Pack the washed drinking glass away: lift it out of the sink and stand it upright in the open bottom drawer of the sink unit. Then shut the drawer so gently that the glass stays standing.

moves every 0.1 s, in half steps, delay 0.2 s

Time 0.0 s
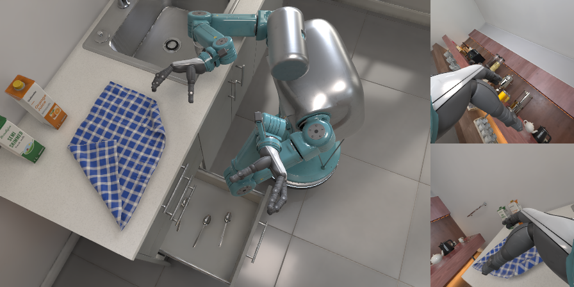C567 R459710380469518407406482528096t515488623i521606624m504606625e473741476 L516690297431488428428523565096t515512623i521394624m504394625e511769330

hold
E494491
E479470
E464449
E460443
E470458
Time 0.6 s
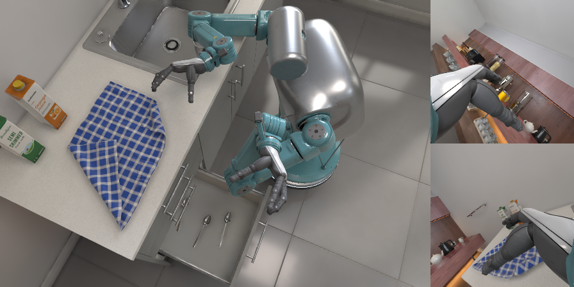C567 R459710380469518407406482528096t515488623i521606624m504606625e473741476 L516690297431488428428523565096t515512623i521394624m504394625e510769330

hold
hold
hold
hold
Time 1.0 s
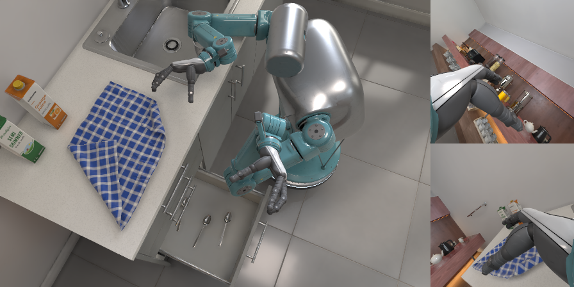C567 R459710380469518407406482528096t515488623i521606624m504606625e473741476 L516690297431488428428523565096t515512623i521394624m504394625e510769330

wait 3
R500502500 L500502500
Re503498504 Le508504501
Re505496507 Le515506503
R500500500e510494508 L500500500e521508504
Re510492510 Le525510506
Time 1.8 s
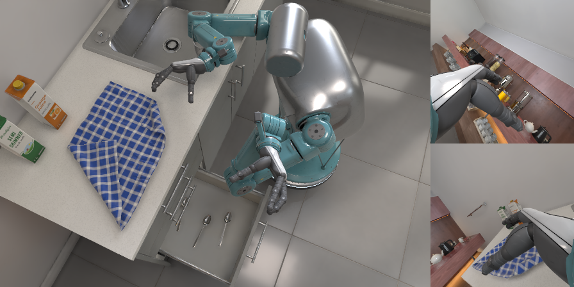C567 R459710380469518407406482528096t515488623i521606624m504606625e474740476 L515690297431488428428523565096t515512623i521394624m504394625e512770330

Re512490512 Le531512505
Re515488514 Le538512506
R500502500e517486513 L500502500e542512509
Re519484515 Le546510510
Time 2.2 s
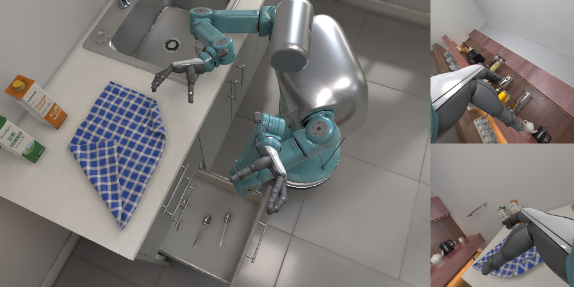C567 R459710380469518407406482528096t515488623i521606624m504606625e477738479 L515690297431487428428523565096t515512623i521394624m504394625e518772331

Re519482515 Le550508509
Re519482515 Le552506509
Re520484513 Le553504511
Re520482513 Le553500513
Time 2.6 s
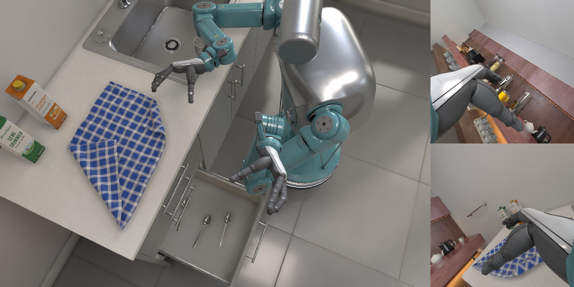C567 R459710380469518407406482528096t515488623i521606624m504606625e481734482 L516690297431487428428523565096t515512623i521394624m504394625e529774333

Re520480513 Le555498513
Re520480511 L500500500e555496511
Re520480511 Le550492509
R500500500e518482509 Le544492510
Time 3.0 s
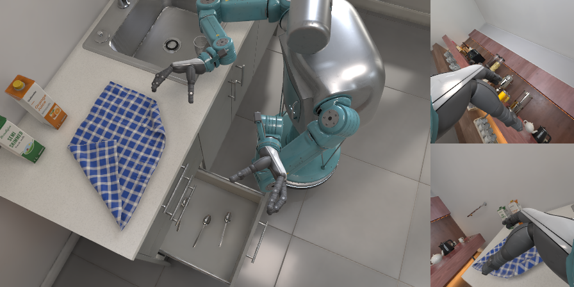C567 R459710380469518407406482528096t515488623i521606624m504606625e484731483 L516690297431487428428523565096t515512623i521394624m504394625e538774335

Re515484505 Le538492510
R500498500e511488504 L500500500e530492507
Re509490505 L500498500e523492504
Le515492503
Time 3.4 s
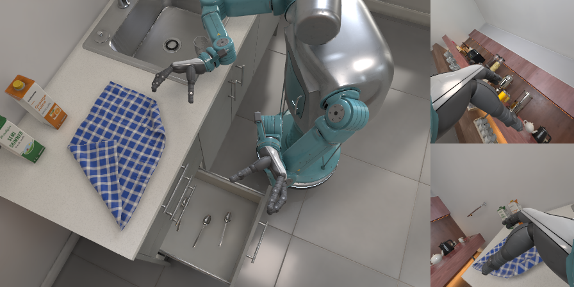C567 R459710380469518407406482528096t515488623i521606624m504606625e487727485 L516690297431487428428523565096t515512623i521394624m504394625e548772337

hold
hold
hold
hold
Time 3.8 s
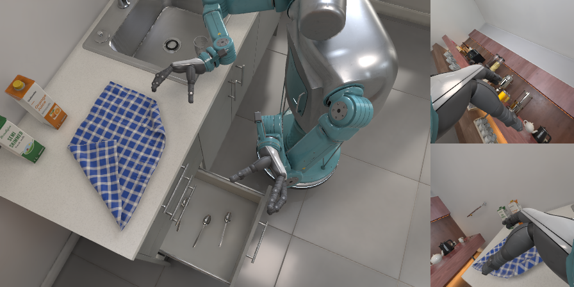C567 R459710380469518407406482528096t515488623i521606624m504606625e489726486 L516690297431488428428523565096t515512623i521394624m504394625e552771338

hold
hold
R501498516504496499500t500504501i500496501m500496500
R500498535510492500500t500510501i500490501m500490500
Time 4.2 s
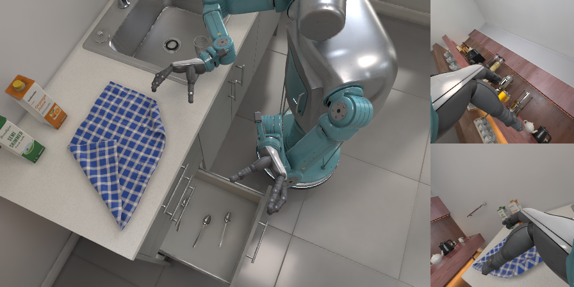C567 R459710380469518407406482528096t515488623i521606624m504606625e489726486 L516690297431488428428523565096t515512623i521394624m504394625e551771338

R498500559518488499500t500507502i500495501m500496500e509468574
R501500573524484498500t500518503i500489502m500493500e515456599
R501500587528480497500t500502500i500498500m500497500e528452611
R500504593530478497500t500509501i500494501m500496500e540450613
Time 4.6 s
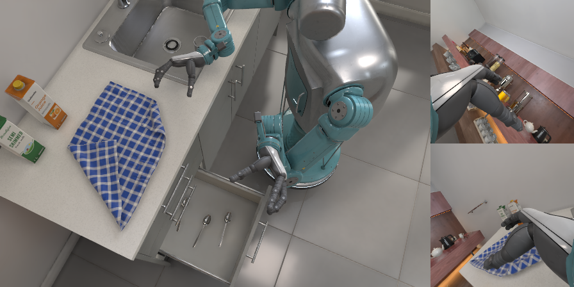C567 R459710389475528407404481520088t515496625i521598626m504599625e491720501 L515690297431488428428523565096t515512623i521394624m504394625e552771338

R498504596528478497500t500492498i500504499m500499500e552446609
R500506595528476497500t500499500i500500499m500498500e558452599
R501510597528476495500t500512500i500492500m500494500e565458592
R499514600527476493500t500499500i500501500m500499500e564468576
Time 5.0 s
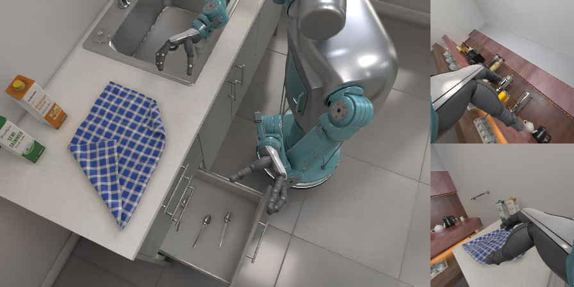C567 R460712409490547412402480500079t515501626i521594626m504595625e501710524 L516690297431488428428523565096t515512623i521394624m504394625e552771338

R499518602525474492500t500494498i500504499m500503500
R501522599523472490500i500506499m500504500
R501526597519472491500
R502532595517470491500
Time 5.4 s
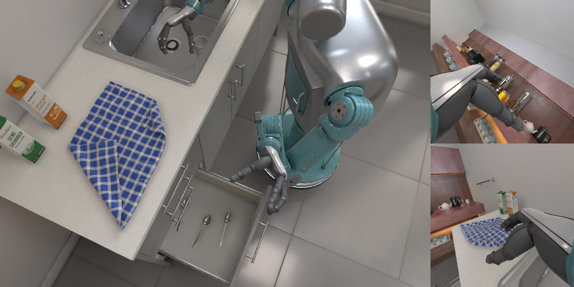C567 R460715428505561421403486482076t515502626i521593626m504594625e511705535 L516690297431488428428523565096t515512623i521394624m504394625e552771338

R502538595514470489500
R502542593510470490500
R503546589507468491500
R503552587504468489500
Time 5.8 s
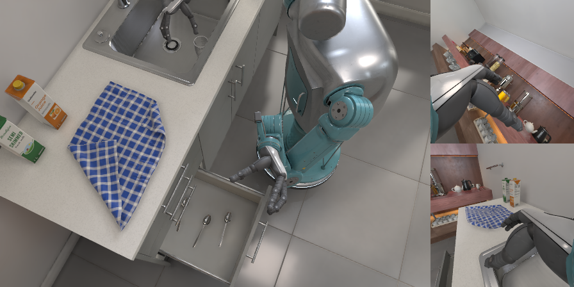C567 R461723452527569433409497459083t515498624i521596625m504596625e522709544 L516690297431488428428523565096t515512623i521394624m504394625e552771338

R503558585500468490500
R502564583497468492500
R502568579493468493500e486516490
R503570575491468493500e473518482
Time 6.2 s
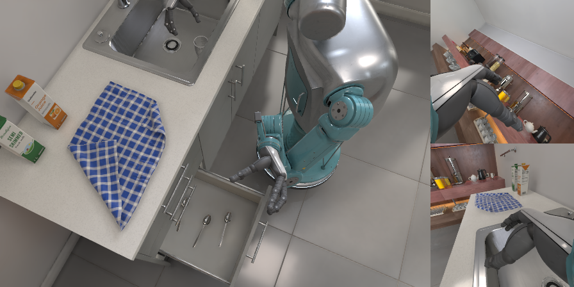C567 R462735471547567443420504440083t515498624i521596625m504596625e523713544 L516690297431488428428523565096t515512623i521394624m504394625e552771338

R502568567489468494500e469522475
R502564559489472496500
R502550544493478497500
R501534530495486497500
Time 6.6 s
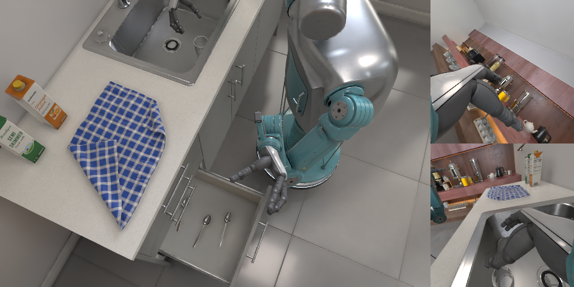C567 R463748485561561449434502424083t515498624i521596625m504596625e518716541 L516690297431488428428523565096t515512623i521394624m504394625e552771338

R500516514498492498500
R501506504
hold
R500500500
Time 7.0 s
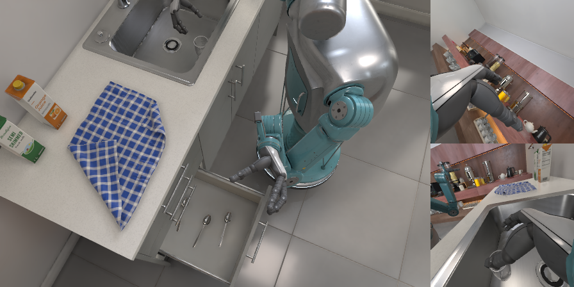C567 R464755492568557454444500417083t515498624i521596625m504596625e513720537 L515690297431488428428523565096t515512623i521394624m504394625e552771338

R498502500t500501500i500499500m500499500
R500514502
R500530502
R501546504
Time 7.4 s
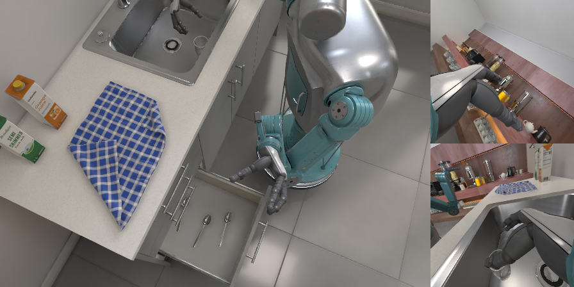C567 R464756492568557454444500417082t515498624i521595625m504595625e513720537 L516690297431488428428523565096t515512623i521394624m504394625e552771338

R503554504
R506556499
R508554497
R511552494
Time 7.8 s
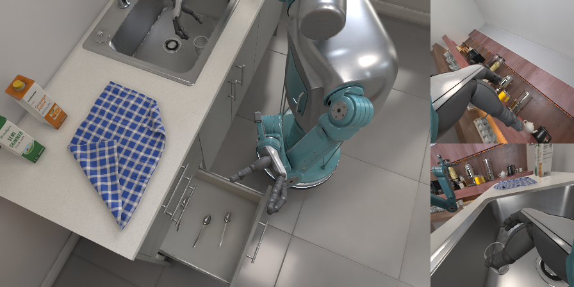C567 R465767493568557454444500417081t515499624i521595625m504595625e512725535 L516690297431488428428523565096t515512623i521394624m504394625e552771338

R515550491t500502500i500498500m500498500
R516548489t500506501i500497500m500499500
R516546489t500504500i500498500m500498500e510526500
R514540489t500506500i500495500m500495500e510524500
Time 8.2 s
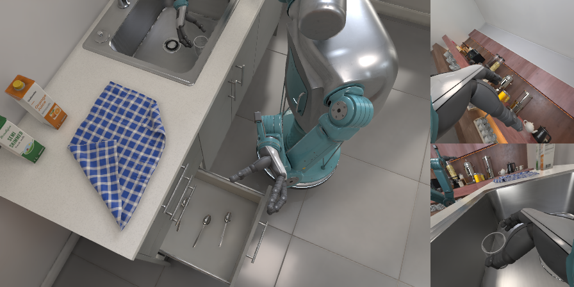C567 R468778491568557454444500417078t515501624i521593625m504594625e513729534 L516690297431488428428523565096t515512623i521394624m504394625e552771338

R513530492i500495500
R508516497t500505500i500495500m500495500
R502506500t500505500i500495500m500495500
Rt500505500i500495500m500495500
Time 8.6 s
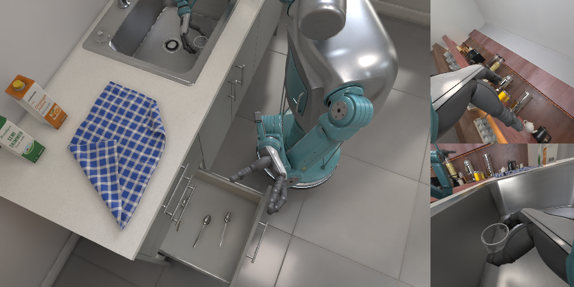C567 R470785489568557454444500417066t515507624i521588625m504589625e515733534 L516690297431488428428523565096t515512623i521394624m504394625e552771338

Rt500504500i500495500m500495500
Rt500504500i500495500m500495500
Rt500503500i500498500m500499500
Rt500511500i500495500m500498500
Rt501518498i500490499m500496499
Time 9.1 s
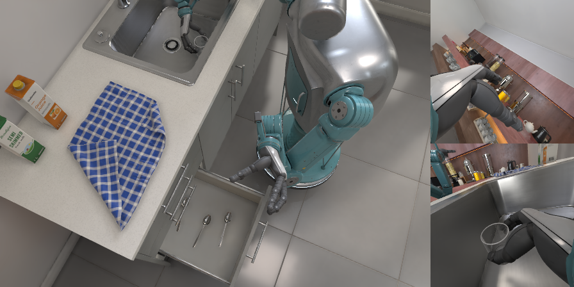C567 R470785489568557454444500417058t515510624i521583625m504584626e515733534 L516690297431488428428523565096t515512623i521394624m504394625e552771338

Rt501519498i500489499m500495499
Rt501519498i500487499m500492499
R500496500 L498502500t500498501i500502501m500503500
R498482498500504500500 L487510498497504496500t500492501i500508501m500508500
R493462495500506500500t501520497 L471522495495508493500t500497501i500504501m500501500
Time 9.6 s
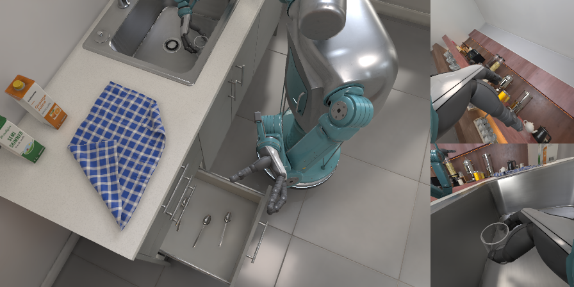C567 R470785490568557454444500417056t515512625i521582625m504583625e515733534 L516690297431488428428523565096t515512623i521394624m504394625e552771338

R490438492500510500500 L454538492492512489500t500482503i500511502m500507500
R486418488500512500500 L438550493491518485500t500496500i500504500m500504500
R485404486500514500500 L431556498488522480500m500505500e555518478
R485398484500516500500 L429556502486524476500t500495500i500503500m500503500e552512473
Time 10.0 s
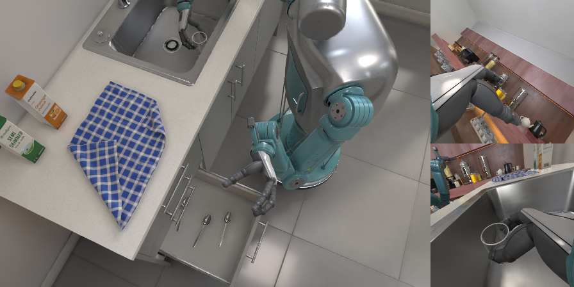C567 R468773488565558450439500421056t514512625i522582626m504583626e518728539 L506697296424490435436532570079t515498626i521406627m504402625e560775337

R485398484500518500500 L437550511486524476500t500477500i499514501m500509500e546506476
R483398487498518500500 L445542520488524476500t500502499i500498499m500501500e539500477
R483398485498516498500t503520497i499487498 L454534526487524474500m500498500
R484400476500516498500 L458530530487524474500t500514499
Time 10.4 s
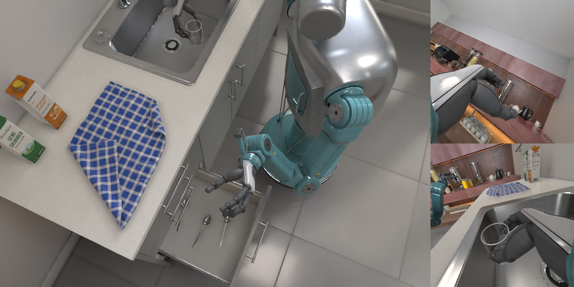C567 R464751484558558442429500429056t514512625i522582626m504583626e522720544 L492708299413498450456549575062t515488626i521413627m504408625e569776331

R483410458500518500500 L463526533487524474500i500497500m500498500
R483424440498520500500 L468522538487524474500
R486450419498518500500 L471520542487524474500
R488474407500518500500e482492489 L473518541487524474500e508482464
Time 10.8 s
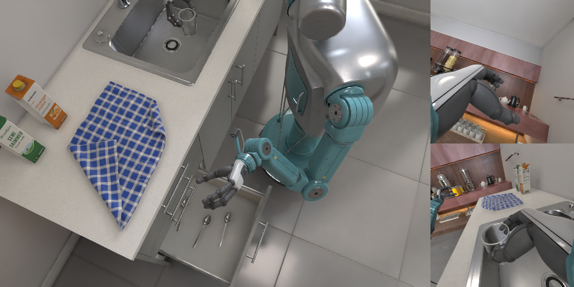C567 R460732475550558435421500439056t515512625i521582625m504583626e522715544 L483714307407512466480562576083t515502625i521404625m504404625e574775326

R490492398500516500500e477494484 L473514543487524474500e503476461
R494502395498512500500 L477512545488522476500e498474466
R498508397498510500500 L478510549488522476500
R500510396500508500500 L478510550487524474500
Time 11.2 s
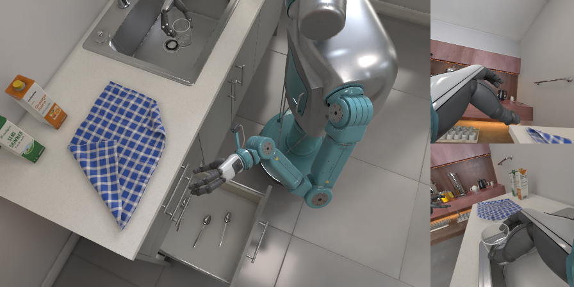C567 R458729454542558430414500448056t515512625i521582625m504583626e517715541 L477718317406527479505571570083t515502625i521404626m504404625e575770319

R502506396 L480508550487524474500
R506506395500502500500 L482508550489524473500
R510506395e455492451 L483506554489524473500
R510506397e454488445 L485506553487524474500
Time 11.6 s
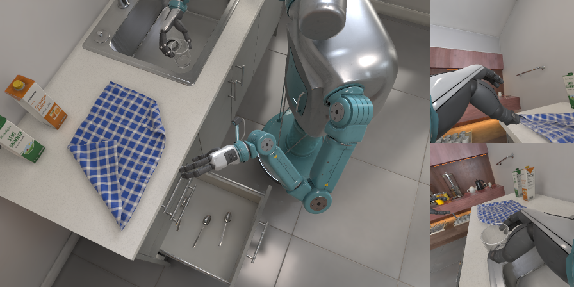C567 R458730434540558429413500451056t515512625i521582625m504583626e510715535 L474721327409541491527573562083t515502625i521404626m504404625e572766315

R512506396e455488439 L485504553487524474500
R511510399e456490435 L485504553489522473500
R510522415498498500500e466498443 L487504553490522475500
R507538438 L488504549490520477500
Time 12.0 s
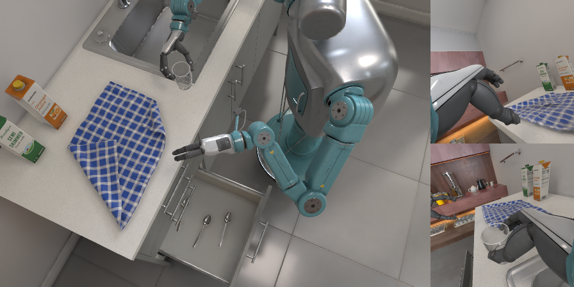C567 R461732409540558429413500451056t515512625i521582625m504583626e498713519 L470723340420560502554570547083t515502625i521404626m504404625e563758311

R502540467 L490500538493516483500
R502536487 L494500525496510489500
R500522500 L498500513497506494500
L501500504500502498500
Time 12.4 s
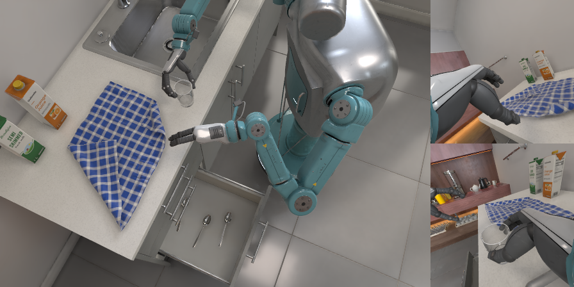C567 R462740400541557429413500450056t515512625i521582625m504583626e495716513 L468724349429570507567564536083t515502625i521404626m504404625e556754311

hold
R500500500
hold
R500502500
R500506500t501520497 L500498500
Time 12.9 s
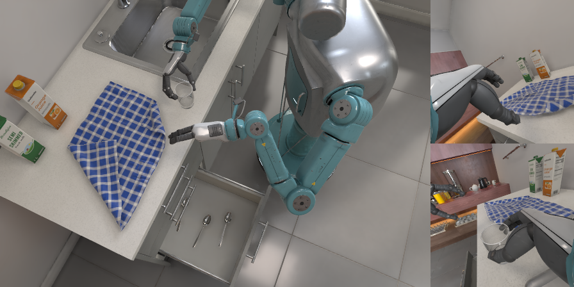C567 R462741400541557429413500450056t515512625i521582625m504583626e495716513 L468724349430571507568564535083t515502625i521404626m504404625e555753311

R500508500
R500508500
R500508500
R500510500
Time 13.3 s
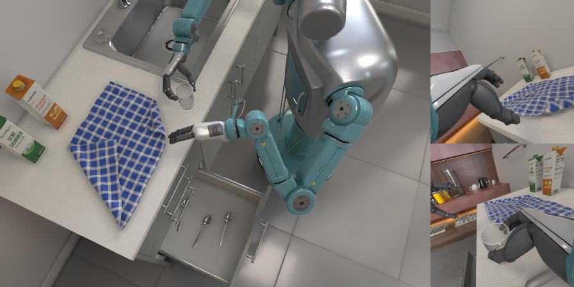C567 R462742400541557429413500450056t515512625i521582625m504583626e495717513 L468724349430571507568564536083t515502625i521404626m504404625e555753311

R500500500
R500498500
hold
hold
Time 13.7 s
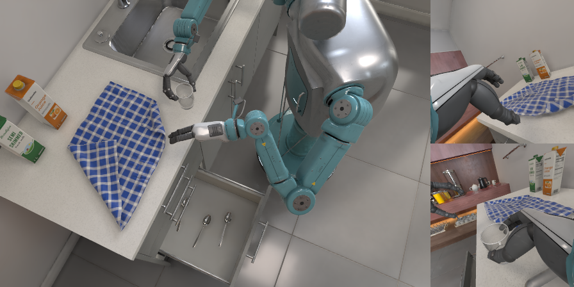C567 R462742400541557429413500450056t516512625i521582625m504583625e495717513 L468724349430571507568564536083t515502625i521404626m504404625e555753311

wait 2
Rt500515498i499491499m501495499 Lt500501500i500499500m500499500
Rt500505500i500497500m500498500
Rt500499500i500501500m500501500
Rt500499500i500501500m500501500
Rt500499500i500502500m500502500
Rt500498500i500502500m500503500
Rt500495500i500505500m500506500
Rm500504500
Rt500497500
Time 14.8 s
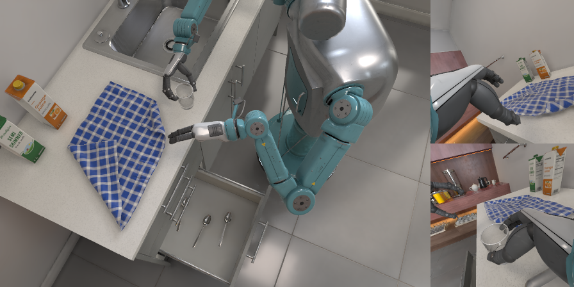C567 R462742400541557429413500450062t515508625i521585625m504586625e495717513 L468724349430571507568564536085t515503625i521403626m504404625e555753311

hold
R498498502t500497500i500503500m500502500 L498500500t500499500i500501500m500501500
R495486509t500492500i500509500m500508500 L493500505499504496500t500496501i500502501
R491472516t500492500i500509500m500508500 L486500511496510490500t500499500i500501500
R484452527 L477500518494514487500t500496500i500502500m500501500
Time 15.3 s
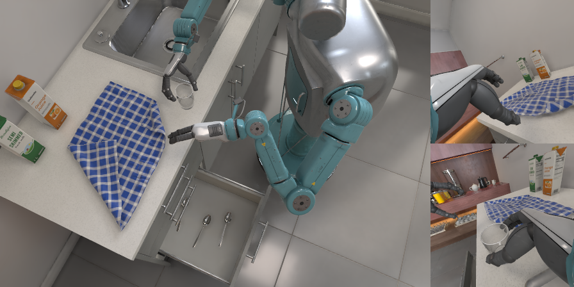C567 R462742400541557429413500450070t515504625i521589625m504590625e495717513 L468724349430571507568564536085t515503625i521403626m504404625e555753311

R476440537502504500500 L470502526493518483500t500491501i500506501m500503500
R464436549502510500500 L467502534492522477500t500502500i500499500m500499500
R453442559502514500500 L470500538492524475500t500505499m500499500
R450458560502518502500 L473500545492524475500i500497499
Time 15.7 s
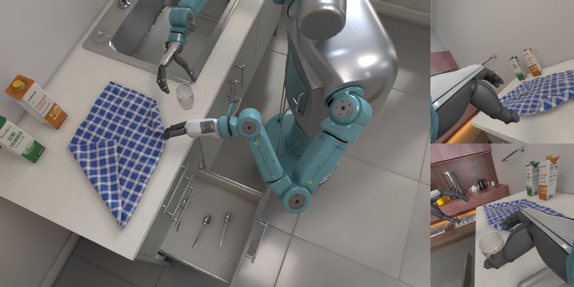C567 R458731407539558428412500452087t515496625i521598625m504597625e497713517 L463725354440579512579557524074t515496625i521408626m504406625e547747313

R451472555502522502500e514476524 L479502552490524475500
R461484541502518502500 L486500557490522475500
R473490529502512500500 L491500563490522475500
R486496515 L494500568488522476500
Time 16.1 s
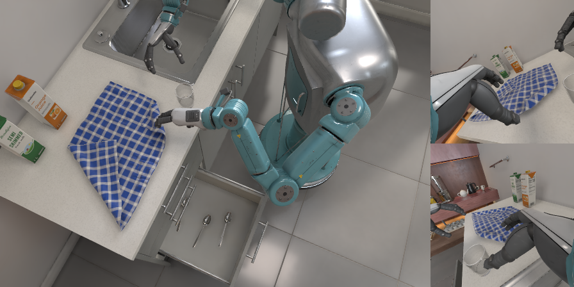C567 R448724418530559425407500463087t515496625i521598625m504597625e499709521 L459725363456589515590544508083t515502624i521405626m504404625e539741316

L499502573487520474500
R500500500500502502500 L506502578487518474500
L510500581487518474500
R500498500500500500500 L512500581490518475500e465452553
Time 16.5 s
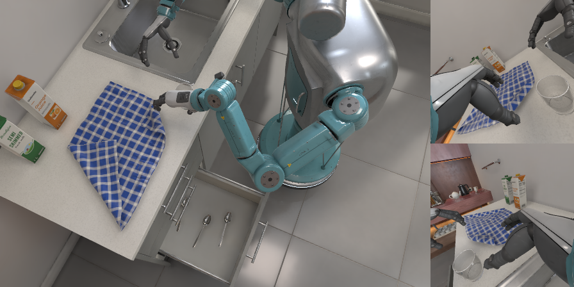C567 R444722422526560424405501468087t515496625i521598625m504597625e500708522 L458726377476596512596525490083t515503624i521404626m504404625e528733326

L513500575490516477500e473444541
L512500555493512483500e482448525
L509502537496508489500e490462514
L503502520499504494500e495480507
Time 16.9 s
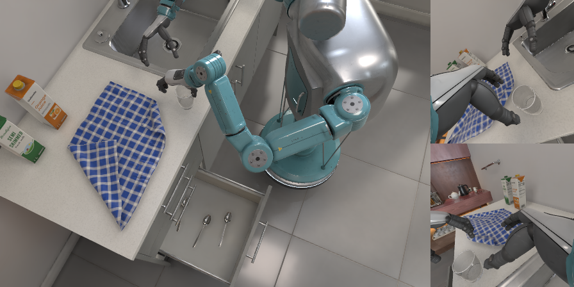C567 R444722422525560424405500469087t515496625i521598625m504597625e500708522 L462726394495600505597506476083t515503624i521404626m504404625e520723337

hold
hold
hold
hold
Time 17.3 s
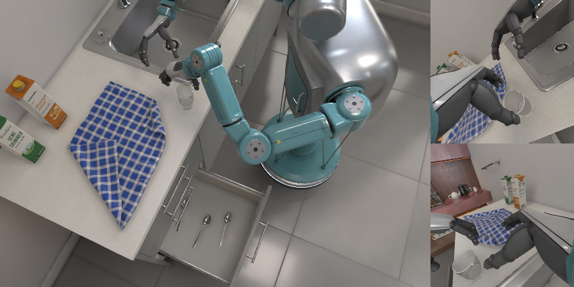C567 R444722422525560424405500469087t515496625i521598625m504597625e500708522 L463726399501600503596500472083t515503624i521404626m504404625e519717339

L498516498t500499500e504500489
L496534499t500497500i500502500m500503500e507502483
L496546499t500496501m500501500e507514483
L496550499t500491501i500505501m500503500
L495546497t500495500i500504500m500504500
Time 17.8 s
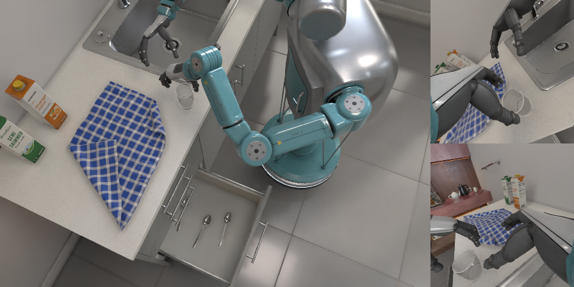C567 R444722422525560424405500469087t515496625i521598625m504597625e500708522 L462731399501600503596500472080t515501624i521406626m504406625e520719336

L498536498498500500500t500498500m500505500
R502500500 L498522498t500505499i500502499m500505500
L498508500i500503500m500505500
Li500505500m500505500
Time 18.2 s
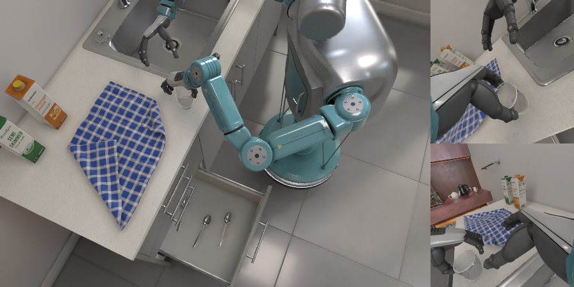C567 R444722422525560424405500469087t515496625i521598625m504597625e500708522 L462739398501600502596500472070t515495625i521410626m504410625e521723335

Lt500501500i500505500m500505500
Li500504500m500505500
Li500505500m500505500
Li500505500m500505500
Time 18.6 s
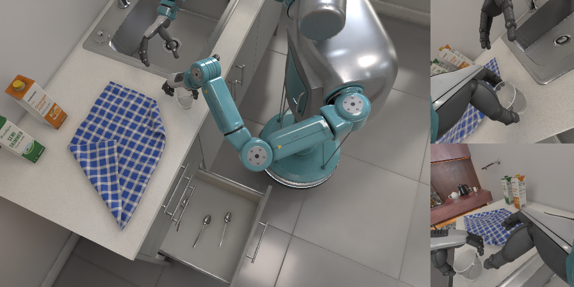C567 R444722422525560424405500469087t515496625i521598625m504597625e500708522 L461740398501600502596500472069t515500624i521415625m504416625e521723335

Li500505500m500505500
Li500505500m500505500
Li500505500m500505500
Li500505500m500505500
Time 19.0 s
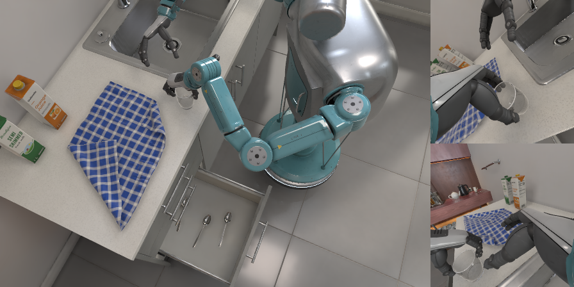C567 R444722422525560424405500469087t515496625i521598625m504597625e500708522 L461740398501600502596500472063t515500624i521421625m504423625e521723335

Li500501500m500505500
Li500499500m500505500
L502500500502500500500m500502500
Lt500491501i500506499m500502499
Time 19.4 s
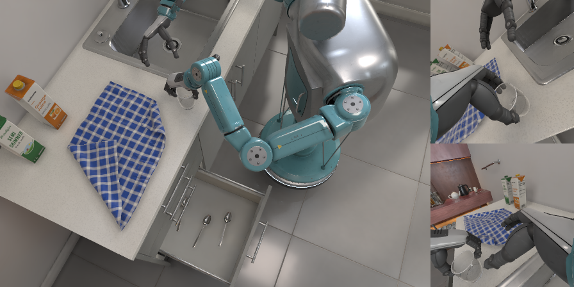C567 R444722422525560424405500469087t515496625i521598625m504597625e500708522 L461740398501600502596500472059t515500624i521424626m504429626e521723335

Lt500483500i500511498m500504498
Lt500479500i500513498m500506498
hold
Lt501480500i499513498m500508498
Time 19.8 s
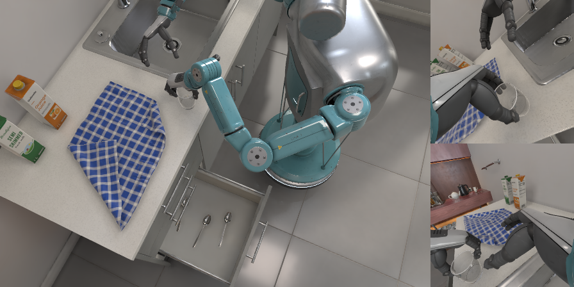C567 R444722422525560424405500469087t515496625i521598625m504597625e500708522 L462740398501600503596500472055t515498624i521426625m504429625e521723335

hold
L498498500
L500482498
L503464495500498500500
L516452473500492500500
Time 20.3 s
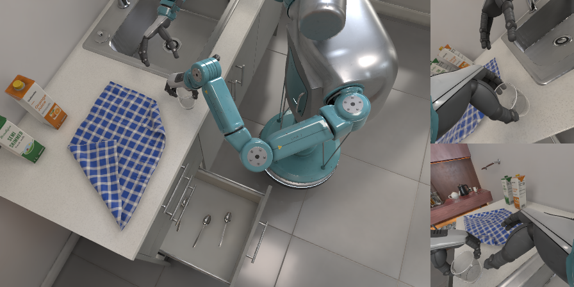C567 R444722422525560424405500469087t515496625i521598625m504597625e500708522 L462740398501600503596500472054t515498625i521426626m504430625e521723335

L531454448500486500500
L543470423500478500500
L552490412500474500500
L555500407500472500500
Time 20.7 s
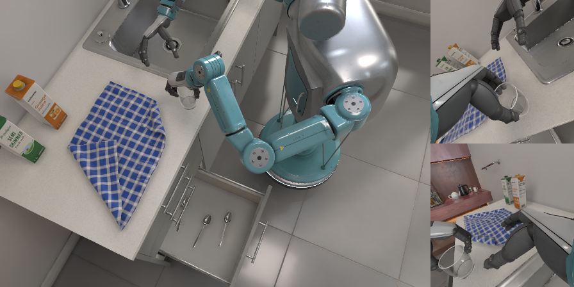C567 R444722422525560424405500469087t515496625i521598625m504597625e500708522 L466731391500600503598500480054t515498625i521426626m504430625e524720328

L556502405500472498500e555494421
L556502405500474498500e565482420
L556504405500474498500e574476422
L555508407500470498500e577480428
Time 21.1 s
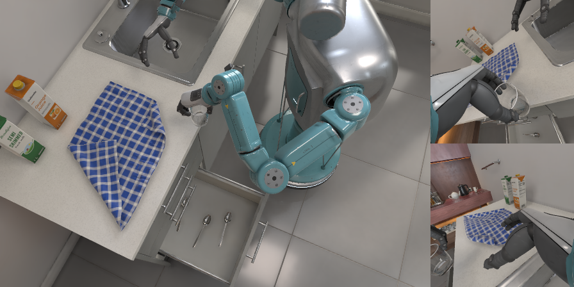C567 R444722422525560424405501469087t515496625i521598625m504597625e500708522 L478731371499600503600501500054t515498625i521426626m504430625e535719312

L555516407500468498500e578492438
L552530414500466498500e578506448
L549546422500464498500
L546564437500464498500
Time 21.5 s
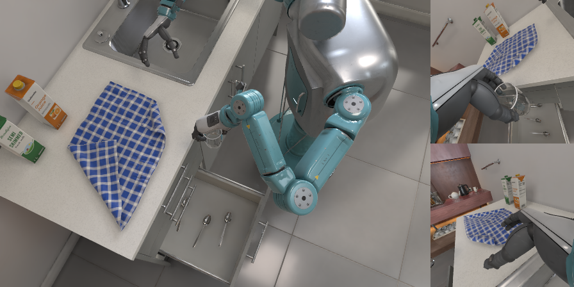C567 R444722422525560424405501469087t515496625i521598625m504597625e500708522 L490734351499600503598500522054t515498625i521426626m504430625e553718298

L538578449500464500500t499480499i500513497m501507498
L532588462498462500500
L529596471498462498500
L526600475500462498500
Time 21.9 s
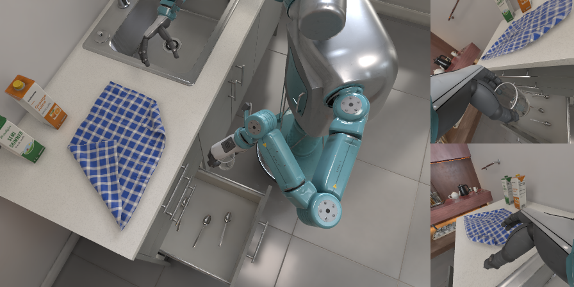C567 R444722422525560424405500469087t515496625i521598625m504597625e500708522 L498746339498600503590500544054t515498625i521426626m504430625e564722293

L524602475500462500500
L524602477500464500500
L524602477500464500500t501480500e517534505
L524602477500464500500e514532508
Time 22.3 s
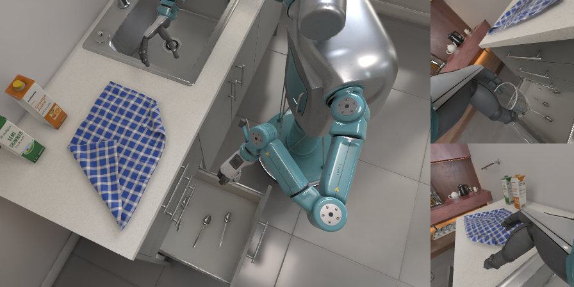C567 R444722422525560424405500469087t515496625i521598625m504597625e500708522 L504770332498600502571500570054t514498624i521427626m504430626e571732293

L524602475500462500500e510538510
L526602475500462500500e509542515
L526600477500464500500e507542517
L525594479500466500500e505538517
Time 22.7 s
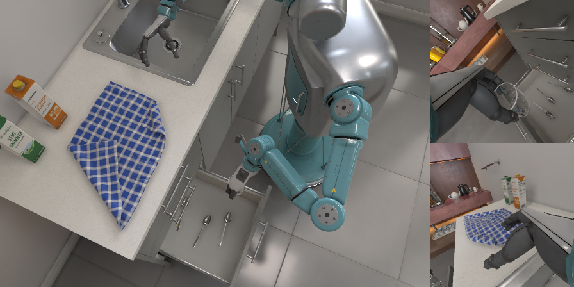C567 R444722422525560424405500469087t515496625i521598625m504597625e500708522 L510792327497600502549500587054t514498624i521427626m504430626e573740295

L521586480500468500500t502479500e503534518
L516566485500476500500
L510544490500484500500
L505522495500492500500
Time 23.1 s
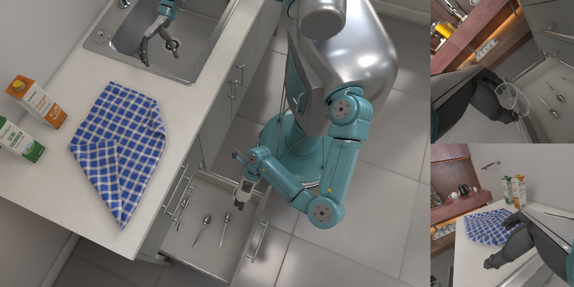C567 R444722422525560424405500469087t515496625i521598625m504597625e500708522 L514810323497600501529500596054t515498624i521427626m504430626e574746298

hold
hold
hold
hold
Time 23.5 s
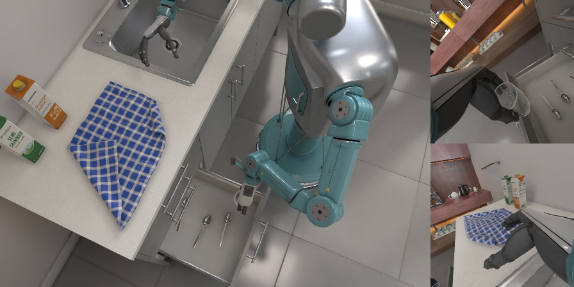C567 R444722422525560424405500469087t515496625i521598625m504597625e500708522 L516817322497600501521500598054t515498624i521427626m504430625e575748300

hold
R500498500 L500502500e504510501
L500508500e511524504
R500498500e496508501 L500516500e513536506
Re494512503 L500520500e511540506
Re494516501 L500526500e511546506
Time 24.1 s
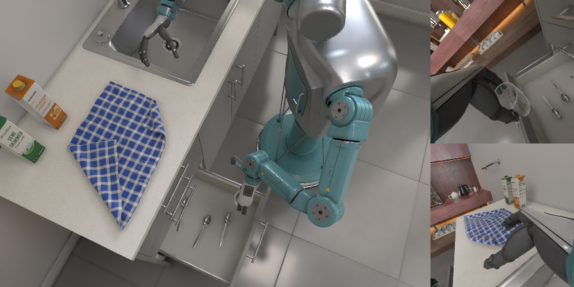C567 R444722422525560424405501469087t515496625i521598625m504597625e500708522 L516817322497600501521500598054t515498624i521427626m504430626e576751300

R500496500e492520501 L500530500e511550506
Re490522502 L500534500e509554507
Re490524502 L500536500e509558505
Re488526502 L500540500e507560507
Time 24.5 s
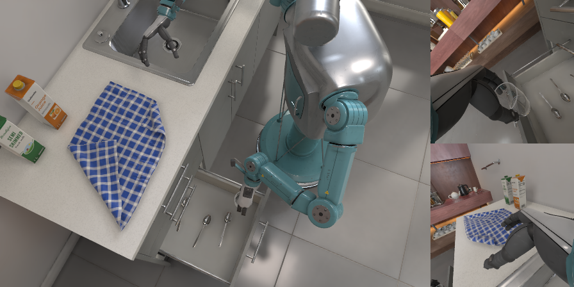C567 R444722422525560424405500469087t515496625i521598625m504597625e498713523 L516824322497600501522500598054t515498624i521427626m504430625e579764302

R502498500e488528500 L500542500e507560507
Re488528500 L500540500500500500500e507560507
Re486528498 L500540500e510560508
Re486528498 L500540500e510560510
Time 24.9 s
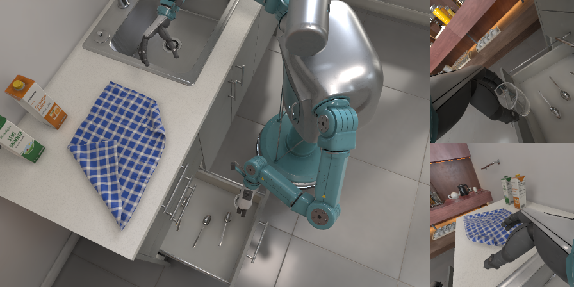C567 R444722422525560424405500469087t515496625i521598625m504597625e495719523 L516833322497600501522500598054t516498624i521427626m504430625e581777303

Re487526498 L500538500e510556510
R500500500e487524498 L500534500e510552510
R500500500e489520498 L500528500e510548512
R500502500e489518498 L500526500e511546516
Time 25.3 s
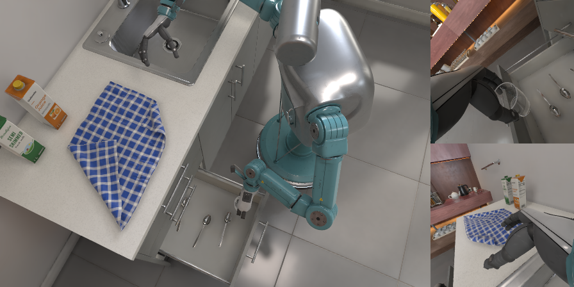C567 R444722422525560424405500469087t515496625i521598625m504597625e492724522 L516842322498600501521500598054t516498624i521427626m504430625e583789305

Re491516497 L500520500e511540518
R500502500 L500514500e514534520
L500508500e514528522
Le512520520
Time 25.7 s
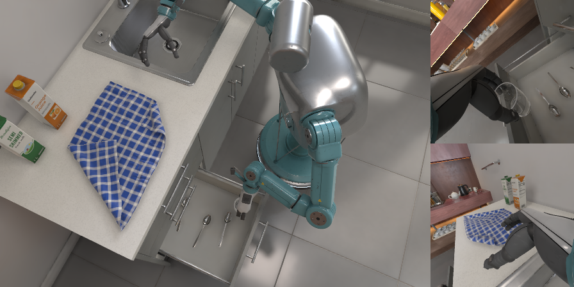C567 R444722422525560424405500469087t515496625i521598625m504597625e491727521 L516847322498600501521500598054t516498624i521427626m504430625e585797309

hold
hold
hold
L500516500
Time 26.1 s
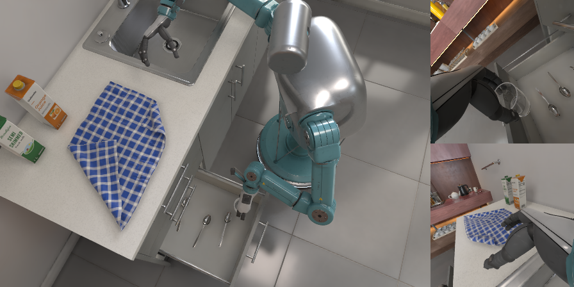C567 R444722422525560424405500469087t515496625i521598625m504597625e490728521 L516847322498600501522500598054t516498624i521427626m504430625e587800311

L500536502
L503560504
L503578504
L503592504
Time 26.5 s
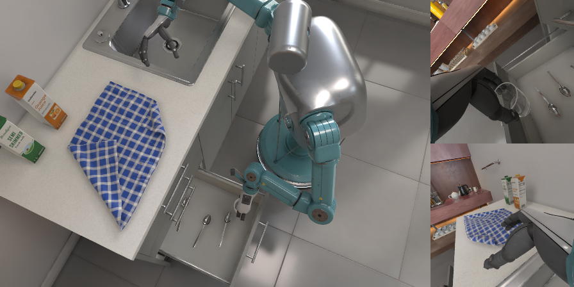C567 R444722422525560424405500469087t515496625i521598625m504597625e490728521 L516853322498600501521500598054t516498624i521427626m504430625e588802313

L503598504e499520527
L503600504e493520528
L502600502e489522530
L503596504500500502500e485522533
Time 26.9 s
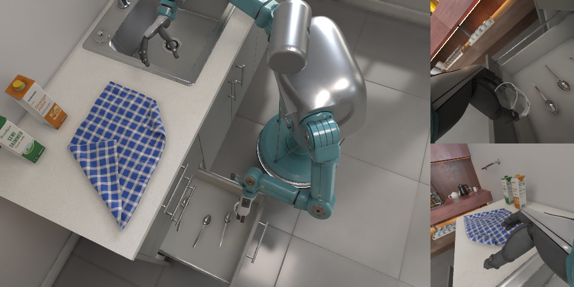C567 R444722422525560424405500469087t515496625i521598625m504597625e490728521 L516873322498600501521500598054t516498624i521427626m504430625e587806320

L503592504e482522534
L500586502e478522534
L500580502e474520535
L502574500e470516536
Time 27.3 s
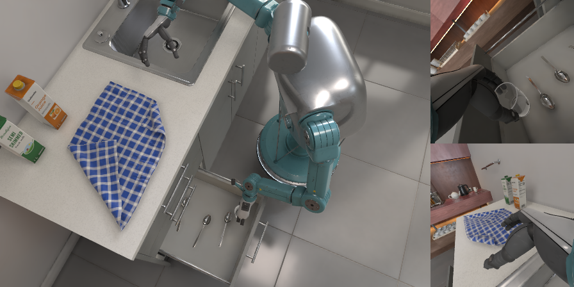C567 R444722422525560424405500469087t515496625i521598625m504597625e490728521 L517891323497600501521500598054t516498624i521427626m504430625e585810325

L500570500e466514536
L500566502e462514537
L500562500e460514536
L502550500
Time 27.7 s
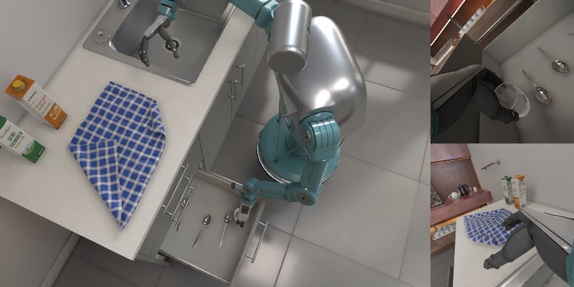C567 R444722422525560424405500469087t515496625i521598625m504597625e490728521 L517910323497600501522500598054t516498624i521427626m504430625e576814335

L502538500
L500520500
hold
hold
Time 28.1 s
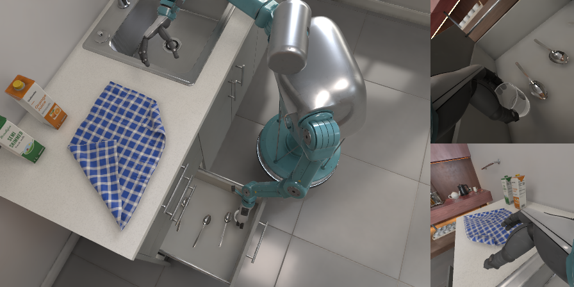C567 R444722422525560424405500469087t515496625i521598625m504597625e490728521 L517920323497600501521500598054t516498624i521427626m504430625e570816340

hold
hold
L502502500
L502506500
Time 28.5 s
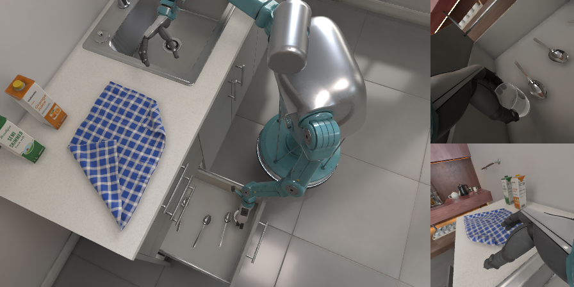C567 R444722422525560424405500469087t515496625i521598625m504597625e490728521 L517920323497600501521500598054t516498624i521427626m504430625e569816341

L500508500
L498508500
L500498500
hold
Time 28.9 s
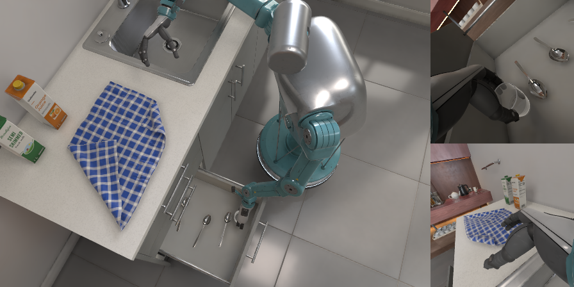C567 R444722422525560424405500469087t515496625i521598625m504597625e490728521 L517921323497600500521500598054t516498624i521427625m504430625e567816342

hold
hold
hold
hold
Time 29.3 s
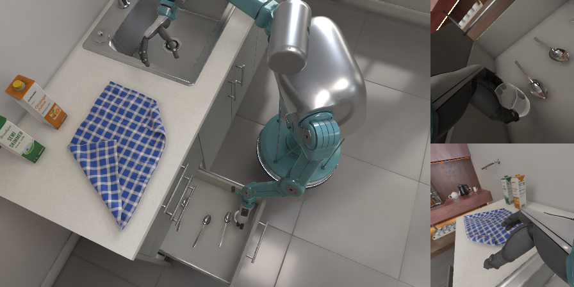C567 R444722422525560424405500469087t515496625i521598625m504597625e490728521 L517921323497600501521500598054t516498624i521427625m504430625e568816342

Lt500485500i499509498m500504499
L500502500t500495501i500503500m500502500
Lt500501500i500499500m500499500
Lt500501500i500499500
L500500500t500501500i500498500m500498500
Lt500502500i500498500m500497500
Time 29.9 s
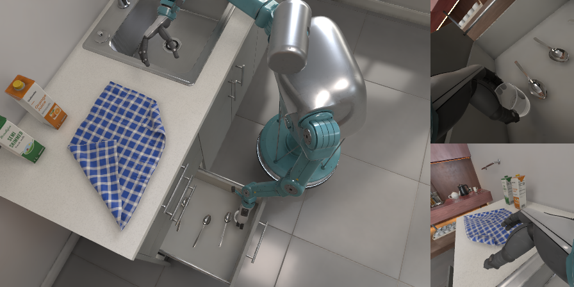C567 R444722422525560424405500469087t515496625i521598625m504597625e490728521 L517921323497600501521500598058t516500624i521425626m504429626e568816342

Lt500505500i500493500m500493500
Lt500504500i500487500m500487500
Lt500501500m500485500
Lt500497500
Lt500495500
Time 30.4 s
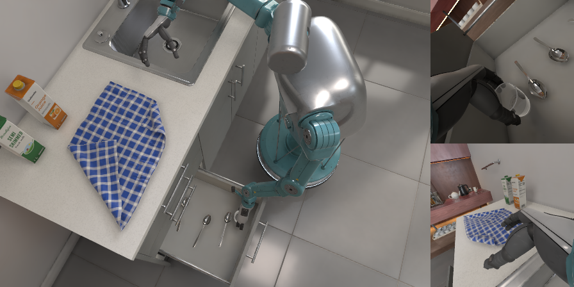C567 R444722422525560424405500469087t515496625i521598625m504597625e490728521 L517921323497600501521500598073t516505624i521415626m504418626e568816342

Lt499495500
Lt499496500
Lt500497500
Lt500498500
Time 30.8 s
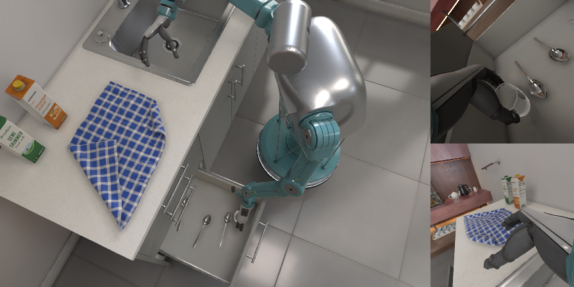C567 R444722422525560424405500469087t515496625i521598625m504597625e490728521 L517921323497600501521500598074t515500624i521411626m504411626e568816342

hold
L500498500t500503500i500495500m500496500
L500482500t500504500m500495500
L500464500
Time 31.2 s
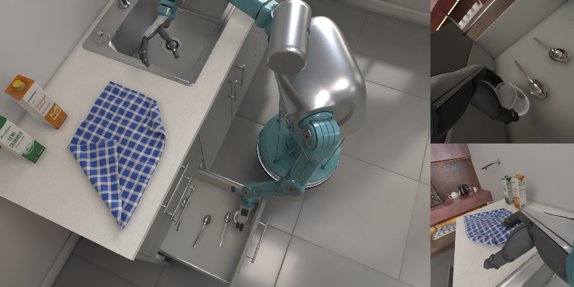C567 R444722422525560424405500469087t515496625i521598625m504597625e490728521 L517921323497600501521500598072t515498624i521411626m504411626e568816342

L502438500t500501500
L500418500500500502500t500499500
L500404498503500506500e559476443
L500398498507502507500t500497500i500502500m500502500e554470438
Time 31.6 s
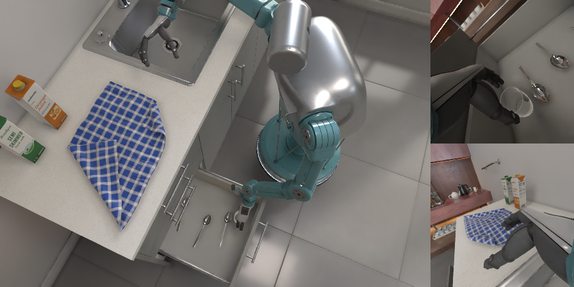C567 R444722422525560424405500469087t515496625i521598625m504597625e490728521 L517911323497600501521500598080t515501624i521407626m504406626e575815336

L501396496510502510500t500492500i500507500m500508500e552464438
L501396496513502514500t500488500i500511500m500512500e550458440
L499396494513504518500t500488500i500511500m500512500e547452441
L499396494516504520500t500489500i500511500m500512500
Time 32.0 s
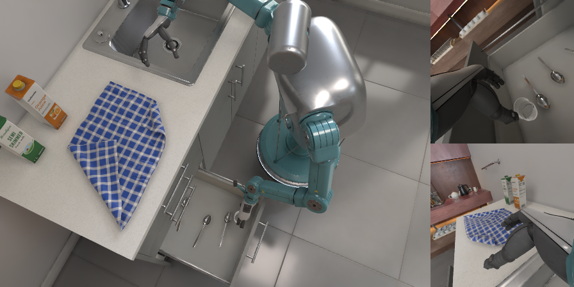C567 R444722422525560424405500469087t515496625i521598625m504597625e490728521 L516887323489599507523495597065t515493624i521414626m504414626e590807321

L505396495518504521500t500490500i500512500m500513500
L513400496518502523500t500490500i500507500m500506500
L539422501521502527500t500492500i500506500m500505500e560412447
L565448509523500528500t500497500e569400455
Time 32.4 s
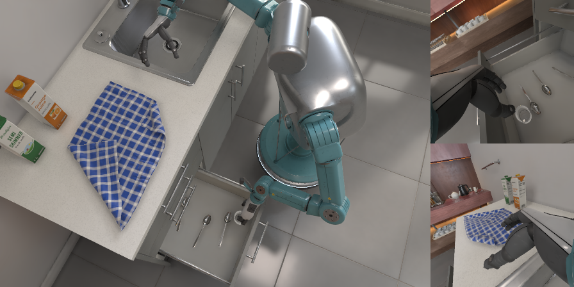C567 R444722422525560424405500469087t515496625i521598625m504597625e490728521 L517867322476595518526489596040t515482624i521426626m504427626e597798312

L584472514525498528500t500501500
L593490518527496526500t500496499i500505499m500503499
L597506520527492526500t500498500i500501500m500501500e609452554
L600520515525488524500t500499500e634482615
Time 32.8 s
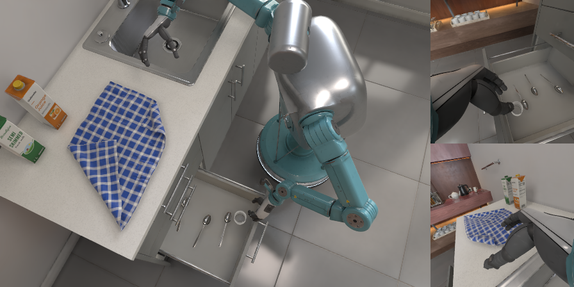C567 R444722422525560424405500469087t515496625i521598625m504597625e490728521 L530856325458584533529478593032t515477624i521430626m504430626e612778303

L599538507522486519500i500498500m500499500e621504647
L586558505517486515500
L554580505512490510500
L521594506
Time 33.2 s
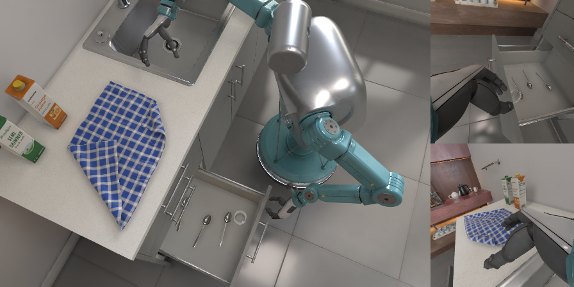C567 R444722422525560424405500469087t515496625i521598625m504597625e490728521 L552863328441568542525466590030t515476624i521431625m504431625e639774330

L497594507
L482580511
L472548513
L470518511
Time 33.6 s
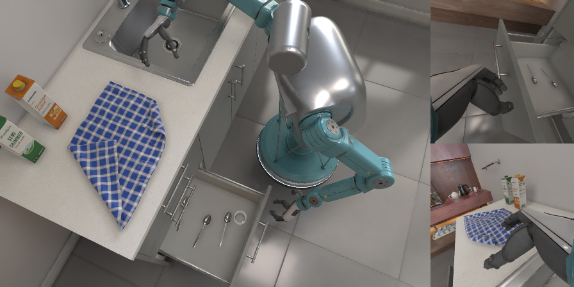C567 R444722422525560424405500469087t515496625i521598625m504597625e490728521 L553882330438566543524464590030t515476624i521431625m504431625e635789343

L481504507
L492500503
hold
hold
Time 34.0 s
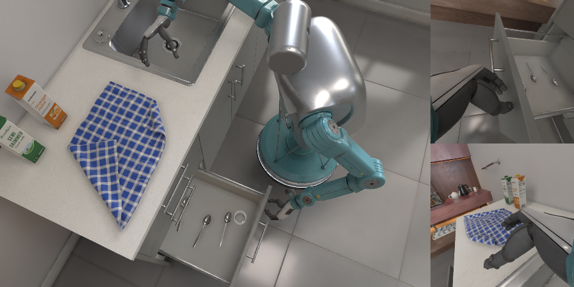C567 R444722422525560424405500469087t515496625i521598625m504597625e490728521 L549885332439566543524464590030t515476624i521431625m504431625e632792342

L492500501
L487500504
L479500508
L476500512
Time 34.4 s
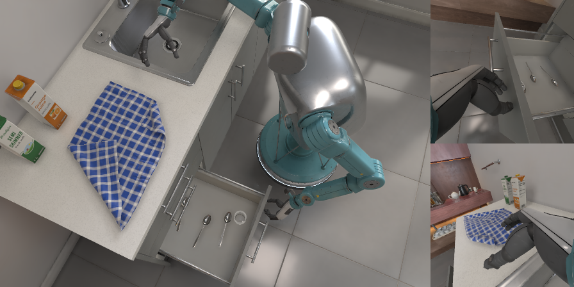C567 R444722422525560424405500469087t515496625i521598625m504597625e490728521 L548885332439566543524464590030t514476624i521431625m504431625e632792342

L470500513
L468500514502502502500t503501501e482510481
L462500515
L458500517502502502500
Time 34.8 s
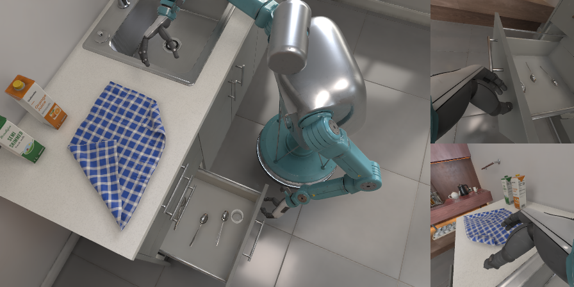C567 R444722422525560424405500469087t515496625i521598625m504597625e490728521 L542885334439566544525463590029t513475624i521431625m504431625e629794339

L453498520502504502500t504501500
L449498521502504502500
L445498522502504502500
L443500522502504502500
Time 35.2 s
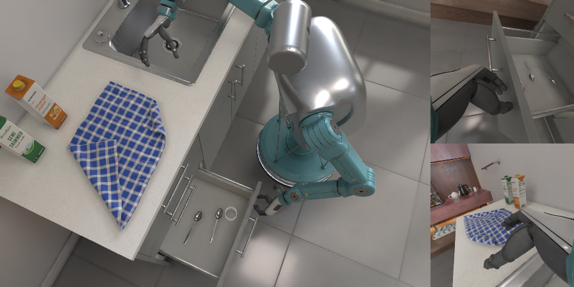C567 R444722422525560424405500469087t515496625i521598625m504597625e490728521 L535885337440565546527462589030t514475624i521430625m504431625e625797337

L443500522502504502500t503501500
L443498524505504503500e458520483
L445498524505504503500
L445498522502504502500
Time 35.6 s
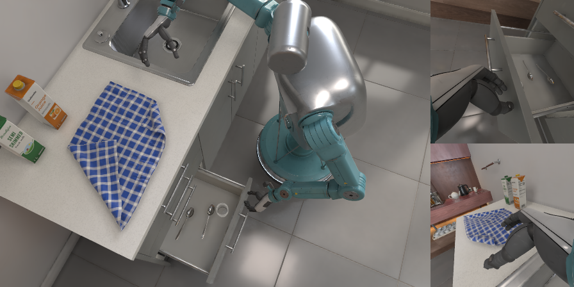C567 R444722422525560424405500469087t515496625i521598625m504597625e490728521 L522885342440563549530461587030t516476624i521430625m504431625e616802333

L445500522502504502500
L445500522502506502500
L445498522502506502500t499500500
L445498524502504502500t498499500
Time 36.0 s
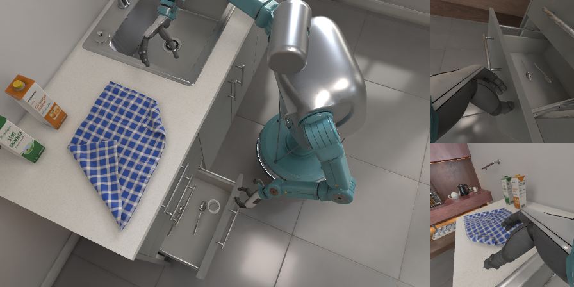C567 R444722422525560424405500469087t515496625i521598625m504597625e490728521 L511885347441562552533460585031t518476624i521431625m504431625e607806331

L445500524505504503500i501501501
L445500524
L445500524502506502500t499500500e451514496
L445498524502506502500e448512495
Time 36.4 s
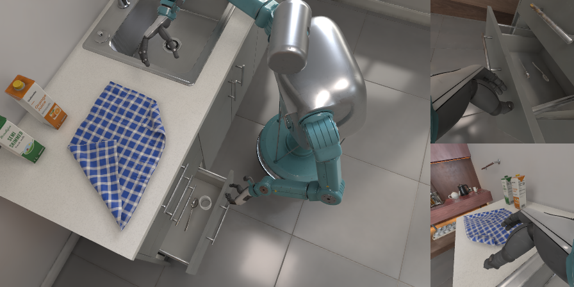C567 R444722422525560424405500469087t515496625i521598625m504597625e490728521 L501885351441560555535459584030t516476624i521431626m504431625e600809332

L445500522502504502500e449510501
L445500524502504502500i500501499
L445498524504506501500
L447498523
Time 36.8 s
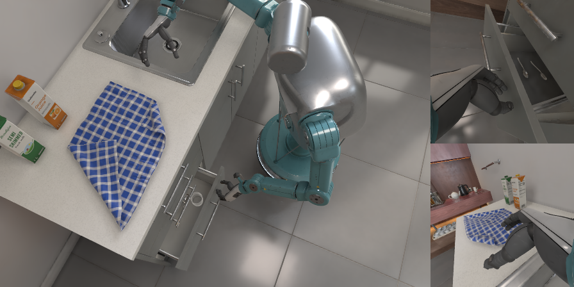C567 R444722422525560424405500469087t515496625i521598625m504597625e490728521 L490885355443559557538458582030t515475624i521431626m504431625e590812332

L449500521503504504500
L453500520503504504500
L456500518502504502500
L462498517
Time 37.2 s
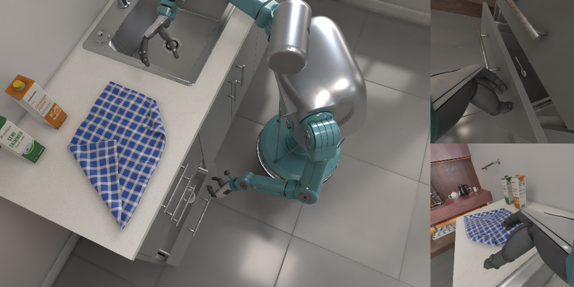C567 R444722422525560424405500469087t515496625i521598625m504597625e490728521 L478885360444556560542456580030t515475624i521431625m504431625e578814334

L468498514502502502500
L472500513502502502500i501500500
L475500510
L481500509500502500500
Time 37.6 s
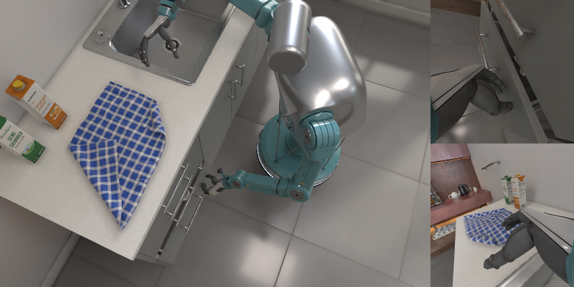C567 R444722422525560424405500469087t515496625i521598625m504597625e490728521 L472884363444555562543455579030t515475624i521431625m504431625e572815336

L485500507500502500500
L489500504
L490500504500502502500
L492502503i499500500
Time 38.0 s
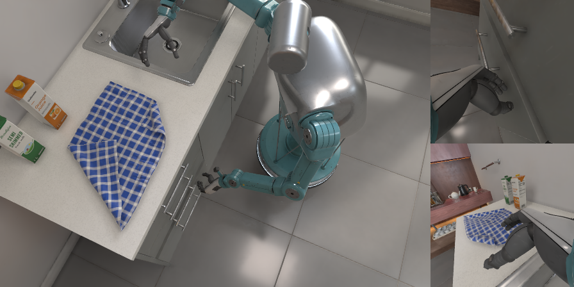C567 R444722422525560424405500469087t515496625i521598625m504597625e490728521 L468884365445555563544455578030t515475624i522431625m504431625e568815337

L490502504
L490500504
L490500504
L492500501
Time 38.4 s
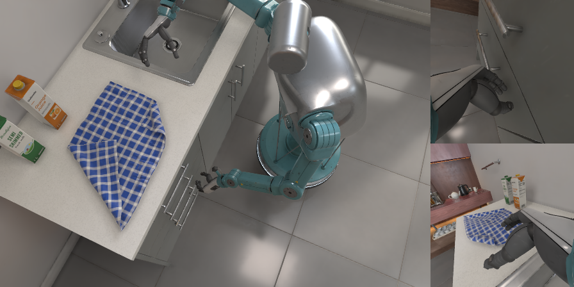C567 R444722422525560424405500469087t515496625i521598625m504597625e490728521 L466884366445554563545456577030t515475624i521431625m504431625e565815338

L494500503502502500500
Li501498501
hold
Li501497501
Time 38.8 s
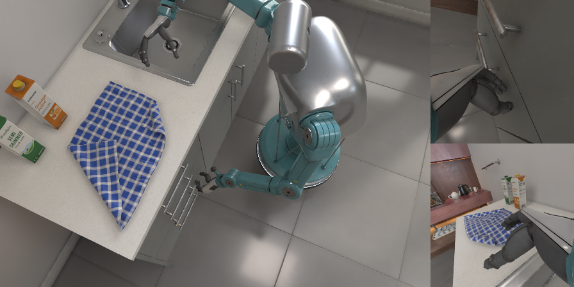C567 R444722422525560424405500469087t515496625i521598625m504597625e490728521 L465885366445555564545455577029t515476624i521433625m504431625e564814338

L499498504t500503500i501494501m500497500
L508496499t500509500i501487501m500492500
L523492492t500513500i501479500m500487500e523498480
L544488482t500511500e541496468
L559486476i499495499e559492463
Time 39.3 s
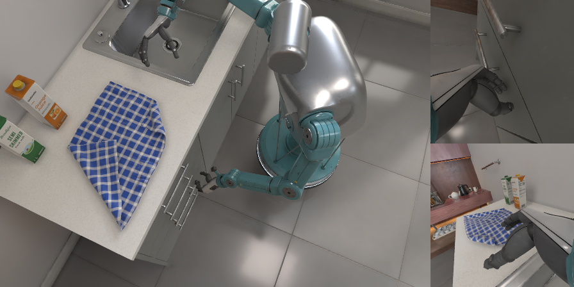C567 R444722422525560424405500469087t515496625i521598625m504597625e490728521 L466884366445554564545455577037t515479624i521427626m504427625e565814338

L570482471i499503500e568488462
L576480468500500500500e572482461
L570480470e567480464
L561484475e556480470
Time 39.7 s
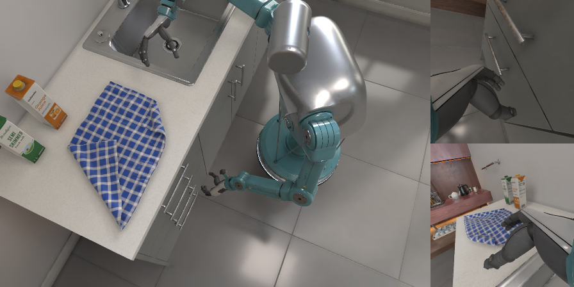C567 R444722422525560424405500469087t515496625i521598625m504597625e490728521 L477881361446554564545455577059t515489624i521414625m504417625e577813330

L546488482
L530492489
L515496493
hold
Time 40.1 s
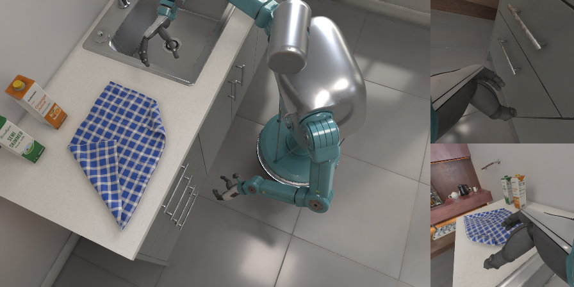C567 R444722422525560424405500469087t515496625i521598625m504597625e490728521 L491877355446554564545455577058t515490624i521417625m504417625e590808323

hold
hold
hold
hold
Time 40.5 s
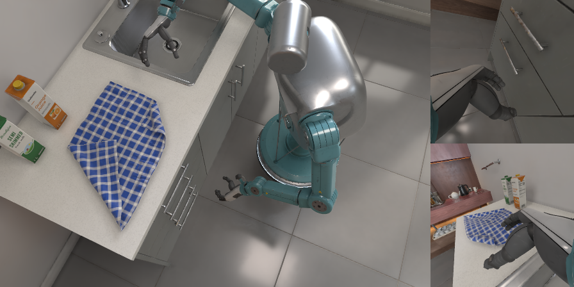C567 R444722422525560424405500469087t515496625i521598625m504597625e490728521 L492877355445554564545455577058t515490624i521417625m504417625e591808323

hold
hold
hold
hold
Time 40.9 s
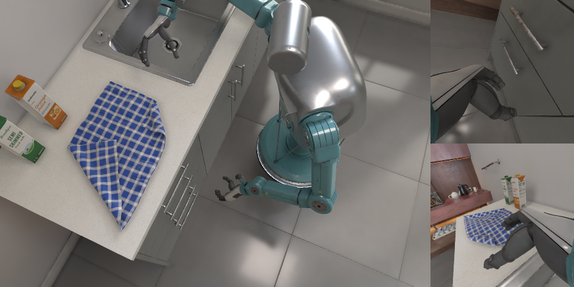C567 R444722422525560424405500469087t515496625i521598625m504597625e490728521 L492877355445554564545455577058t515490624i521417625m504417625e591808323

hold
hold
hold
hold
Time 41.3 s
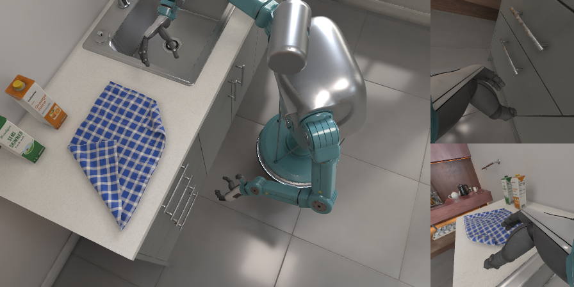C567 R444722422525560424405500469087t515496625i521598625m504597625e490728521 L492877355445554564545455577058t515490624i521417625m504417625e591808323

done
